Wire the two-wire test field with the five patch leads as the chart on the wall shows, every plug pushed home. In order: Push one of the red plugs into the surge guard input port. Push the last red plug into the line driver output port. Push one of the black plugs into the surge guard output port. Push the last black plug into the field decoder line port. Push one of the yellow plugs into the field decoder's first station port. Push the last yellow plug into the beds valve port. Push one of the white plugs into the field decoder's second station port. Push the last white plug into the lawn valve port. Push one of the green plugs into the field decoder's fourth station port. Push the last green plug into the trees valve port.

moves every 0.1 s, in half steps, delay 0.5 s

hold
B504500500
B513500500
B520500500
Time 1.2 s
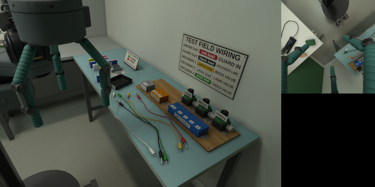C532 R465558328500600500449500586128e427473372

B517500500
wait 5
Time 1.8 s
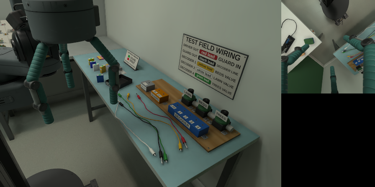C532 R472558332500600500449500586128e433473375

hold
hold
hold
hold
hold
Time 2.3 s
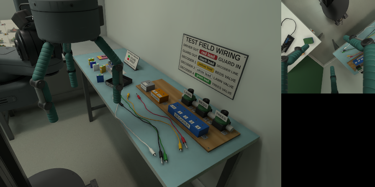C532 R471558331500600500449500586128e433473375

R500508500e500508500
R500522500e500522500
R500538500e500536500
R500550500e500542500
R500550500e502542501
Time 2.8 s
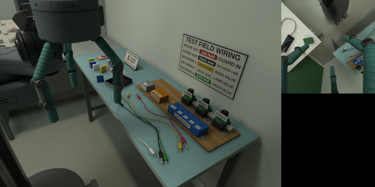C532 R471558331500600500449500586128e433473375

R500542500e500540500
R500540500e500540500
R500542500e500540500
R500540500e500540500
R500538500e500540500
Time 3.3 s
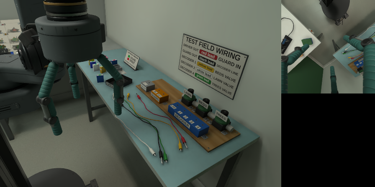C532 R471567331500600501449500586128e433480375

R500536500e500540500
R500528500e497540501
R500514500e497526501
hold
hold
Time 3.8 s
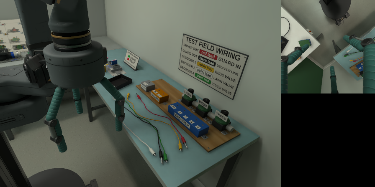C532 R471580331500600500449500586128e433494375

hold
hold
R513506511500496500460
R529510526501492498460
R553520546500484494460
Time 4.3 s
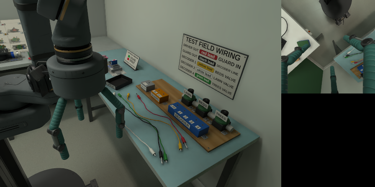C532 R471583331500600500449500586128e433499375

R573528561499476489460
R585532569501468484460
R586534571502462480460
R585536569504456474460
R582536566503452471460
R577536560503450471460
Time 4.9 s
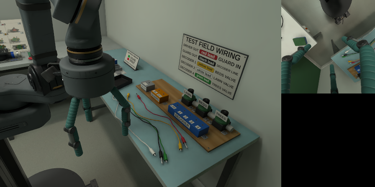C532 R477586337502600501444501583114e435499377

R572536556502446473467
R566534550498444479500
R563532545493442483500
R560530542486440491500
R554528536480440498500
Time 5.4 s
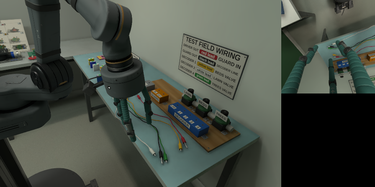C532 R502596357522597508416514553064e441500380

R547524530473442504500
R540520525470444509500
R536518524467448513500
R535516522464450514500
R532516518462450515500
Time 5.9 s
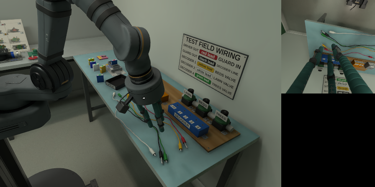C532 R518605369528595516404527507036e451503377

R530516518461452517500
R527514519459452516500
R528514517459452516500
R526514519459454518500
R524516518459454518500
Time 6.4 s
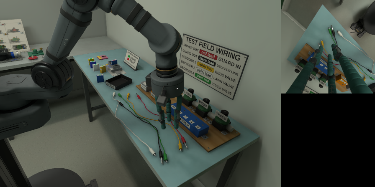C532 R529611377512599496416508447036e470512387

R524516518457454516500
R524516518457452516500
R522518517459452518500
R520520517459454518500
R520524517461454517500
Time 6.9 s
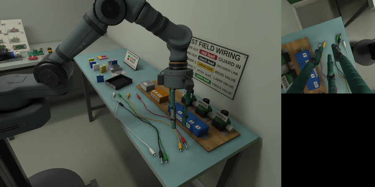C532 R536615382504594466445473421036e479521400

R517526518463454518500
R515526513468460515500
R511526512475468511500
R506526506486482506500
R503526503
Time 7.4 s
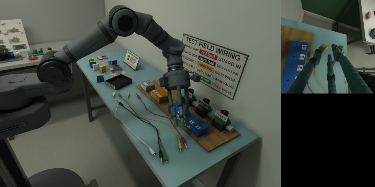C532 R542620387514573433493433426036e485536421

R502518501
hold
hold
hold
R501510498504500501485
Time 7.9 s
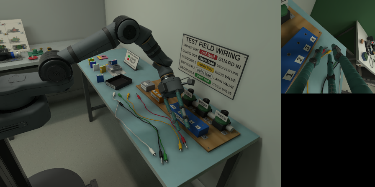C532 R546627390527559424520419445036e486543428

R501518496506498502500
R502522494506496502500
R502520494504496501500
R501520496
R501516498
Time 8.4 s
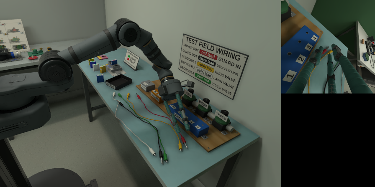C532 R546629390527559424520419445036e487545428

R502510501
hold
R501502503
R503502503
R504502501
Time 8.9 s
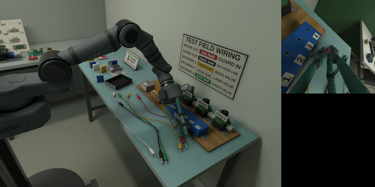C532 R546634389528561426522421443021e488546426

hold
hold
R500502500
R500506500
R502510501
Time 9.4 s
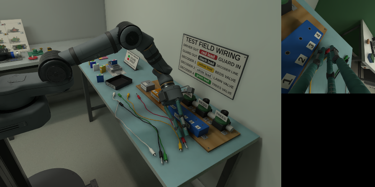C532 R547636389528562426522421442021e489548427

R502500501
hold
hold
hold
hold
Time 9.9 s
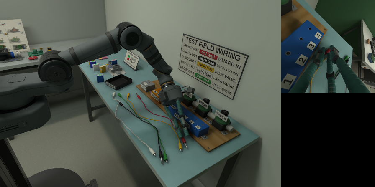C532 R547636389528561426522421442021e489548427

hold
R500490500
R500480500500500500515
R500472500
R500472500
R500482500
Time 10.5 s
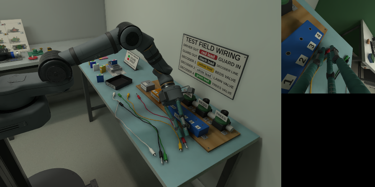C532 R547636389528562426522421442021e489548427

hold
hold
R501500498500500500492
R501504498
R499508497
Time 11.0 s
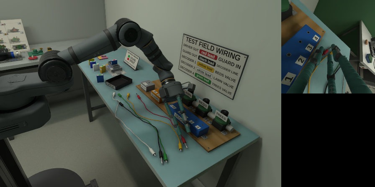C532 R547630389528562427522421442036e487544426

R497512497
R497512497
R497510497
R497510497
R499510497500502500500
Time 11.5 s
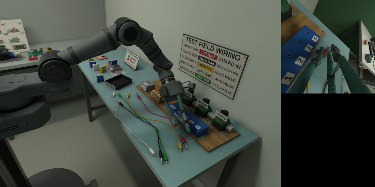C532 R547631389528562426522421442028e487544426

R500510500
R500510500
R498512499
R500512500
R500512500
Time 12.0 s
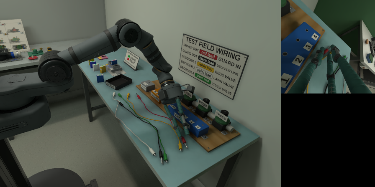C532 R546634388528562426522421442028e488545426

R500510500
R499510502
R502500501
hold
hold
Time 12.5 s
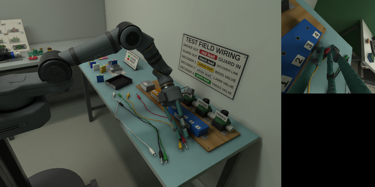C532 R546637388527562426521421442028e489548426

hold
hold
hold
hold
R500502500500498500500
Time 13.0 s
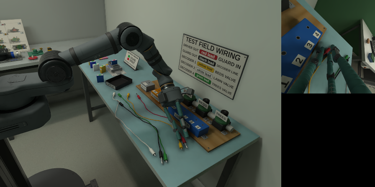C532 R546637388527561426522421442028e489548426

R498504499500498500472
hold
R502506501
hold
R502502501
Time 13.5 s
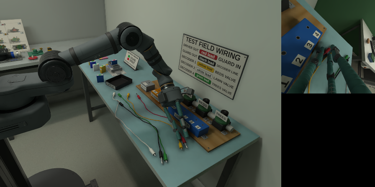C532 R546637388528562426522421442028e489548426

R502494501
R500484500
R500468500
R500462500
R500476500500500500500
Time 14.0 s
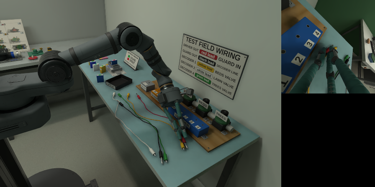C532 R546637388528561426522421443015e489548426

hold
R500500500
hold
hold
R499482504
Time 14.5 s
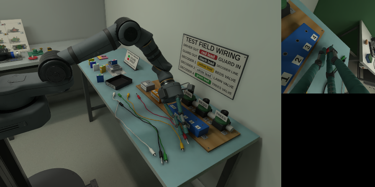C532 R546631388528562427522421442013e487543425

R496464511503502497500
R492450533516512490500
R490442551527524481500
R487444567533530477500
R483450574538532474500
R481458580538532472500
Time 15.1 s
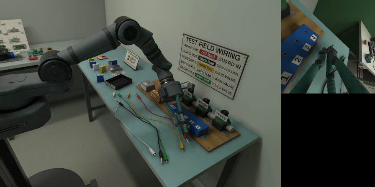C532 R546629388528562426522421443013e487542426

R479464579540534473500
R479468579540534473500
R480472577540534473500
R478476575540534473500
R477480572542534473500
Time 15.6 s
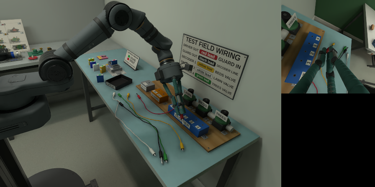C532 R542614405527575440491440420013e476526427

R475484572543534472500
R476488570543536472500
R476492570543536472500
R476496568543536472500
R476500564543536472500
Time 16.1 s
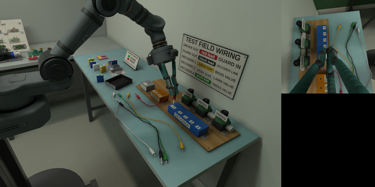C532 R537606424531586459456475414013e467518428

R476504562541534471500
R477508558538532474500
R479512552534530477500
R484520551529524482500
R489528553521516488500
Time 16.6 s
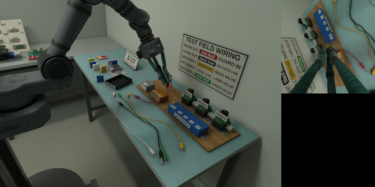C532 R530603444546587482429523433013e454510428

R496530545513510493500
R500528527
R500520513
hold
hold
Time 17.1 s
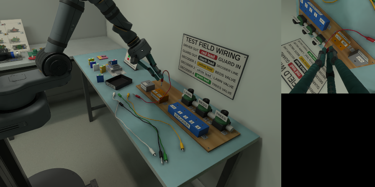C532 R524606459562578494425557468013e447508434

hold
hold
R499506497
R497512495
R495514494
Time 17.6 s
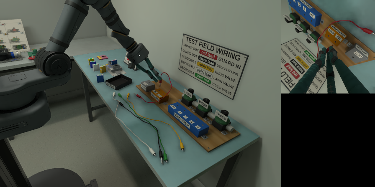C532 R524612466564577496425561474013e449512441

R495514496
R499514497
R501516498
R500518500
R500518500502500501500
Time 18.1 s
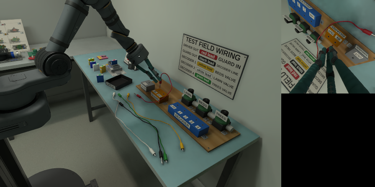C532 R524614465564577496425561474013e449512441

R498512499
hold
hold
hold
R500510500
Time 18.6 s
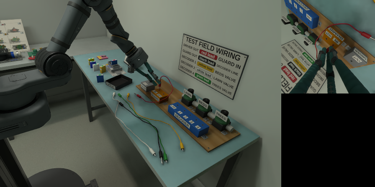C532 R523618465564577496425561474008e451514442

R500520500
R500522500
R500522500
R500522500
R500522500
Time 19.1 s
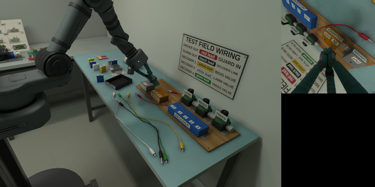C532 R523619465564577496425561475002e452514443

R500522500
R500522500
R500522500
hold
R500512500
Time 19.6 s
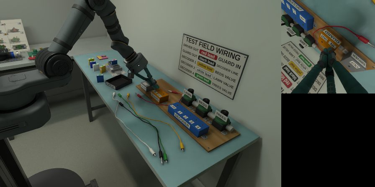C532 R523626465564577496425561475002e455519445

R500502500
R500500500
hold
hold
R500500500
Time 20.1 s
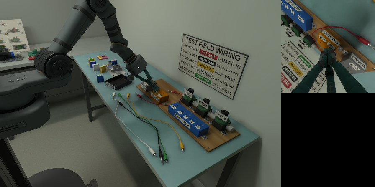C532 R523626465565576496426562475002e456519446

R501498498500500500515e496498507
Re496498507
R499500502
hold
hold
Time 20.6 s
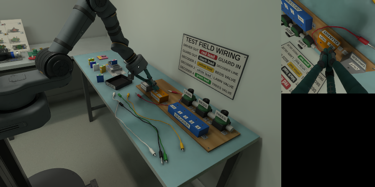C532 R523626465564577496425561475002e455519445

hold
R502500501
R504488501
R508472502
R508462502
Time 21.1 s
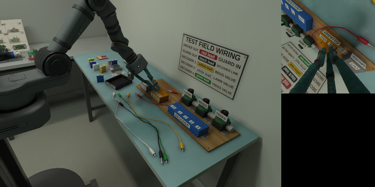C532 R523626464564577496425561475016e455518446

R506464502
R504478499
R502494501500500500483
R500502500
R500504500
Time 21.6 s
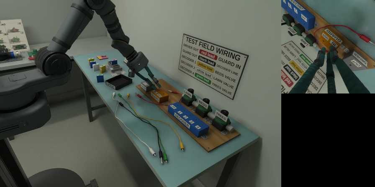C532 R524621465564577496425561475017e453515444

hold
R500502500
R499512502
R499522502
R500526500
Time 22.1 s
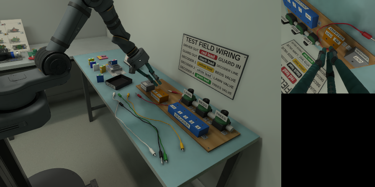C532 R524618465564577496425561475009e451514443

R501524498
R501524498
R500526500
R497526501
R498524499
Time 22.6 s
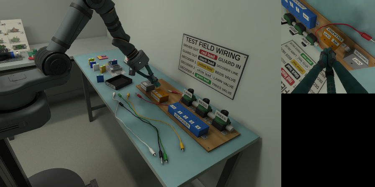C532 R524622465564577496425561475002e453516444

R500526500
R500524500
R500514500
R500500500
R500486500
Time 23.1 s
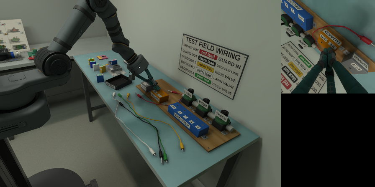C532 R524626465566575496426563475002e456520447

R500476500
R498480499
hold
hold
hold
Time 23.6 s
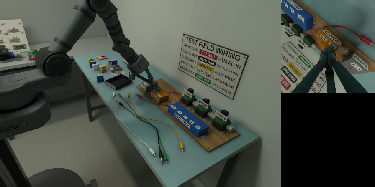C532 R525626465564577496425561475002e456519446

R499510502
R499520502
R502524501
R501522498
R500522500
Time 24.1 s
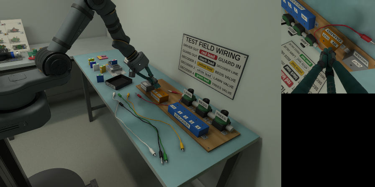C532 R524623465564577496425561475002e454517445

R500532500
hold
hold
R500520500
R500506500
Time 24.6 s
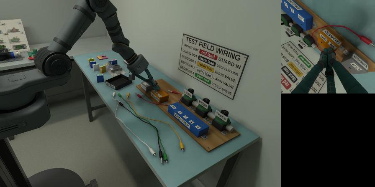C532 R524626465565576497426562475002e456519446

R500492500
R500480500
R500480500
hold
hold
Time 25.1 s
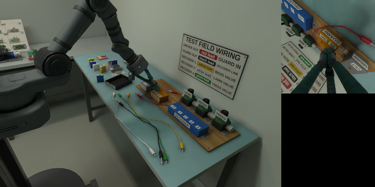C532 R524626465564576496425562475002e456519446

hold
R501486503500500500540
R505470506500500500540
R506456508500500500540
R508448509498500499540
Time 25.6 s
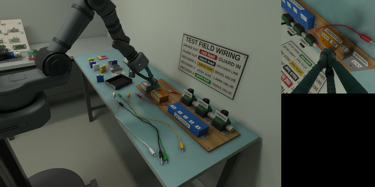C532 R524624465564577496425561475002e454517445

R506458508
R505472506500500500500
hold
hold
R500500500
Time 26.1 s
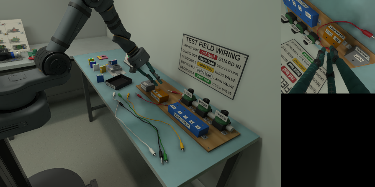C532 R525615466564577496425561474027e450513443

hold
R498498499500500500486
R491492495503504505500
R480486490507508513500
R471480485512516521500
R466476483516520528500
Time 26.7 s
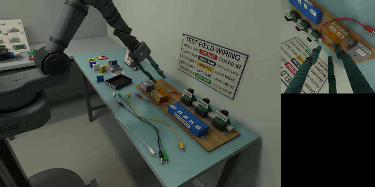C532 R526611467564577496425561474050e449512442

R463478484521524538500
R464484489526528544500
R466490494527528546500
R468494496527528546500
R471498497527530546500
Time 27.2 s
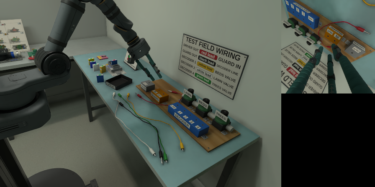C532 R520607464552585497415551487036e446508436

R475502498529530549500
R479506500529530549500
R482508498527530546500
R482512498527530546500
R484516499527530546500
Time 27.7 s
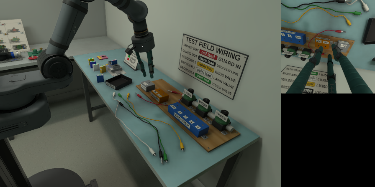C532 R511604462518598508403516517036e452508427

R485522500527530546500
R487526500527530546500
R487532500527530546500
R488538498528530544500
R489548501526528544500
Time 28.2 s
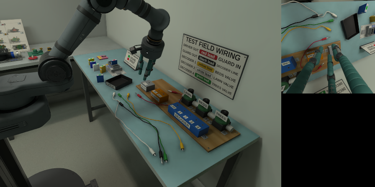C532 R506605463480592533415467541036e468515418

R491556501525528541500
R493562502519522533500
R496564499512514521500
R496554501507508511500
R497536501
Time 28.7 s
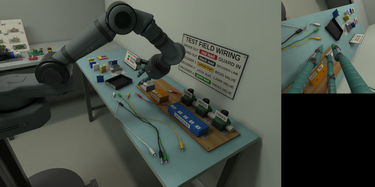C532 R502615463458563565456423546036e488533406

R500518500
R500508500
hold
hold
R500498500500500500491
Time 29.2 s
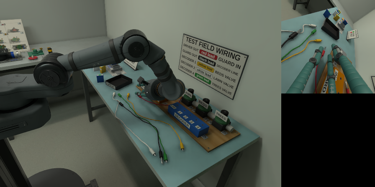C532 R501629463456546577477411540036e496549401

R500502500
R503506503
R503508505
R503508505
R503508503
R503506503
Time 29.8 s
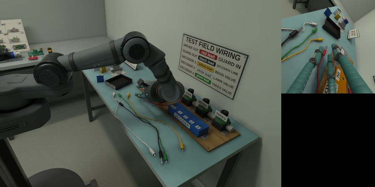C532 R501631463456547577477412541035e496551401

R503508503
R501510503
R500512500
R500510500
R500510500
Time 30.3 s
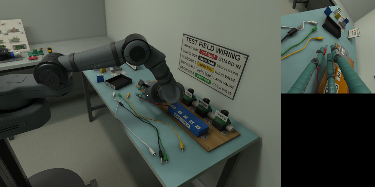C532 R502633464456547577477412541027e497553402

R500512500
R500512500
R500510500
R500510500
R500500500
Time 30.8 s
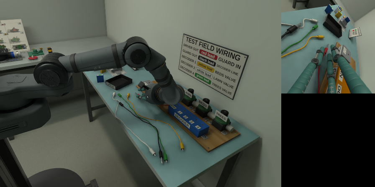C532 R502636464456547577477412541027e497556402

hold
hold
hold
hold
hold
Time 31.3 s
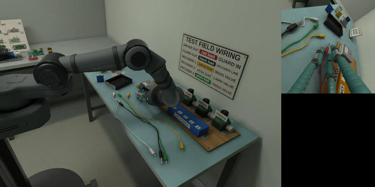C532 R502637464456546577477411540027e498558402

R499504502
R499508504498502499492
R499512504
R497514503
R495512503
R495512503498498499481
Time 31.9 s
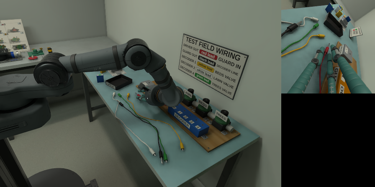C532 R502637465456547577477412541027e498557402

hold
hold
hold
hold
hold
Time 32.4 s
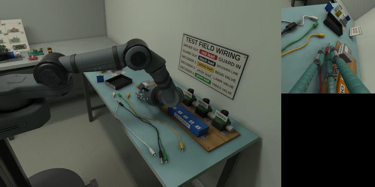C532 R503638465457547577477412541019e498557402

hold
hold
hold
hold
hold
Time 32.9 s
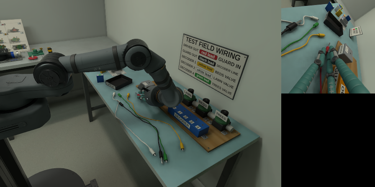C532 R502638465457547577477412541016e498558402

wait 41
R497508503
R497498503
R495486503
R497466503
R500458500
R501472498
hold
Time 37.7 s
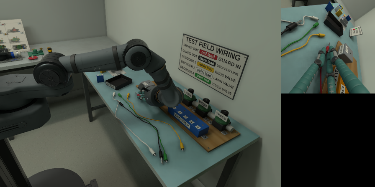C532 R502638465457547577477412541015e497557403

hold
hold
hold
R494496494
R483490486
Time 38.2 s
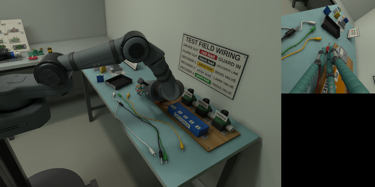C532 R502631465457548576476412542015e496551403

R468484475500498500500
R453480468500494500500
R444478465500486500500
R437478467499478502500
R431480474499472502500
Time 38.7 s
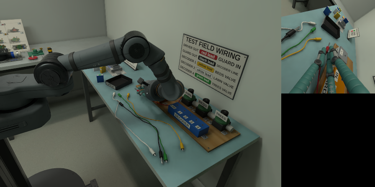C532 R501630464457548577477412541015e495549402

R429482480500470500500
R426482487500466500500
R425484493498466499500
R424488501498466499500
R426490508500466500500
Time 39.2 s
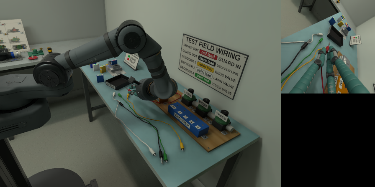C532 R489625456451548573473412540015e493541399

R428492517499466502500
R430494522498470499500
R434494529498472499500
R435496534500474500500
R439498539500478500500
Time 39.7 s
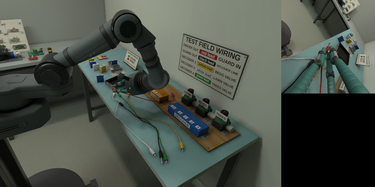C532 R467621454431550553460413529015e487533409

R435496547499482502500
R422494553498484506500
R415492557500486508500
R415492557501490511500
R427494551
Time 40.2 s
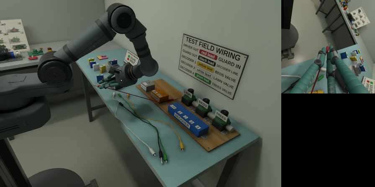C532 R450620461421552532452414518015e480531425

R456502534
R490502518
R500500506
hold
R500500500500500500500
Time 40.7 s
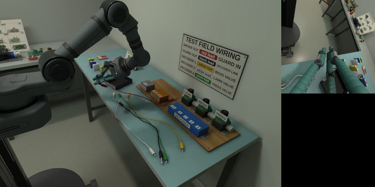C532 R435619473417552522449415513001e471530440

hold
hold
R516494495500502500534
R537488489500506500500
R566480477500510500500
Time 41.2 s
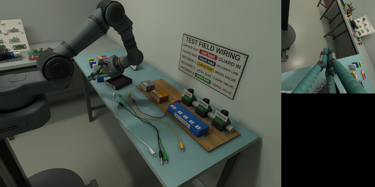C532 R432619477417550522451414513002e471531442

R588472467500516500500
R603470459501524503500
R608470457501530503500
R612474458502536501500
R609480459502540501500
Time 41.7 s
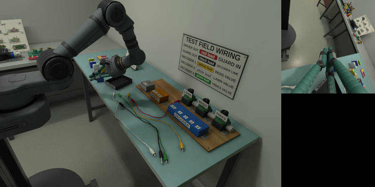C532 R438617475417551524451414514013e474530436

R605488460501546503500
R601496461501552503500
R591508466502556501500
R579520470502556501500
R560534477502548501500
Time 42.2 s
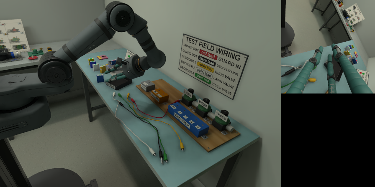C532 R467610464427550546458413526036e484530414

R541544484500538500500
R521540492498520499500
R509530499498506499500
R502518501
R500506500
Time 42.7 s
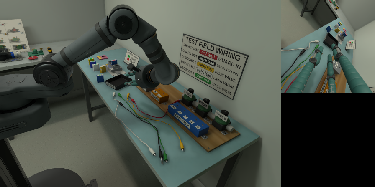C532 R492612454456547577476412541036e488531394

hold
hold
R509494499500508506493
R519486493498516512500
R531480489498528518500
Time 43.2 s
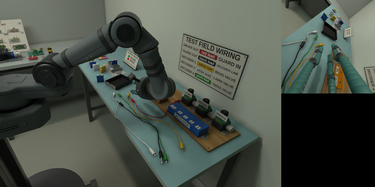C532 R496620453467547582482412544036e490535392

R539476489498540527500
R543478489497548530500
R543480489495552530500
R543484489493556527500
R545488489494558525500
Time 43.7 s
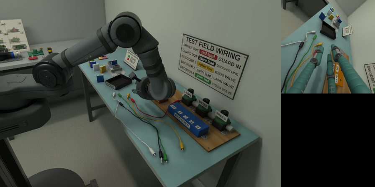C532 R499618452471546584491412546029e489533390

R547492492491558520500
R549496490489558513500
R552502494486560506500
R556506495480558498500
R559512498475552486500
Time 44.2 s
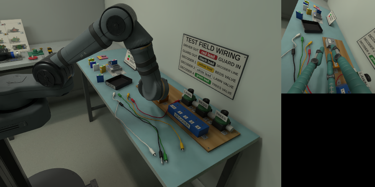C532 R511612449501546589537417542029e482525386

R561520498470546476500
R564532503466536468500
R564540510465526466500
R562548511476516478500
R553550512
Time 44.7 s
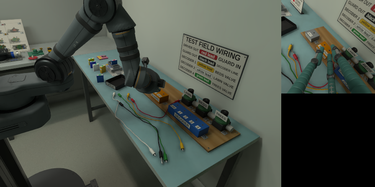C532 R526612446543556570561424523029e470516399

R541540511
R524526510
R510512509
hold
R502500501
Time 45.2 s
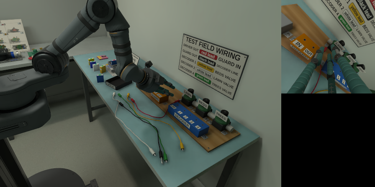C532 R541622448571557543549418528029e470524415

hold
hold
hold
R502502501500500500495
R506504502500498500500
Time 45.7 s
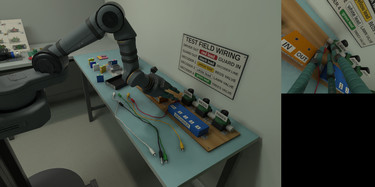C532 R546628450571556542549417528029e475530418

R508506502
R508508502500498500500
R506508502501496498500
R506508502
R506510502500498500500
R506510502
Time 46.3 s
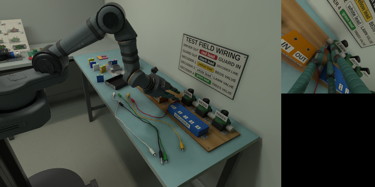C532 R547629450571556542549417528024e476531417

R504510501
R502510501
R500510500
R500510500
R500512500
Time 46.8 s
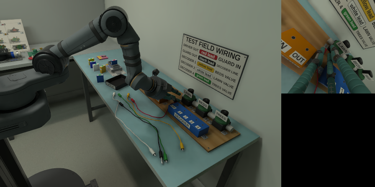C532 R549631451570556544547417530024e478534417

R500512500
R500510500
R500510500
R500500500
hold
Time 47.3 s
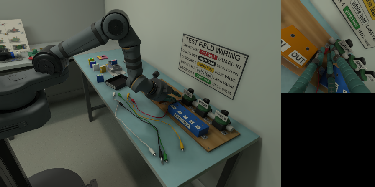C532 R549634451570556544547417529024e480537417

hold
hold
hold
hold
R498500499
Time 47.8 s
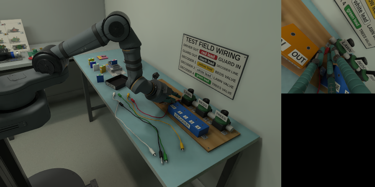C532 R549635451570556544547417529024e480537417

R496500499500500500496
R496502499
R500506500
R502508501
R502510501500500500480
hold
R501512503
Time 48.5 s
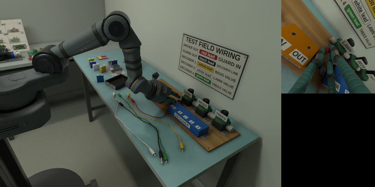C532 R549635450570556544547417530022e480537417

hold
R499510502
R496500501
R490488497
R485476495
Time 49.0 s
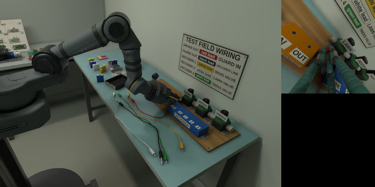C532 R549636450571555544547417529016e480538417

R481468494
R480468496
R484470497
R490482499
hold
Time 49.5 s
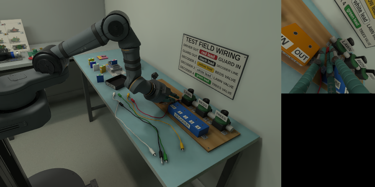C532 R548634450571556544547417529015e479537416

hold
hold
hold
R498484499498498499500
R497468497497494497500
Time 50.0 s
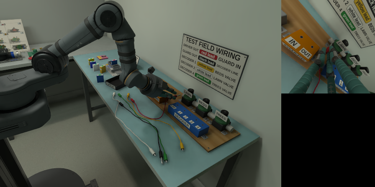C532 R543627449570556544547417530015e474529416

R496466492486478491500
R497474489475462486500
R502478486470452482500
R502478486469446480500
R502478486469444480500
R504480489469446480500
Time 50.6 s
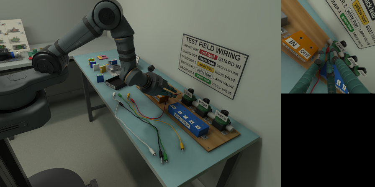C532 R543624449570556544546417531015e473527415

R505480491469446478500
R504482495469446478500
R505482497469446480500
R504482499469446480500
R504480501469446478500
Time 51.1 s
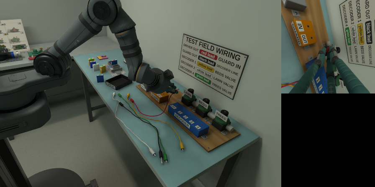C532 R543617445557559557510426567015e473522405

R503480503469448478500
R503482505469448480500
R503482509469446480500
R503482511469446480500
R498484512467448477500
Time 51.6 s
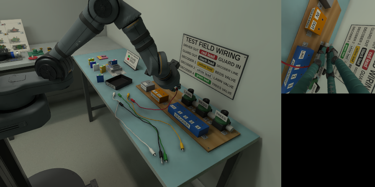C532 R545611444537569563454455576015e475519400

R495484515467448477500
R495484517467448479500
R494486519467448479500
R491486520467448479500
R486486523467448477500
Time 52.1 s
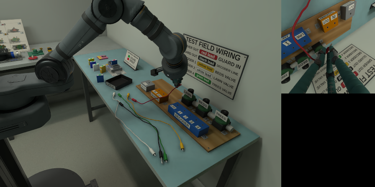C532 R545606446523579557417485554015e477520401

R482488524465450476500
R478490522464452476500
R474492523464452476500
R467494525462456473500
R458498527462466469500
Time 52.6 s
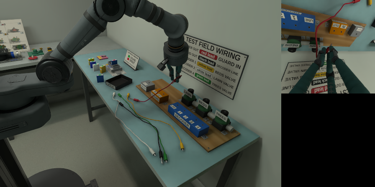C532 R543602451517591537402517501015e475519412

R452502525472500468500
R450506520488532471500
R458510514505552477500
R470512509514562481500
R479516508517562485500
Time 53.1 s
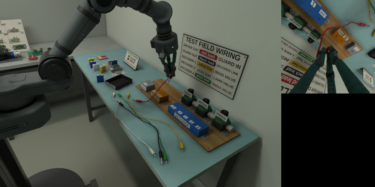C532 R537600457526595517416531455015e465514421

R482522509517560486500
R487534515512546489500
R495540517505530491500
R500538513502516494500
R500530506e503520522
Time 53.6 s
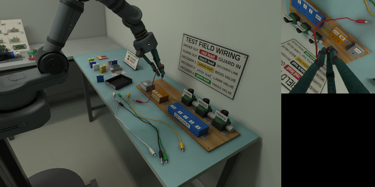C532 R526602462550587498416548476015e446508435

R502518501
hold
hold
hold
hold
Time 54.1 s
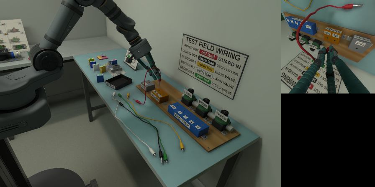C532 R523611465555582486418556511015e444515448

R497510501
R497520503
R499522504501500498500
R499518502
R500516500
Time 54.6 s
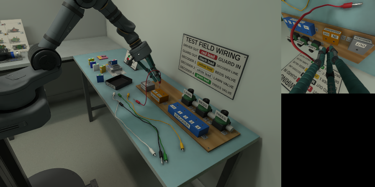C532 R523613466555582487418556511015e445516448

R500516500
R500512500
hold
hold
hold
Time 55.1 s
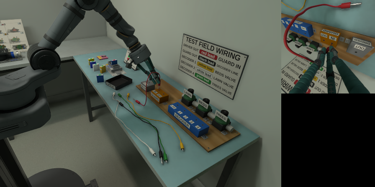C532 R523617466556582487419557511015e445518450

R498510499
R498520499
R498524499
R498526499
R498522499
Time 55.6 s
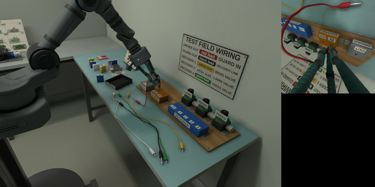C532 R523619466556582487419557511015e446519451

hold
hold
hold
hold
R498506499
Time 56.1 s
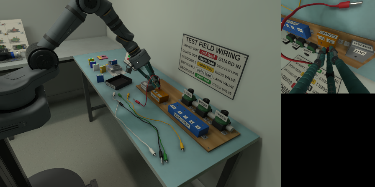C532 R523622466557581487420559511015e447521452

R498498499501500504510
R496496499501500504504
R498494499
R503492499
R505488497
R505482497
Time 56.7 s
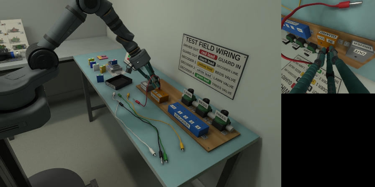C532 R523622466557581487419558511015e447521452

R504482499
hold
R502500501500500500481
hold
R500502500
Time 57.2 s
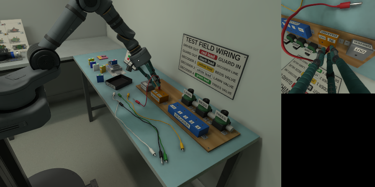C532 R523620466555582487418557511019e447519451

hold
R498504499
R498512499
R498524499
R498534499
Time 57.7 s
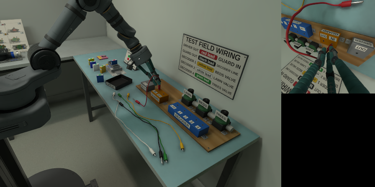C532 R524618466555582487418557511009e447518450

R498540499
R496538499
R496546499
R496556499
R496564499
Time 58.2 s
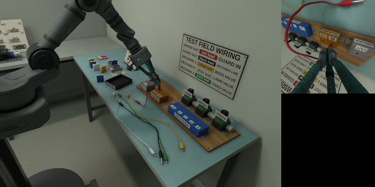C532 R524619466557581488419558511007e447519451

R496566499498500512500
R496564499
R496552499
R496540499
R496526499
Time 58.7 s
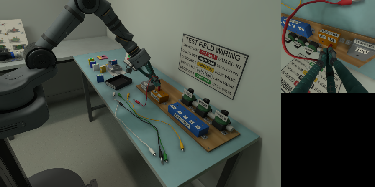C532 R525621466561579487422562512006e447522453

R496516499
R496512499
hold
hold
hold
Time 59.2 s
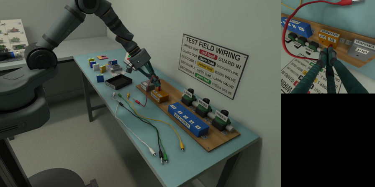C532 R525621466558580487421560511006e447521452

R496506499
R496500499499500504514
R496498499
hold
hold
R500500500
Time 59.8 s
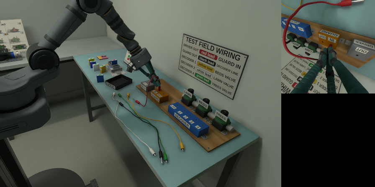C532 R525621466557581487419558511006e447520452

R491486501
R480470504502500501516
R466446508503502503500
R456428507504506508500
R456432501514512521500
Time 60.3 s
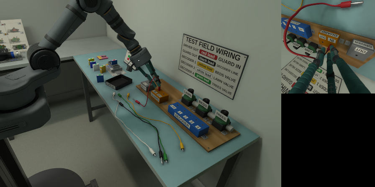C532 R524620466556582487419557511020e447520451

R459448497526518536500
R468466496534522544500
R472478495535522547500
R475488494536522547500
R476496490535524547500
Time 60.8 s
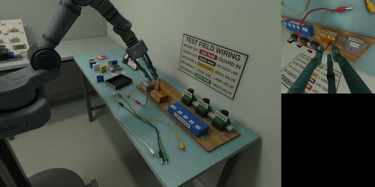C532 R517609467553584487418555514034e440512448

R479504487535524547500
R480510485535522547500
R479516481535522547500
R479522479535524547500
R482528478536524545500
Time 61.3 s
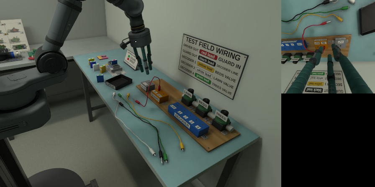C532 R507600466514599509410508543036e450508430

R483536476536524545500
R481544475536524545500
R479550474534522544500
R479560472533520542500
R483570476528520536500
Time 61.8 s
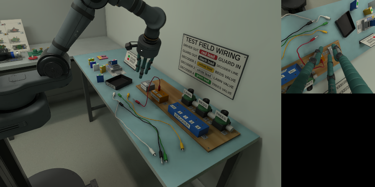C532 R501603461478588541429456555036e468515416

R485572481519514527500
R489566488510508516500
R494548494
R497532497500502500500
R499516497
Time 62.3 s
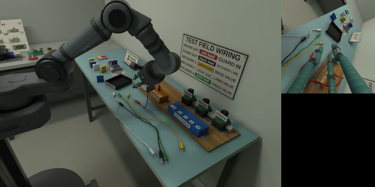C532 R497615455460560569463420547036e485529402

hold
hold
hold
R513508498500486500491
R525514493500474500500
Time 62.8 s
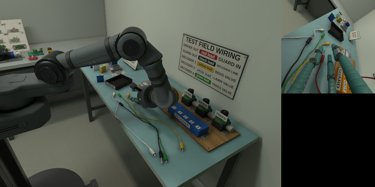C532 R494630452458546578478411541036e494546395

R528518492500472500500
R524516491498474499500
R514518496498484499500
R506520500500496500493
R502518501
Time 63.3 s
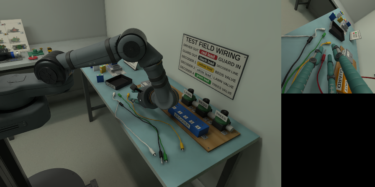C532 R496632451453547575475412539033e496552396

R503512499
R500510500
R500510500501500498480
R500512500
hold
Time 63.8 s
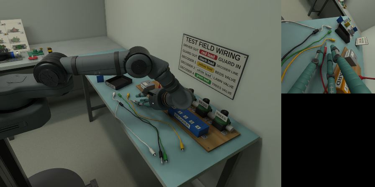C532 R500637450441547566470412536021e499564398

R500512500
hold
R501504498
R501492498
R500474500
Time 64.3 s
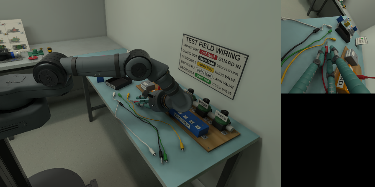C532 R500638450442546567470411535019e499565397

R500458500
R500470500
hold
hold
hold
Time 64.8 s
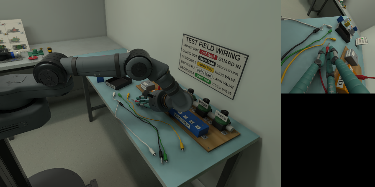C532 R500637450442547567469412535015e499564397

hold
R498512499500510500500
R498524499500518500500
R500526500500520500500
R500522500498516499510
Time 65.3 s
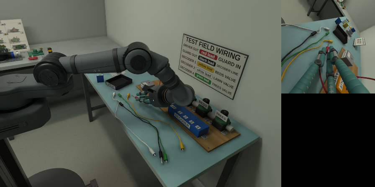C532 R500632450442547567469412535015e498559398

R500514500498510499500
hold
R500502500500494500500
R500500500500486500500
R500500500500480500500
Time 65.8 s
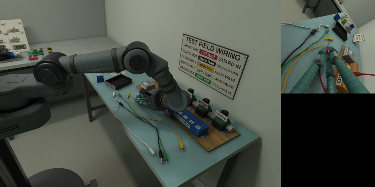C532 R500636450450547573474412539015e498557395

R502500501500480500500
R500502500500486500500
hold
R500500500
hold
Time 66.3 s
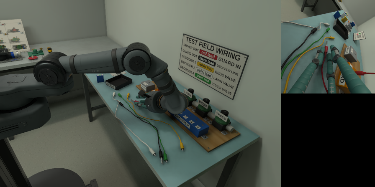C532 R500637450448547571472412538025e498561396

hold
R499500502495488496500
R499498502492476491500
R496498505491470489500
R497498503491468489500
R497500503492470491500
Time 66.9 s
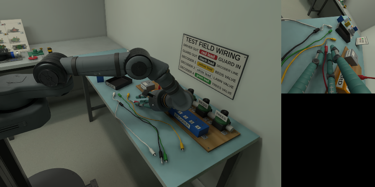C532 R500637450442547566469412535025e499564398

R497502503494476492500
R497502501495484494500
R497502501497490497500
hold
hold
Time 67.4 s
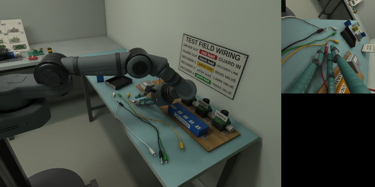C532 R500637451434556550455417533025e498567405

R500500500
hold
hold
R500500500498490493496
R497500501493482487500
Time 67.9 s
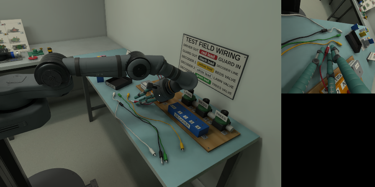C532 R499637451430561538447421529025e498571410

R496498505493478483500
R497498503493478483500
R497500501495484490500
R500502500497492495500
hold
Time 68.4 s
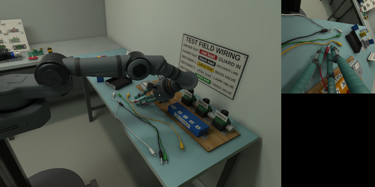C532 R499637451431563534443423527023e497569412

R500500500
hold
hold
hold
R492500499
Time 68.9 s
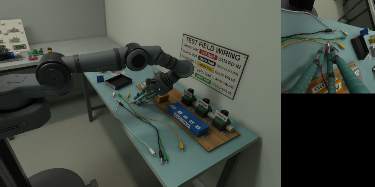C532 R499637451433571522432430522021e495565417

R487498500
R492498499
R498500499
R500504500
R500508500
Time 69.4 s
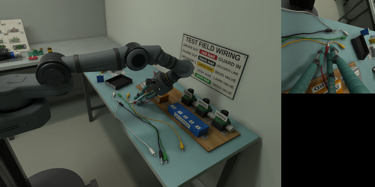C532 R499637452434572522432430522021e495565417

R500510500
R500512500498498499479
hold
R500514500
R499514497500500500500
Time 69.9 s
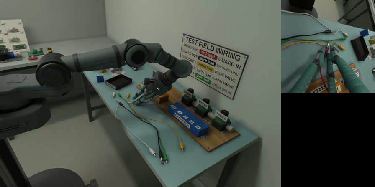C532 R497637451434571522432430522021e495562417

R499512497
R499502497
R499488497
R498472499
R500462500
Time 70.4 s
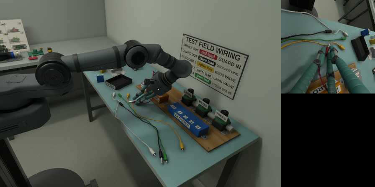C532 R497638452434572522432430522017e495563417

R500474500
hold
hold
hold
hold
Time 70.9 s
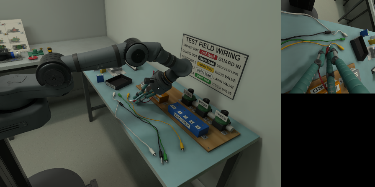C532 R497635451434572522432430522016e495560417

R497482501
R496462505499498497500
R502440520494488486500
R511426539492480472500
R522428555492474460500
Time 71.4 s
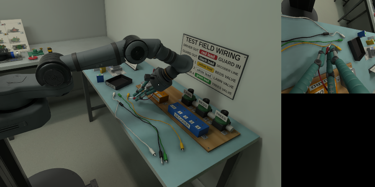C532 R497632451434572521432430522015e494558417

R532442558494472452500
R536456560496474446500
R536464558501476444500
R529470553504478440500
R522478545507480439500
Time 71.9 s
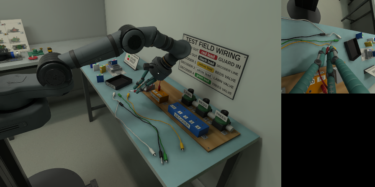C532 R498620456440579514423439518015e490547422

R513484538509480438500
R508488534513482439500
R504494528512484441500
R503500522512484443500
R500506519511484451500e455488475
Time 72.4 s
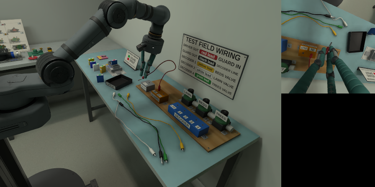C532 R506608471485599503401485498015e472528432

R497510516511486457500e470512476
R498514514512488462500e476526482
R502520520510490468500e482540492
R509528524508492475500e492548506
R511530518507494485500
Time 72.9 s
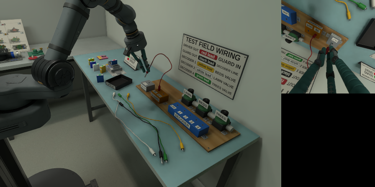C532 R509606480540591515411542484015e451512425

R507528511
R503516503
hold
hold
hold
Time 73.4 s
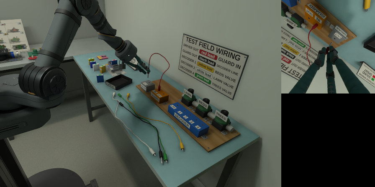C532 R510611485566570528433571480015e445522423

hold
R503506499503502497500
R503510497508500494500
R501512496513500493500
R499512497512500495500
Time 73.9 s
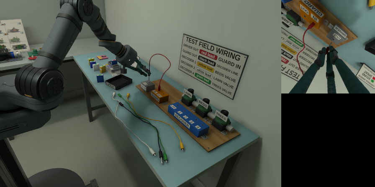C532 R510614486566569530434572481015e446523423

R498514499
R500514500503500499500
R500516500
R500516500
R500510500
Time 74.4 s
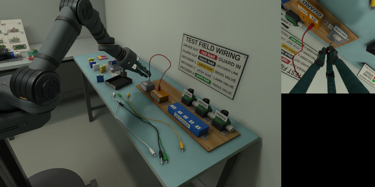C532 R511616486569565533436575485015e445527422

hold
hold
hold
R500508500
R500516500
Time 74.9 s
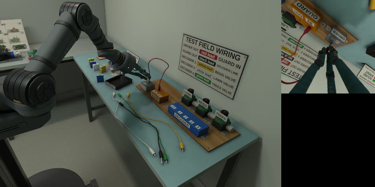C532 R511620486570563535437577487015e444531421

R500520500
R498522499
R498524499
hold
R498520499
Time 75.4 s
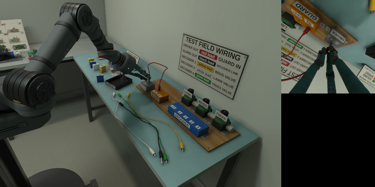C532 R511622486570563535437577487015e444533422

R498518499498498506510
R498516499498498506505
hold
hold
hold
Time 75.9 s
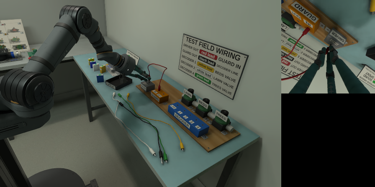C532 R511622486571561535439578488015e444534422

hold
hold
hold
R503498499497500501500
R504492499490498512500
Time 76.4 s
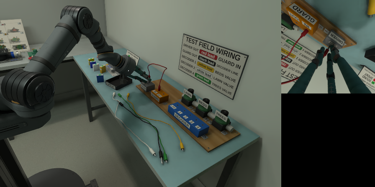C532 R510624485569563535437577487025e444534422

R504484499481496521500
R504480501477496526500
R501480503476496528500e532440539
R501482503478496524500e521454538
R501486504481496521500
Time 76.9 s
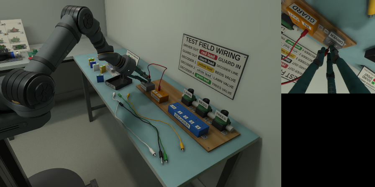C532 R511624485569563535437576487020e445534422

R499494502488498513500
R500500500494500505480
R501504496
R501504498
hold
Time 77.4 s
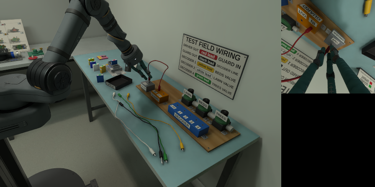C532 R512618486550584522422554470020e453517432

R500504500
R500514500
R498524499
R498534499
R498542499499500504500
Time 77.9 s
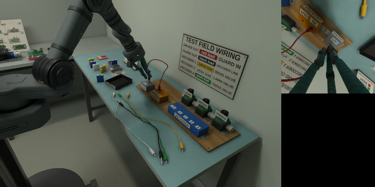C532 R511618486546587518420550467016e453517433

R497550497
R494548494
R493542496
R491546495
R491548495
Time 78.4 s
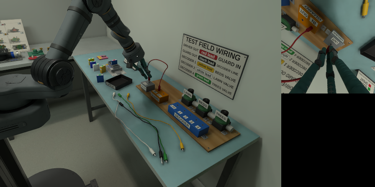C532 R512620487548586520421552468014e454519434

R492546493
R492536493
R492522493
R492510493
R491498495
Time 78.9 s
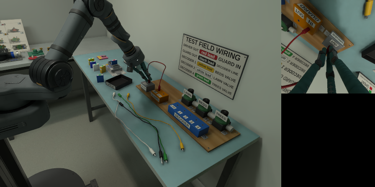C532 R512623487549585521422553468013e455521434

R491496495
hold
hold
R498498499500500500500
hold
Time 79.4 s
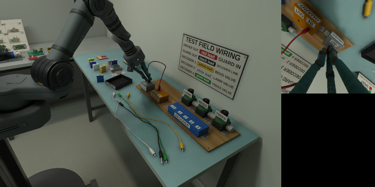C532 R512623487547586520420551467013e455520434

hold
hold
R500500500
hold
hold
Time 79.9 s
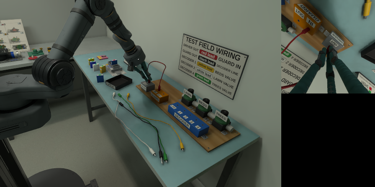C532 R512623487546587519420550467013e455520435

hold
R500500500500500500510
R500500500500500500508
hold
hold
hold
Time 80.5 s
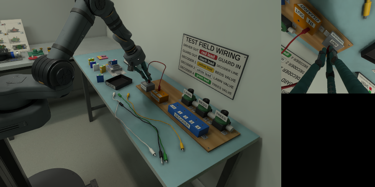C532 R512623487546587519420550467013e455520435

R493490496
R482476490500500500516
R469454484499502502500
R460430479500504506500
R460426475505512518500
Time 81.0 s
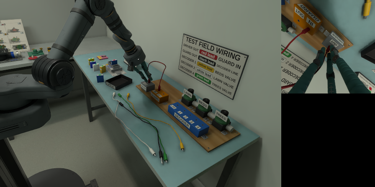C532 R512623487546587519420550467021e455520435

R463440470507522536500
R467456471512528548500
R467472473514530555500
R470482469514532555500
R470490468514532555500
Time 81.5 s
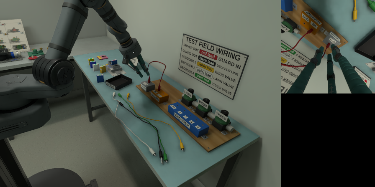C532 R505611483544588519418548470036e449513429

R474498464514532555500
R475504461516532555500
R475510459516532555500
R474516456516530555500
R475522454515530553500
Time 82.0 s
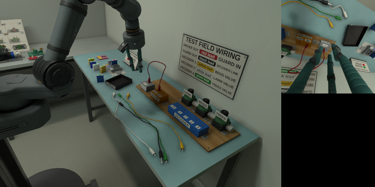C532 R495601474503597523400502501037e454509417

R473528452515532553500
R474536450515532553500
R475544448513530552500
R475552448512528550500
R475560448513528546500
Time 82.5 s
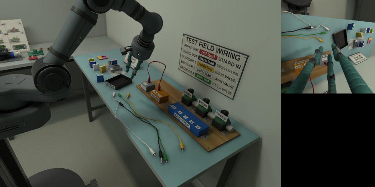C532 R489605462465584541416452526037e468515406

R477566455511522537500
R482568465505514525500
R490558480500508513500
R494542492
R497524497
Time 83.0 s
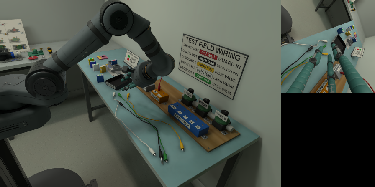C532 R482617448446555563457417536037e485531392

hold
R500502500
hold
hold
R499514504500502500489
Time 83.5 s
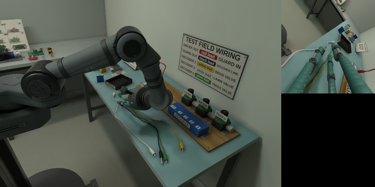C532 R479631443444546569471411536037e493544387

R498526506
R500526506
R501520503500502500488
R500516500
R501514498
R500512500
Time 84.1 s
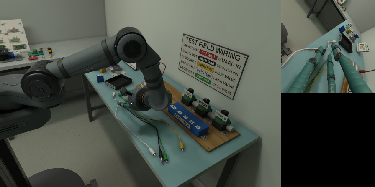C532 R479633444445547569471412537035e494546388

R500510500500500500480
hold
R498510499
R498510499
hold
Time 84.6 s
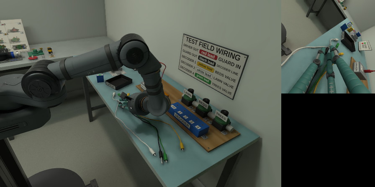C532 R479638444446547570471412537020e495550388

R498500499
R498490499
R498470499
R500458500
R500472500
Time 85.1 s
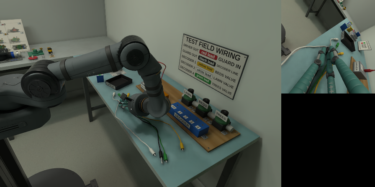C532 R479638444446546571472411536016e495551388

hold
R500500500
hold
hold
R504482501499498497500
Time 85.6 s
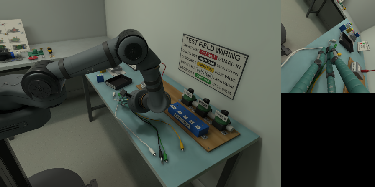C532 R479633444446547570471412537015e493545388

R510462501497498495500
R526444504491490481500
R544434506485484468500
R558434510478478457500
R565442512478476451500
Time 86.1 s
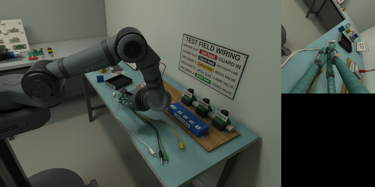C532 R479630444446547569471412537015e492543388

R567452513476476448500
R569458515475474448500
R564464516475474448500
R562472517473474445500
R558480516474474443500
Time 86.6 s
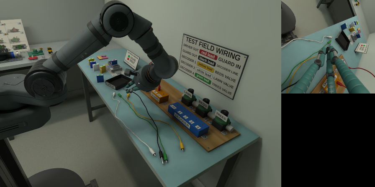C532 R492614446456573552439433542015e480524394

R555486518474474443500
R553492517473474445500e456482534
R549500518473474445500e458486533
R545508516473474445500e460488533
R541516517475474448500
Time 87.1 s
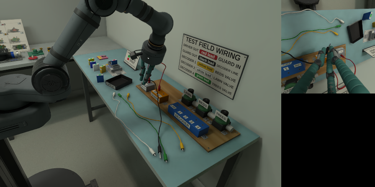C532 R507605450486595527409476535015e470515404

R539526515481480460500
R536536511487488475500
R525538506493494487500
R512532502
R503518497
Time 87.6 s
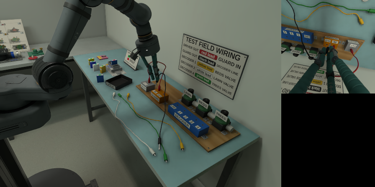C532 R521604454532595506406531511015e458510413

hold
R499502497
hold
R500502500
hold
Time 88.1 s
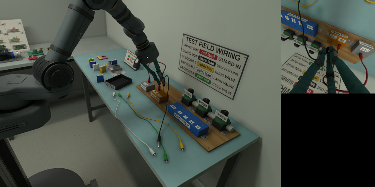C532 R528612456547588502412547501015e459513421

hold
R500508500
R502518501
R503522503
R501518503
R500516500
R501518498
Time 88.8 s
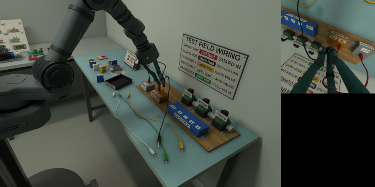C532 R528613456547588501412547501015e459514421

R500514500
hold
hold
hold
R498510499
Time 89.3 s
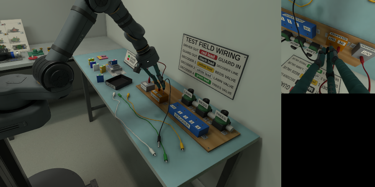C532 R528617456547588501412547501015e461516422

R498518499
R498524499
R498526499
R498526499
R498532499
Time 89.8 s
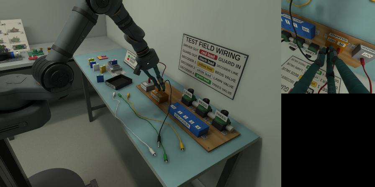C532 R529620456548588502412548501015e462517423

R498532499
R496532499
R496534499
hold
R496522499
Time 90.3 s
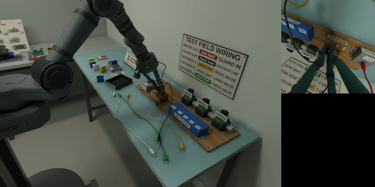C532 R529625457549587501413549501015e463519424

R496514499
R496512499
hold
hold
R496504499
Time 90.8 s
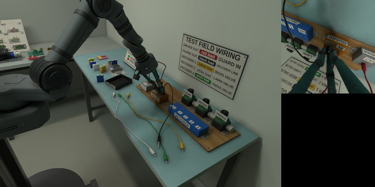C532 R529625457550587502413550501015e463520424

R496498499499498504510
R496496499499500502505
hold
hold
R500498500
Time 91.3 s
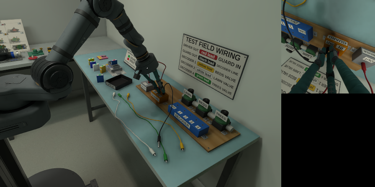C532 R529625457549587502413549501015e463520424

R494486500
R486468498499498502516
R473442493497498503500
R466424489494496505500
R471430480484484512500
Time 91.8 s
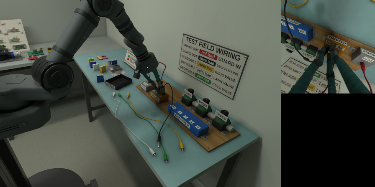C532 R528624456548588501412548501020e463519424

R477444472474474523500
R486460466468468530500
R489468463466464533500
R493476456464462533500
R497484451463462532500
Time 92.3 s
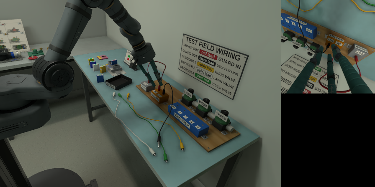C532 R522610455545589500411545496037e456511420

R500490448463462532500
R502492446463462532500
R504496440463464532500
R507502439463464532500
R508508435463462532500
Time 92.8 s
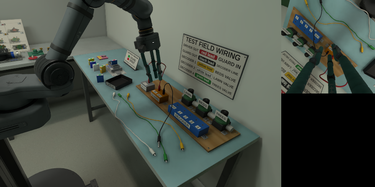C532 R518600443519596481412508453036e460513421

R508510433463462530500
R508514433465464531500
R509518432465464531500
R510526430465464531500
R510530430466464529500
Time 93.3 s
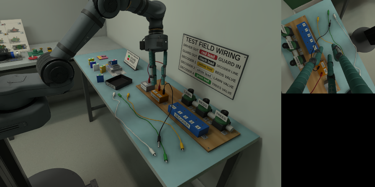C532 R519599429504590456434469431036e469520427

R512538430466464529500
R511548432468466528500
R509556444476474522500
R505558458486484512500
R502548473494492505500
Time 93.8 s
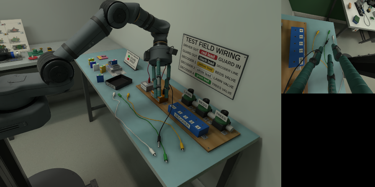C532 R522605408500569428478430433036e477531432

R501534490
R501520498
hold
hold
R496508492502506501500
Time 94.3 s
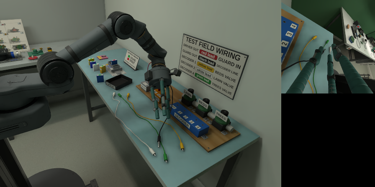C532 R524619394506554416504416446036e482541432

R491518482504512501500
R490528478506520500500
R491534482506526500500
R495530490506520500500
R499524496504510499500
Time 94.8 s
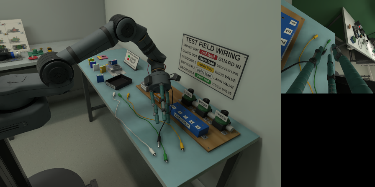C532 R524622394506554416504416446036e483542432

R499512497
hold
R500500500500500500500
hold
hold
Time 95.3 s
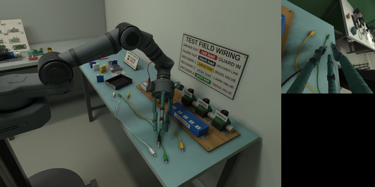C532 R522629390491559419494419442036e488549428

R499514497500500500490
R495526496
R497526497
R500520500500500500488
R500518500
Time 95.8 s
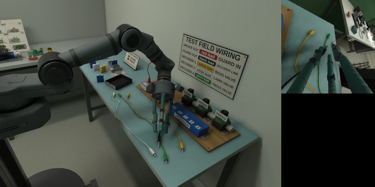C532 R522631389491559420493419442036e488550428

R500516500
R500512500
R500508500501500498480
R500506500
hold
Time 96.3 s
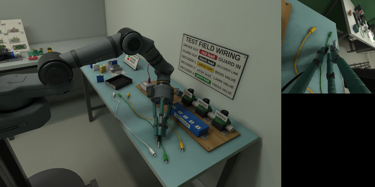C532 R522637389490558419493419442021e490554428

hold
hold
R504496499
R504484499
R501466498
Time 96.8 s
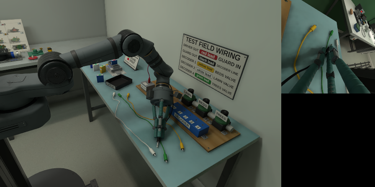C532 R521638389490558419493419442016e490556428

R498458499
R500472500
hold
R500500500
hold
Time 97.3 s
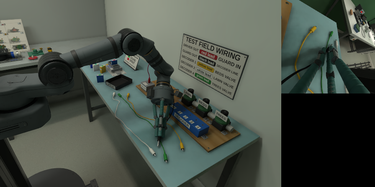C532 R522636389491559420493419442015e489554428

hold
R501484503
R506464508503502497500
R512446521512512487500
R519438531520524475500
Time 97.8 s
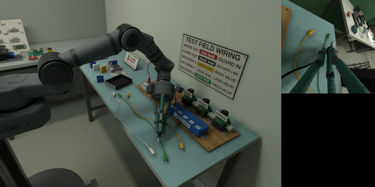C532 R522631389491559420493419442015e488550427

R527440540525530466500
R532446546529532463500
R531454548531534462500
R529462547532534460500e483460467
R528468544532534460500e477456466
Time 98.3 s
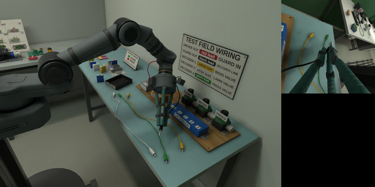C532 R524621393490567426479426436015e486541425

R526474544534534458500
R523478547534534458500
R522482545534534460500
R518488541534534460500
R516492541534534458500
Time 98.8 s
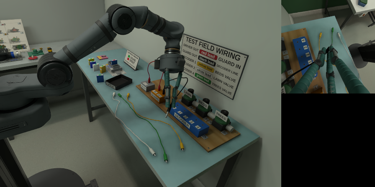C532 R532609405498585448440457432015e483532420

R515496540534534458500
R513500538534536460500
R512508535531534462500
R511514537530532463500
R513522540524524472500
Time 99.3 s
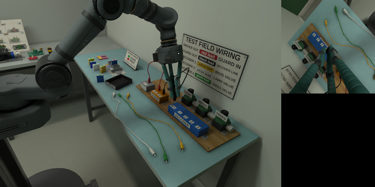C532 R538604418523594476412510454015e471516410

R515530538516514482500
R512532527509508490500
R506528514
R503516505
hold
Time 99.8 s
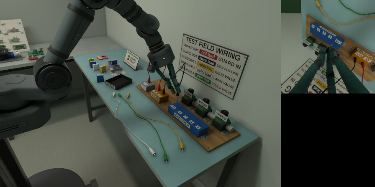C532 R541607428550586490413549489015e463511409

hold
hold
hold
hold
R505508497500500506500
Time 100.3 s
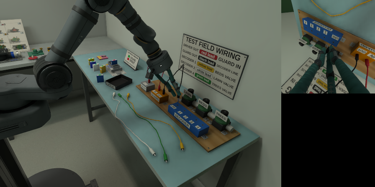C532 R543613432553584492415553494015e465514412

R507516498500500513500
R504520499
R502516501
R499516502
R498518499
R500512500
hold
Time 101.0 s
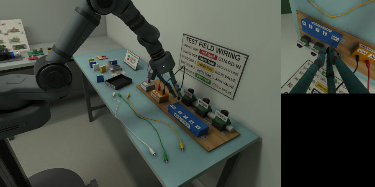C532 R544615431548587492412548495015e468515413

hold
hold
R500510500
R500520500
R500524500
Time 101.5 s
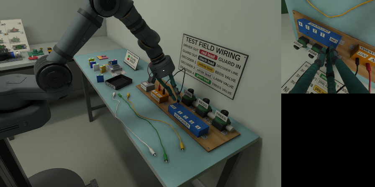C532 R544619432548587492412548495015e469517414

R499526497
R499528497
R499534497
R499534497499500504500
R499536497
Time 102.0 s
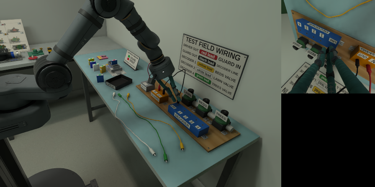C532 R544621432549587492413548495015e471518414

R499538497
R499536497
R499522497
R499510497
R499508497
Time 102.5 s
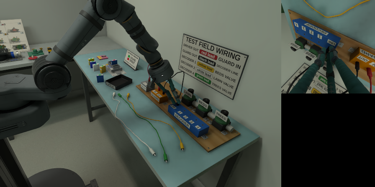C532 R544624432550586493414550495015e472520415

hold
hold
hold
R499502497
R499498497499500504510
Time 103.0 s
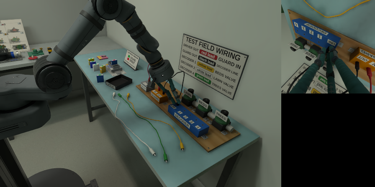C532 R544624432549587493413549495015e471519414

R499498497499500502505
hold
hold
R500498500
R493484502
R485466501497500501516
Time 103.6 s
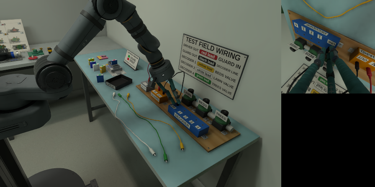C532 R544624432548588493412548495020e471519414

R472442502497498503500
R465426497494494506500
R469430486481482515500
R478444476469470526500
R486464472464464533500
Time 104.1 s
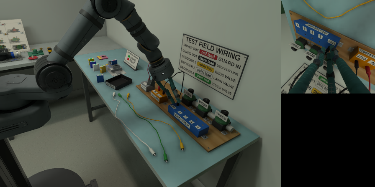C532 R543621432548587493412548494020e470518414

R491476468464464535500
R495486463462464534500
R500492460462462534500
R503498457463462532500
R506502454463464532500
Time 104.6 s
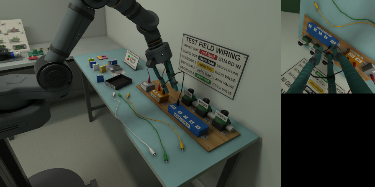C532 R535604428535592483410529468036e463511412

R507508450463464532500
R510512449463464532500
R511516447463462532500
R511520447463462532500
R511526445463464530500
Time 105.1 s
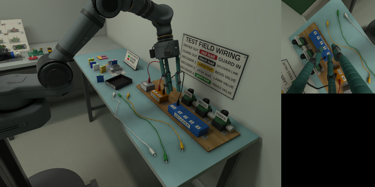C532 R535601418517591463422489438036e471518417

R514532443463464530500
R515538440465464531500
R514544442468464530500
R514552442468466528500
R512560447471468526500
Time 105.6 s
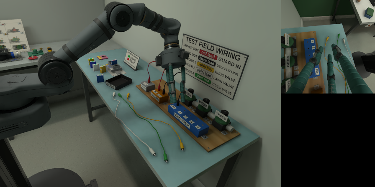C532 R538605404508578438457446427036e480531423

R509564457479478519500
R505562470488488511500
R503548484494494505500
R502532494
R501514498
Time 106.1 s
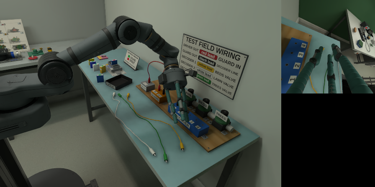C532 R542619386514555418503417444036e488545425

R500504500
hold
hold
R499514496502500501492
R499526491503498499500
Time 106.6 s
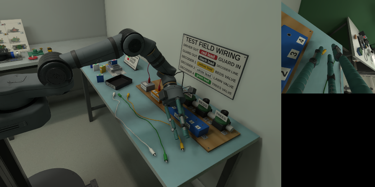C532 R543631381516551415510414450036e491554425

R501528492
R501520498500500500489
R500516500
R500516500
R500512500
R500508500500500500480
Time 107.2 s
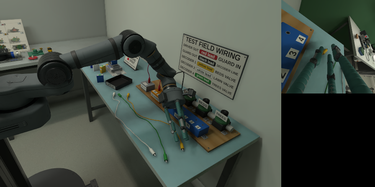C532 R543633380517552416510414449031e491555424

R500506500
R502506501
R502506501
R502504501
R502496501
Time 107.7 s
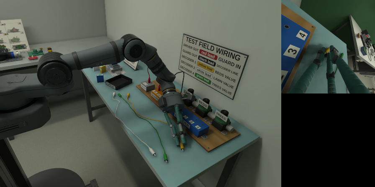C532 R543638380517552416510414449019e492559424

R502484501
R500468500
R500458500
R500472500
hold
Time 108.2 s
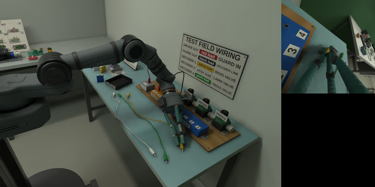C532 R543638380516551416510414450016e492559424

hold
R500500500
hold
R500494500
R499482502
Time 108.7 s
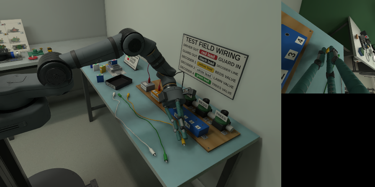C532 R543631380517552416510415449016e491553424

R499466508506504495500
R502450520516516484500
R506442527525526474500
R508448534531532470500
R509456538533534469500
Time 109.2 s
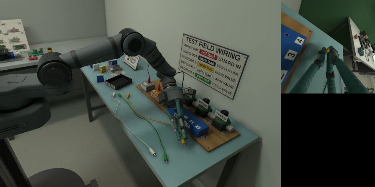C532 R543630380517552416510414449016e491552424

R506464540534534467500
R506470540534534467500
R507476538534534467500
R507480538534536467500e484468476
R505482537534534467500e480464471
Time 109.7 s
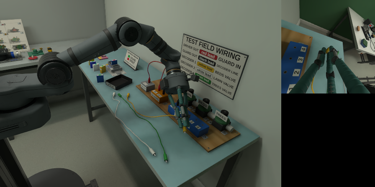C532 R544618386513563424486425435016e488542422

R504486535536534465500e476456471
R504490535536534465500e471456472
R503492537536534465500
R502496534536536467500
R502500534536536467500
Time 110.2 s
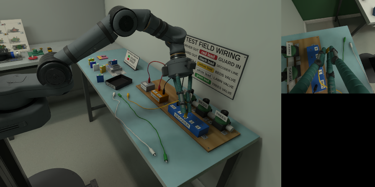C532 R546610397514581443444459428015e484533417

R502504534536534467500
R502506534536534465500
R502510532536534465500
R504518533531532470500
R507526536523522480500
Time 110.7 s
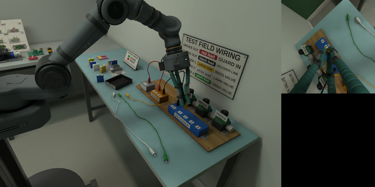C532 R547608407527590465416504446015e476521410

R510532535514514488500
R508530521
R503524509503502499500
R501512503
hold
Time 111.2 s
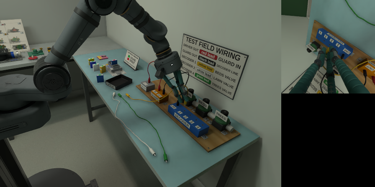C532 R547610416547587481412543482015e469515407

hold
hold
R500510500
R502518501503500499500
R502520501
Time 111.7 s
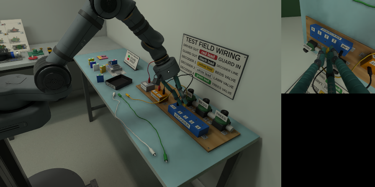C532 R549617421550585484413549490015e471518410

R500516500
R500514500
R500514500
R500520500
R497526501
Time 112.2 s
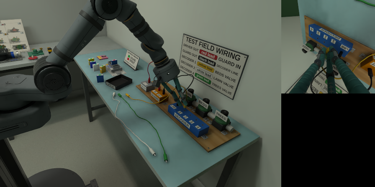C532 R549620421551585485414550491015e472519410

R498534499
R499536497
R497532495
R497530495
R497518495498500508500
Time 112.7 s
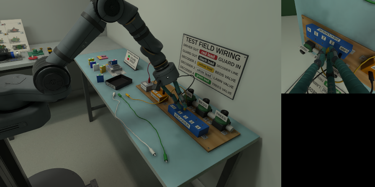C532 R550623421552584486414551491015e473521411

R497506495
R497502495
hold
hold
hold
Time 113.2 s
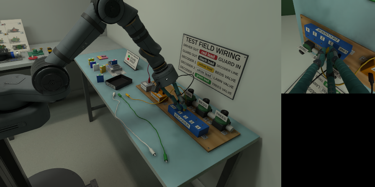C532 R550624422553584486415552491016e474522411

R500500500500500500500
hold
hold
hold
R500500500500500500510
R500500500500500500504
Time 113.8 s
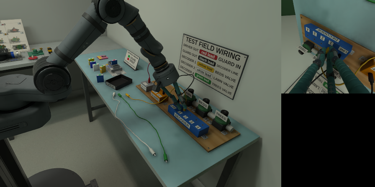C532 R550624422551585486414550490016e474521411

hold
hold
R498498499
R492486499499502502500
R481470500499502502516
R466446508499502502500
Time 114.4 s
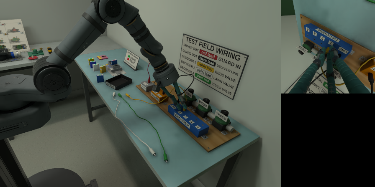C532 R550624422551585486414550490020e474521411

R453426517502504507500
R447428521510514520500
R445442527522524536500
R447462536528528544500
R446476539529528547500
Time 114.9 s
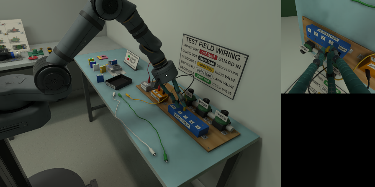C532 R546618422550585485414550491027e469516410

R444486543531530548500
R446492544531530548500
R444500543532530546500
R443508547532530546500
R441514546531530548500
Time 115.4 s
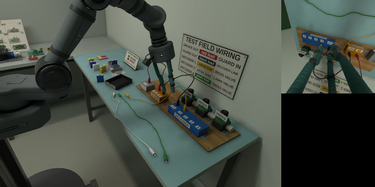C532 R532604429524597493404525514036e464512408

R439520548529528547500
R439526548530528545500
R436530549530530543500
R436538551528530543500
R436546551527528542500
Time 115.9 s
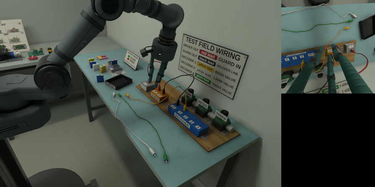C532 R515603443479595524414471542036e476520406

R436556549527526540500
R440564544524524537500
R452566533517516526500
R465564525510510516500
R479552514
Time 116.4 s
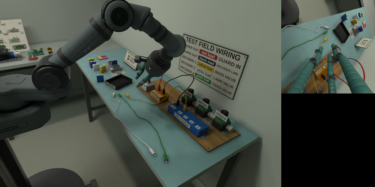C532 R499611455457573552443433547036e482525403

R490536505501502503500
R497518501
hold
hold
hold
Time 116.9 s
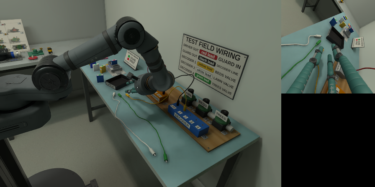C532 R486629465450551570470414542036e492541404

R497514503498498499492
R495528509499496497500
R498528508
R499520502500498500490
R501516498
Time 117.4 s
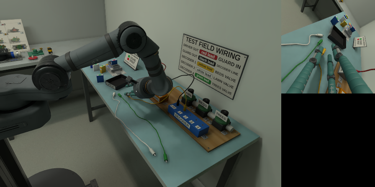C532 R486631465450551570471414542036e492543405

R500516500
R500512500
R500508500498500499481
R500510500
R498512499
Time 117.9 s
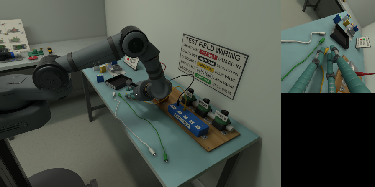C532 R485637466449551569469414541020e494548406

hold
R498510499498500499500
R498500499
R498490499
R498470499
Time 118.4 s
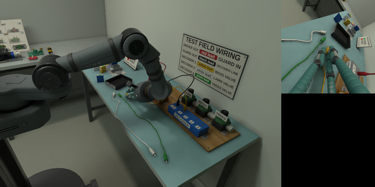C532 R486638466449551569469414541016e494549407

R498458499
R498472499
hold
R502500501
hold
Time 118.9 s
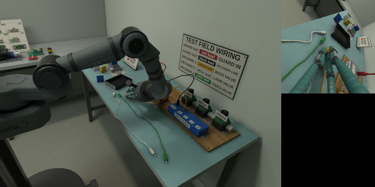C532 R486635466450552569469415542015e493546406

hold
R501482498
R505462491501500498500
R517438474499494491500
R530424457495486482500
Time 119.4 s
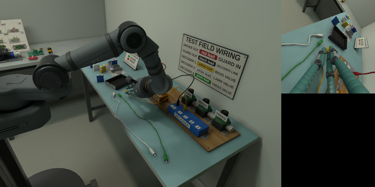C532 R485632466449552569469415542014e492544406

R544422441495478471500
R551430430493474464500
R559440426491472462500
R563448426492470460500
R567454427490468457500
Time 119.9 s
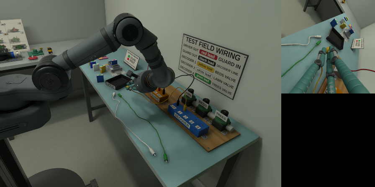C532 R489619461451557566461418542014e488533402

R569458429489468455500
R570462432489468455500
R569466436490468453500
R571470441490466453500
R570472445488466452500
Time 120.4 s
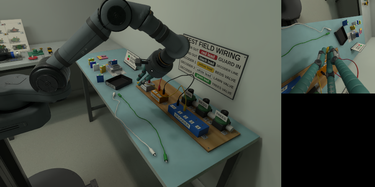C532 R505603441461578549424443532014e480523394

R573476450488466450500
R573478456489466448500
R573482462489466448500
R574486471489466448500
R579490481489466448500
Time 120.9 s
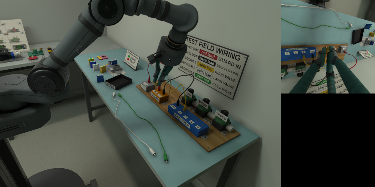C532 R522594426484593534403480510014e477519391

R583494489490466451500
R591502504491470455500
R599514519493476462500
R599532540497486478500
R588548553
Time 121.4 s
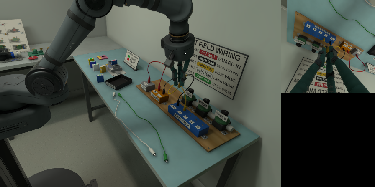C532 R543590415521595525406527477014e470513387

R564560550
R537564537
R515552517
R504536508
R499520504
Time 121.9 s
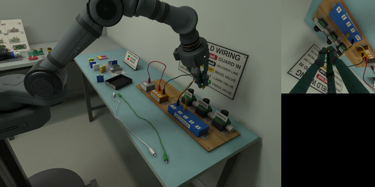C532 R568593420543586526426550456014e476519388

hold
hold
R500500500
hold
hold
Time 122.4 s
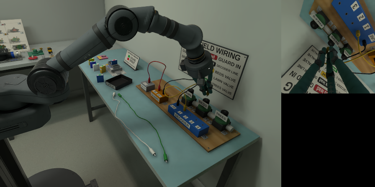C532 R575606426544586526426551456014e486530394

R501510503
R505518504501500498500
R505520504
R502516501
R500512500
R500512500
hold
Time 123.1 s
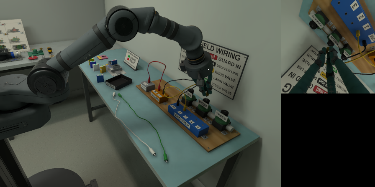C532 R575607427544586526426551457014e486531395

hold
hold
hold
hold
R497514501
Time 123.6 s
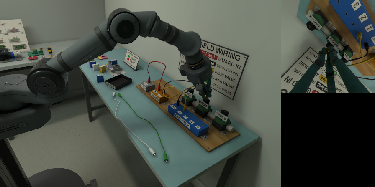C532 R576612427545585526426552457014e487533395

R497524501
R498532499
R498536499
R499534497
R499532497
R498518499
R498506499
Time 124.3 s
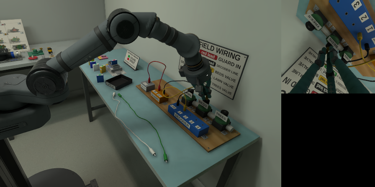C532 R576613427546585526427553457014e487533395

R498504499
hold
R499504497
hold
hold
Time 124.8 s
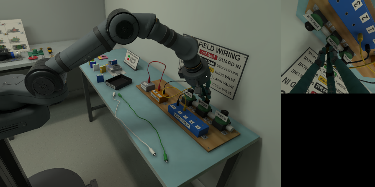C532 R576614427547584527428554457014e487533394

R500500500500500500500
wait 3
R500500500500500500510
R500500500500500500506
hold
hold
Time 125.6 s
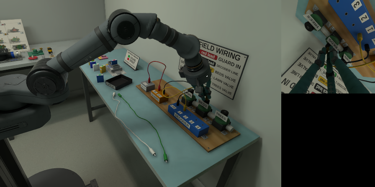C532 R576614427545585526427553457014e487533395

R498498499
R493484496499500502500
R485466489499500502516
R471440480
R458420474497498501500
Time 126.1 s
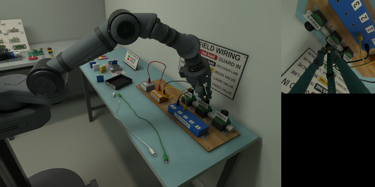C532 R576614427545585526427553457020e487533395

R453418468481488507500
R452428466463476511500
R453444462453470515500
R454456458449466515500
R455470456449466515500
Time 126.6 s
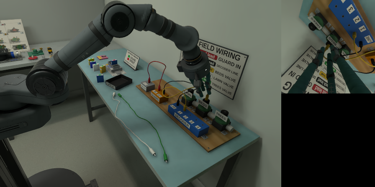C532 R571604424545585526427552456028e483527393

R452480460449466515500
R451490457447466515500
R451496457447466515500
R449504456447466515500
R447510456449466515500
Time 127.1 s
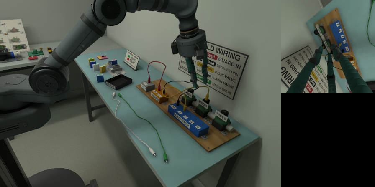C532 R557587413531595500440519422036e477520398

R445516455449466515500
R446524453449466515500
R443532455450466513500
R444540453452468514500
R442548452453468515500
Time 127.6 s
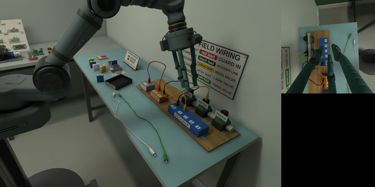C532 R543587401526590464468473409036e470515405

R442558452456470513500
R443566455458472512500
R446576458460474513500
R451588463465478512500
R458594468474482511500e537582549
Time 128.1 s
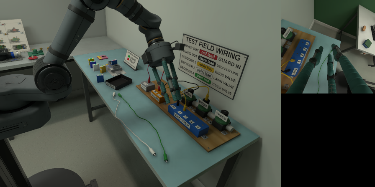C532 R530594389531572438498435424036e463512408

R472588476486490506500
R482574484
R491554495
R496534499
R498516499
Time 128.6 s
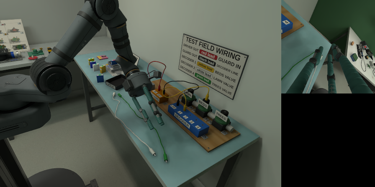C532 R514618376544547424522412458036e470526421

hold
hold
R500500500
R501502498502500501490
R501514492502502501500
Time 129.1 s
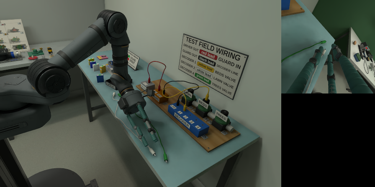C532 R512631374544546423523411460036e474538426

R500526485
R501524490
R501514498
R500508500
R500508500500500500494
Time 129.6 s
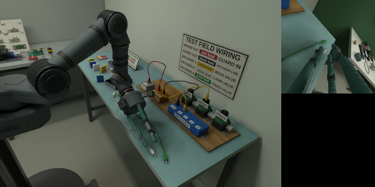C532 R512631374544547424524412459035e474537425

R500512500
R500514500
R500512500
R500508500500500500480
R500508500
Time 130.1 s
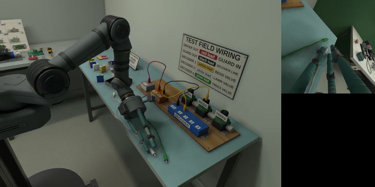C532 R512636372543547423523412459023e477542425

R502508501502500501500
hold
hold
R504498501
R504488501
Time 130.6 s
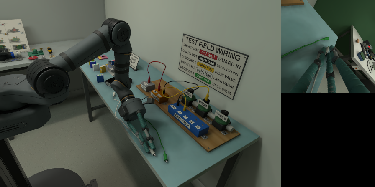C532 R512638372543546423523411460017e477545426

R500468500
R498458499
R500472500
hold
R500500500
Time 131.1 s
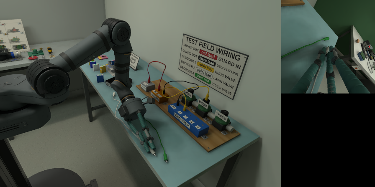C532 R512638372543547423523412459015e477544426

hold
hold
R502482501
R507462504502502501500
R523444514514510496500
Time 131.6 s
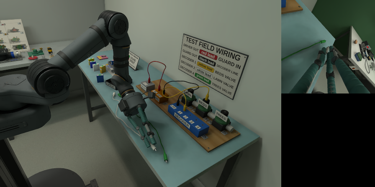C532 R512632372543547423523412459015e475538424

R541434522528520492500
R555434526537528489500
R564442531542532488500
R567452534544534487500
R566460536546534487500
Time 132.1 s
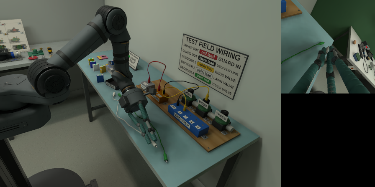C532 R513626373542549424523413456015e474534422

R563466534547534485500
R560470536548534486500
R556478535548534486500
R552484533548536486500
R548488534551536485500
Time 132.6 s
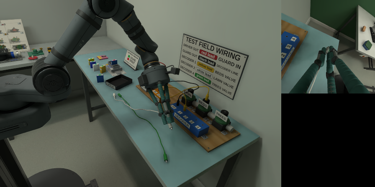C532 R531609382526575439493439421015e470517406

R544492535551536485500
R538498533550536487500
R533506534550538487500
R526512536552538487500
R518518535552538487500
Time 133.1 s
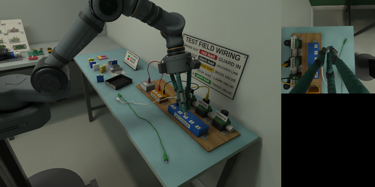C532 R544603391521592468462477410015e474518400

R511526537550536487500
R505534537548534488500
R497546535534524492500
R493556529518514497500
R491550522506506500500
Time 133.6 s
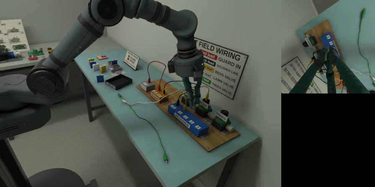C532 R554603401528596505433523429015e477519390

R490536512
R492520504
hold
R498502499
hold
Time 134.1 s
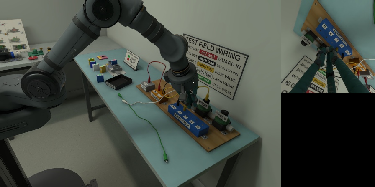C532 R555614410539588526423547457015e476518383

hold
R500510500
R502520501
R502520501
R502516501
R499514502
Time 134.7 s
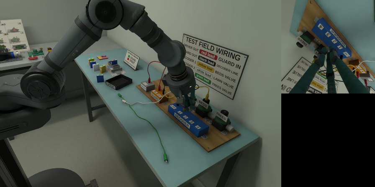C532 R554617411539588526423547457015e477520384

R499516502
R500520500
R498526499
R499534497
R499536497
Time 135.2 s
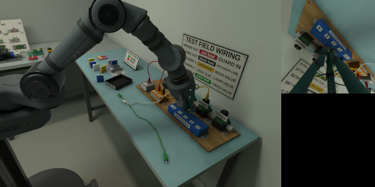C532 R555622411539588526423547457015e479522384

R498536499
R498534499
R498520499
R498508499
R498506499498500506500
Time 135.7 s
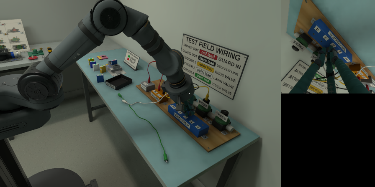C532 R555624411541587527424549457015e480524383

hold
hold
R500500500500500500500
hold
hold
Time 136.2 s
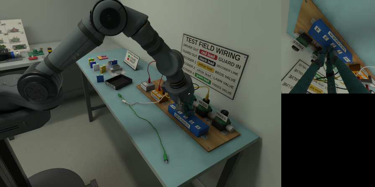C532 R555624412540588526424548457015e479524383

hold
hold
R500500500500500500510
R500500500500500500505
hold
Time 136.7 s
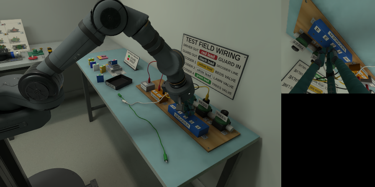C532 R555624412540588526423548457015e479524383

hold
R497492497
R490476493499500502500
R476452488501500504516
R462428486500502506500
R452422493501510517500
R446434506503522537500
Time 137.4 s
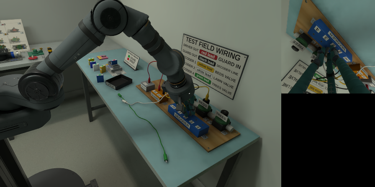C532 R555624411540588526423548457020e479523383

R443454515503530551500
R440470523501532555500
R438480531501532555500
R435490538501534555500
R434502544502534553500
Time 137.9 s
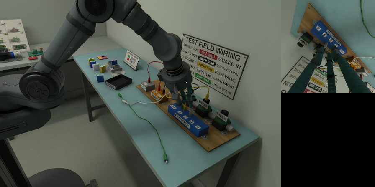C532 R547610409535590526419543460033e471514382

R432508550504532554500
R429514551504530554500
R427520552505530552500
R426524556503530549500
R423530557503530549500
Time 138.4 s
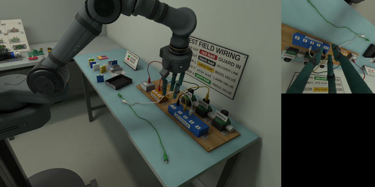C532 R531601416496597524401499488036e476518390

R423536557503528549500
R425542558504526547500
R427550557503526543500
R428558555504526539500
R439562546502520532500
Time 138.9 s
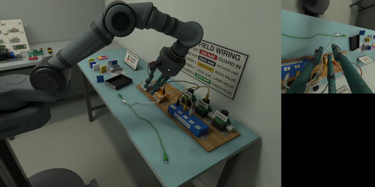C532 R509606431456583534416449518036e486530396

R456562532500512519500
R472554521501506509500
R486540510
R496524501
R500510500
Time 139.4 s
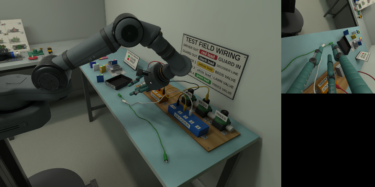C532 R491618446437561549448421531036e491538400

hold
R500500500
hold
R497506501499502502491
R495520503503502505500
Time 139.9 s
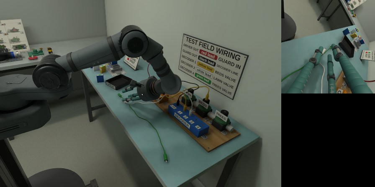C532 R484631451434554553458416533036e494546403

R495528503503502505500
R499524502
R499518502500500500493
R500516500
R500514500
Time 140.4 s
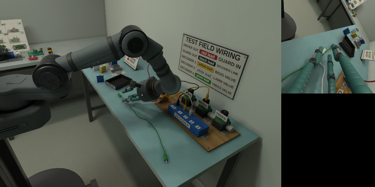C532 R483631451435554553458416534036e494547403

R500510500
R500510500501500498480
hold
hold
R500510500
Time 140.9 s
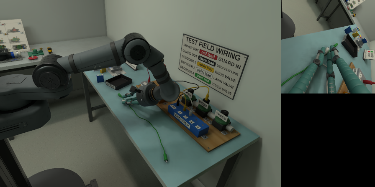C532 R483637451434552554460414533020e496553403

R500506500
R499496497
R499480497
R500462500
R500464500
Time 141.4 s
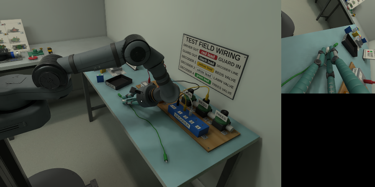C532 R483638451434551555461414532016e497554403

R500482500
hold
R500500500
hold
hold
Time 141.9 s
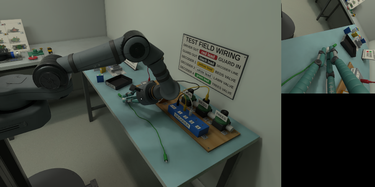C532 R483633451434552555460415533014e495548403

R500488500
R503470499
R508442496499496496500
R517418493498492487500
R528406492497486478500
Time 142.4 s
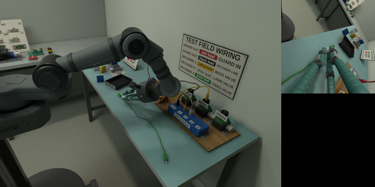C532 R483632451434552554460414533014e495548403

R540404492497480470500
R552410495497476463500
R559418498498476460500
R565428500497474457500
R568436503496472455500
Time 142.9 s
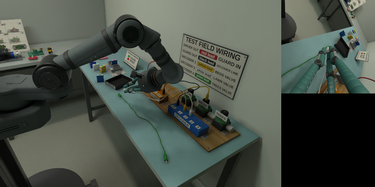C532 R487614450437559550449420532014e488534402

R571446508496470453500
R572454510497470451500
R574464513495470448500
R575470515496470446500
R574476519496470446500
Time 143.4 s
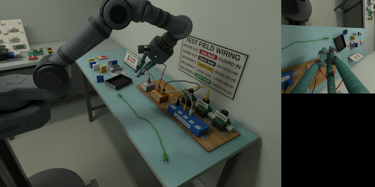C532 R501594449453580536420444520014e481524405

R574484519495470448500
R573494521496470446500
R572504523496470446500
R571512522496470446500
R571522522498470447500
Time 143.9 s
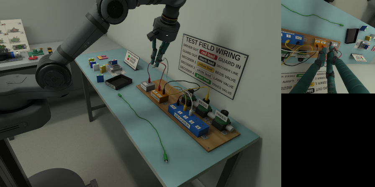C532 R520583452487596524401488495014e477522411

R574536524497474455500
R577552522498480466500
R575574509500488479500
R567588488
R549576463
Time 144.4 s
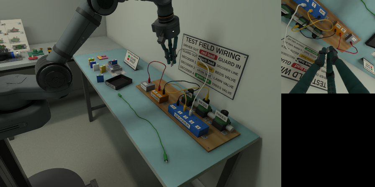C532 R539584458528594522412534467014e468516413

R534552446501500498500
R519528447
R511512459
R505506478
hold
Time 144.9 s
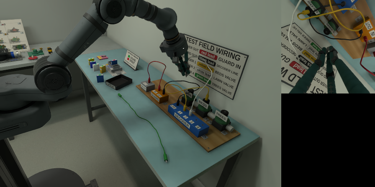C532 R558601459544586526426551456014e474522413

hold
hold
R500512500
R500522500
R500522500
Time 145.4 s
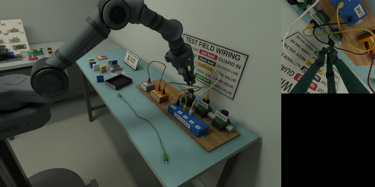C532 R562606449544586526426552456014e478525406

R500516500
R498514499
R500512500
R500508500
hold
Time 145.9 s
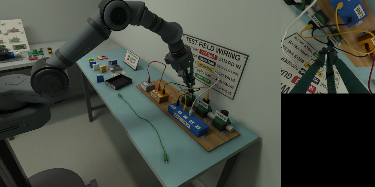C532 R562610449544586526426551456014e479526407

hold
R500514500
R500524500
R498532499
R498536499
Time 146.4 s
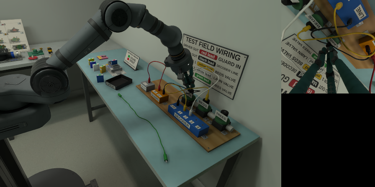C532 R562612449545585526426552457014e480527407

R497532497
R499530497
R499518497
R499504497
R499502497
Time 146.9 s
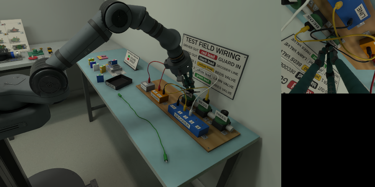C532 R563614449547584527428554457014e480528407

hold
hold
R499502497499500502510
R497502497499500502506
hold
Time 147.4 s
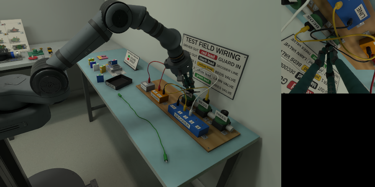C532 R563614450545585526427552457014e480528407

R500500500
hold
R496488499
R487472494500500500516
R476448484
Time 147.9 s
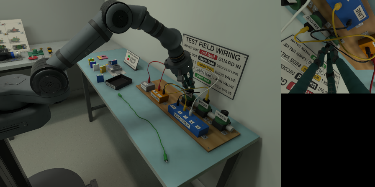C532 R562614449544586526426551457020e480528407

R464426474
R457416463489506507500
R454418454476516517500
R457432444464518526500
R459450430457516530500
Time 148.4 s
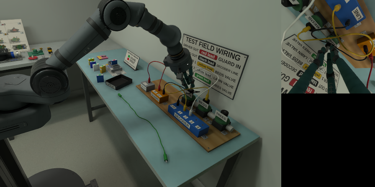C532 R560610448544586526426551456021e479526406

R458468422452508531500
R454482420452500533500
R453494418452494533500
R453506416454488534500
R460514416455482536500
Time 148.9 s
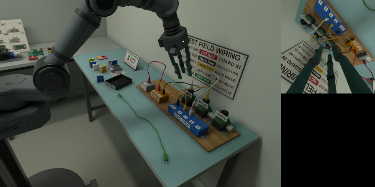C532 R548588434531595501415528455036e471516408

R467518418457478537500
R476526423459472535500
R482532425461470536500
R487536429461468536500
R491540434464466535500
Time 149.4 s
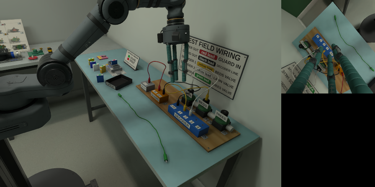C532 R537586414508594466416487446036e477523415

R489546436468464536500
R485550434470464535500
R485558436473464533500
R483564440475464534500
R485572447478468531500
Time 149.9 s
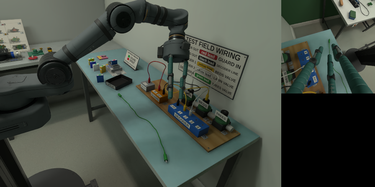C532 R532594393494575434444443440036e482531419

R486582452481470526500
R489582463490480518500
R491576476
R495558488
R497540495
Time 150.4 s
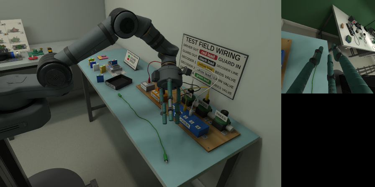C532 R528610376499553415488416448036e485535419

R500520500
hold
R500500500500500500500
hold
R500500500500500500491
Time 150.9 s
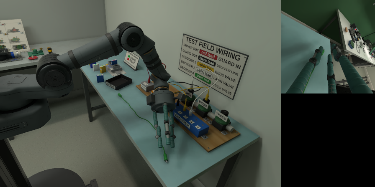C532 R526629368504547412502412453036e490547419

R499510496
R497524491500498500500
R497528491
R499522497
R500518500502500501489
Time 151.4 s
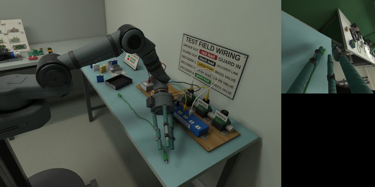C532 R526631368504547412502412453036e491549419

R500516500
R501512498
R500510500500500500480
R500506500
R498506499
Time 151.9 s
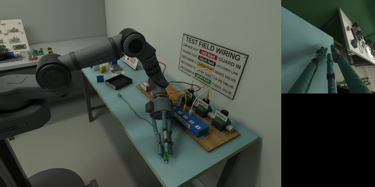C532 R525637367505547412503412453024e492553419

hold
R500506500
R500500500
R500490500
R498472499
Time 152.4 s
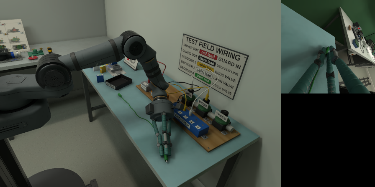C532 R525638367505547412503412453016e492554419

R498458499
R500466500
R500486500
hold
hold
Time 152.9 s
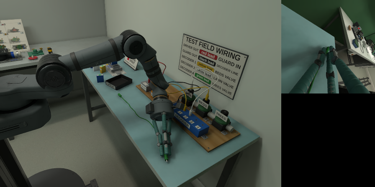C532 R525636367505547412503412453015e492552419

hold
R501484503
R506466506503502497500
R519448514516510490500
R529440520530518484500e480440462
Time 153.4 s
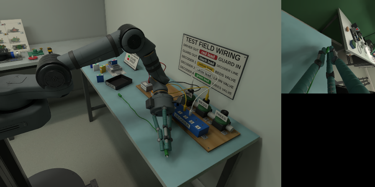C532 R525631367504547412503412453015e491548418

R538444525540524479500e482444452
R543452528543526476500
R546460533545528477500
R546466533546528475500
R545474529546528475500
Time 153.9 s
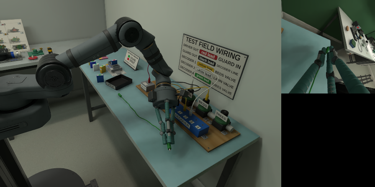C532 R528623369503554416496416446015e489542417

R544478527546528473500
R544484527546528473500
R542488528548526473500
R540494525548528473500
R538498525548528473500
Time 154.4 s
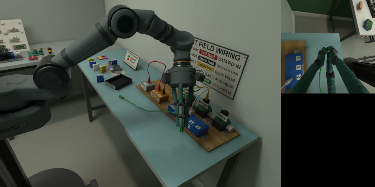C532 R541611379500586449460453421015e486530403

R536504524550528474500
R534508525550528474500
R532514525548528473500
R530520524546526475500
R531528522535520482500
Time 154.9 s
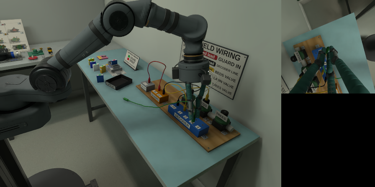C532 R552607386515598488434501425015e483525389

R527534519522514490500
R518536516510506495500
R508530509
R502516501
R498506499
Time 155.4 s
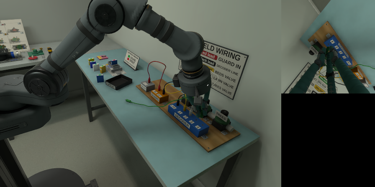C532 R561610392536591520424541449015e479521379

R498502499
hold
hold
R502510501
R501520503
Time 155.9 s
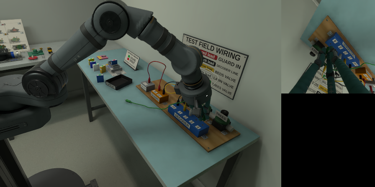C532 R564617395540588525424547455015e482525377

R501522503
R500518500
R500514500
R500514500
R500520500
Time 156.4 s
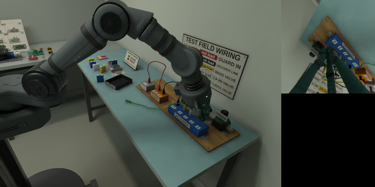C532 R564618395540588524424547455015e482525377

R498526499
R498534499
R498534499
R498536499498502506500
R500532500
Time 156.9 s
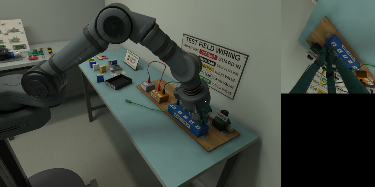C532 R565623395541588525424547455015e484527377

R498520499
R498508499
R498506499
hold
R498506499
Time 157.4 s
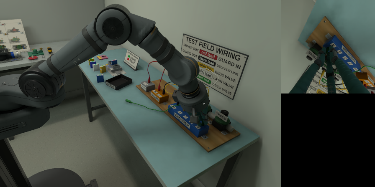C532 R564624395543587525425550456015e484528376

hold
hold
R500500500500500500500
hold
hold
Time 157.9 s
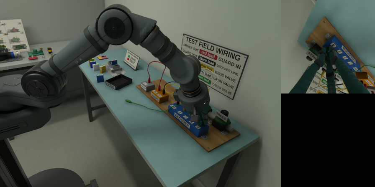C532 R565624395541588524424547456015e484528377

hold
R500500500500500500510
R500500500500500500505
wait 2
R500498500
R493484496499500502500
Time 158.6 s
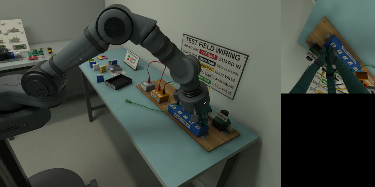C532 R565624395541588524424547456015e484528377

R483464493501500503516
R468438490501502504500
R454420492501504511500
R445424508501514530500
R438442522500526546500
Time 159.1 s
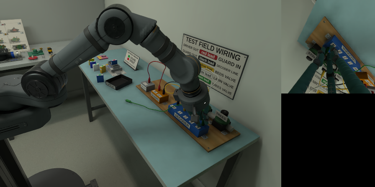C532 R564624395541588524424547456020e484527377

R434464536498532554500
R431476545499532556500
R429488553499530556500
R424500560500530554500
R419508564502530553500
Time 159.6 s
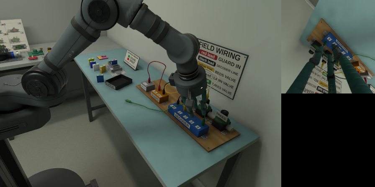C532 R553606395529593523414536463036e476518380

R416512568502528553500
R416518572500528552500
R421524576501528551500
R423530578501526549500
R425536579502526547500
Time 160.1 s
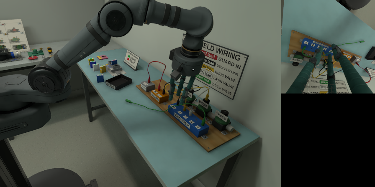C532 R536601407490598519401492487036e484526388

R427542580502526547500
R427548578501524544500
R428554574500522540500
R432560569502520534500
R447562555501514523500
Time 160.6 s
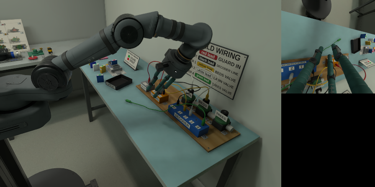C532 R514606426453584527415449512036e491537397

R463558537500508513500
R479546519501504504500
R493532508
R499516502
hold
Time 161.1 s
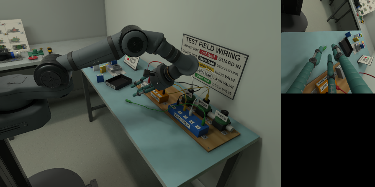C532 R494620447431560540446420527036e494548406

hold
R497514503500500500491
R496528507
R496528505
R499520502499500497491
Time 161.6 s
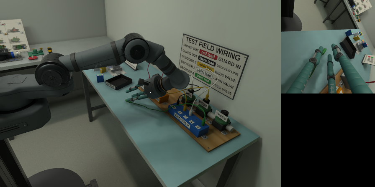C532 R489631452429556543452417529036e496554409

R500516500
R500514500500500500500
R500512500
R501508498500500500480
R500510500
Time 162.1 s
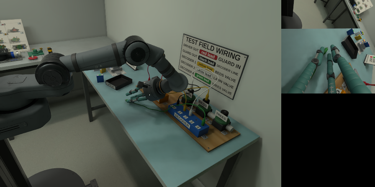C532 R488636453429556543452417529026e496557410

R501510498
hold
hold
R499500497
R499490497
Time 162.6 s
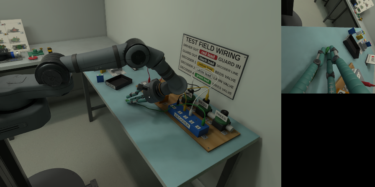C532 R488638453429556543452417529017e496559410

R499470497
R500458500
R500472500
hold
R500500500
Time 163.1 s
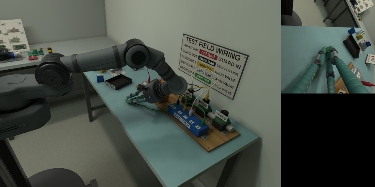C532 R488638453429556543452417529015e496559410

hold
hold
R503482497
R507464490501500498500
R518444468499494489500
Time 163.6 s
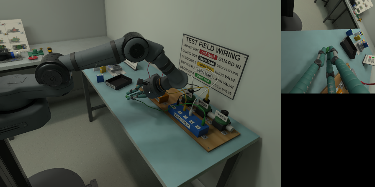C532 R488632453429556543452417529015e495553410

R533432448500488481500
R547430431500484473500
R556438423500482466500
R561444419499480462500
R566450418498478460500
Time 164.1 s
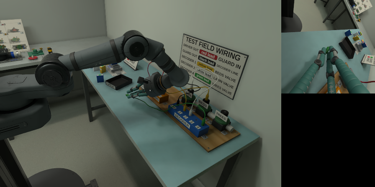C532 R489628452430557543451418529015e495551409

R570456419498478460500
R572460420499478458500
R575462423499478456500
R575464427499476456500
R579468431498476453500
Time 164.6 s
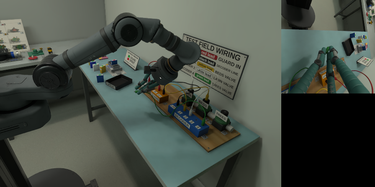C532 R502610434443575534427435520015e489535399

R579470435499476451500
R582472440499476449500
R584476447499474449500
R588480454500474448500
R590482461500474448500
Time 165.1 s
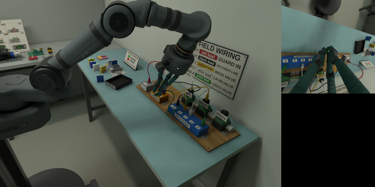C532 R524598410475594524403475500015e483525388

R593484473500474446500
R599490485500476448500
R606498502502480454500
R610510518501484465500
R602530541500490479500
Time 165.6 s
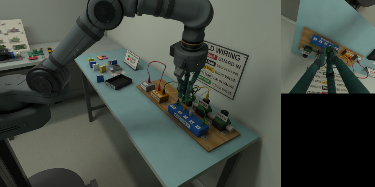C532 R545592397511597522404516478015e477519381

R589546557
R565560552501502496500
R543564537
R524550518
R512534508
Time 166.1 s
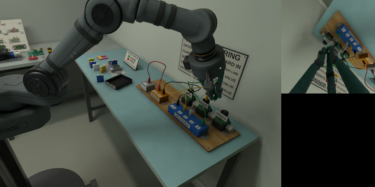C532 R575591395546584528427554458015e484527377

R505518504
hold
hold
hold
hold
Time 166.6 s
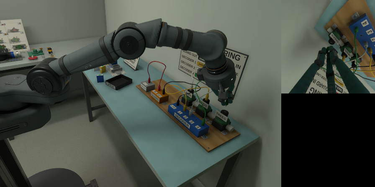C532 R587604404548583529428556458015e493541382

R501512503
R503520503
R503522503
R500518500
R500514500
R500510500
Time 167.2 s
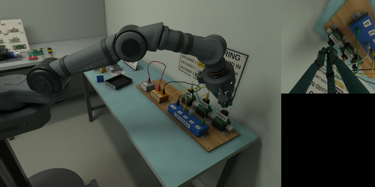C532 R588606404548583529428556459015e494542383

R499506502
hold
hold
hold
hold
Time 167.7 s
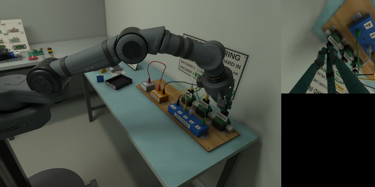C532 R588611405548583529428556459015e494544383

R500512500
R498524499
R498532499
R498534499
R496532499
R496530499
R498518499
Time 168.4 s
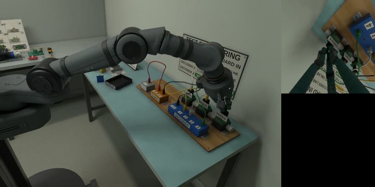C532 R589613405549582529429557459015e494544383

R498506499
R496502499
hold
hold
hold
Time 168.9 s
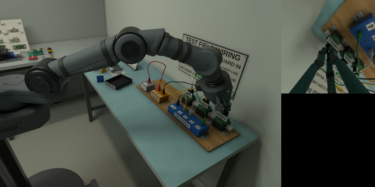C532 R589614405550581530430558460015e494544382

R500500500500500500500
hold
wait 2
R500500500500500500510
R500500500500500500505
hold
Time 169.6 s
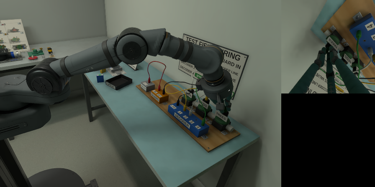C532 R589614405549582529429557459015e494544383

hold
R498498499
R493488496499500502500
R486474491499500502516
R476454484
R465434478
R458420474
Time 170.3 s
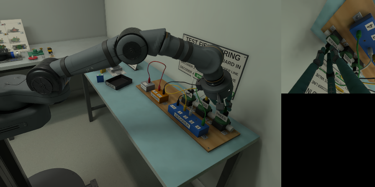C532 R589614405549582529429557459020e494543383

R456416473
R457418476
R459420477
R462428480
R470442482
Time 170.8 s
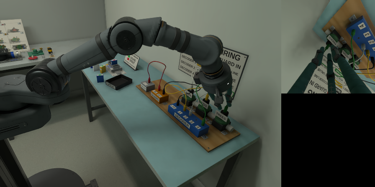C532 R582602401549583529428556459035e487530380

R479460487
R488474492
R495488496
hold
hold
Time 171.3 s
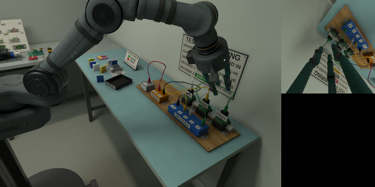C532 R572582395549582529428557459036e478520377

hold
hold
hold
hold
hold
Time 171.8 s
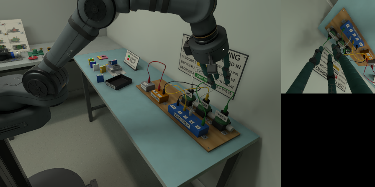C532 R569576393548583529428556459036e475517375

hold
hold
hold
hold
hold
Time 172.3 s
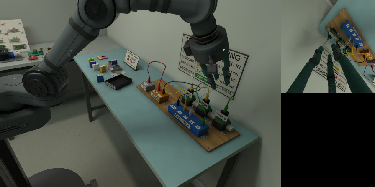C532 R569576393548583529428556459036e475517375

hold
hold
hold
hold
hold
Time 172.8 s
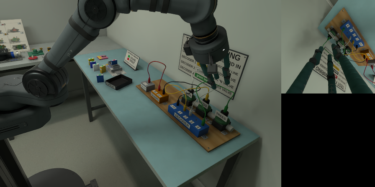C532 R569576393548583529428556459036e475517375

done
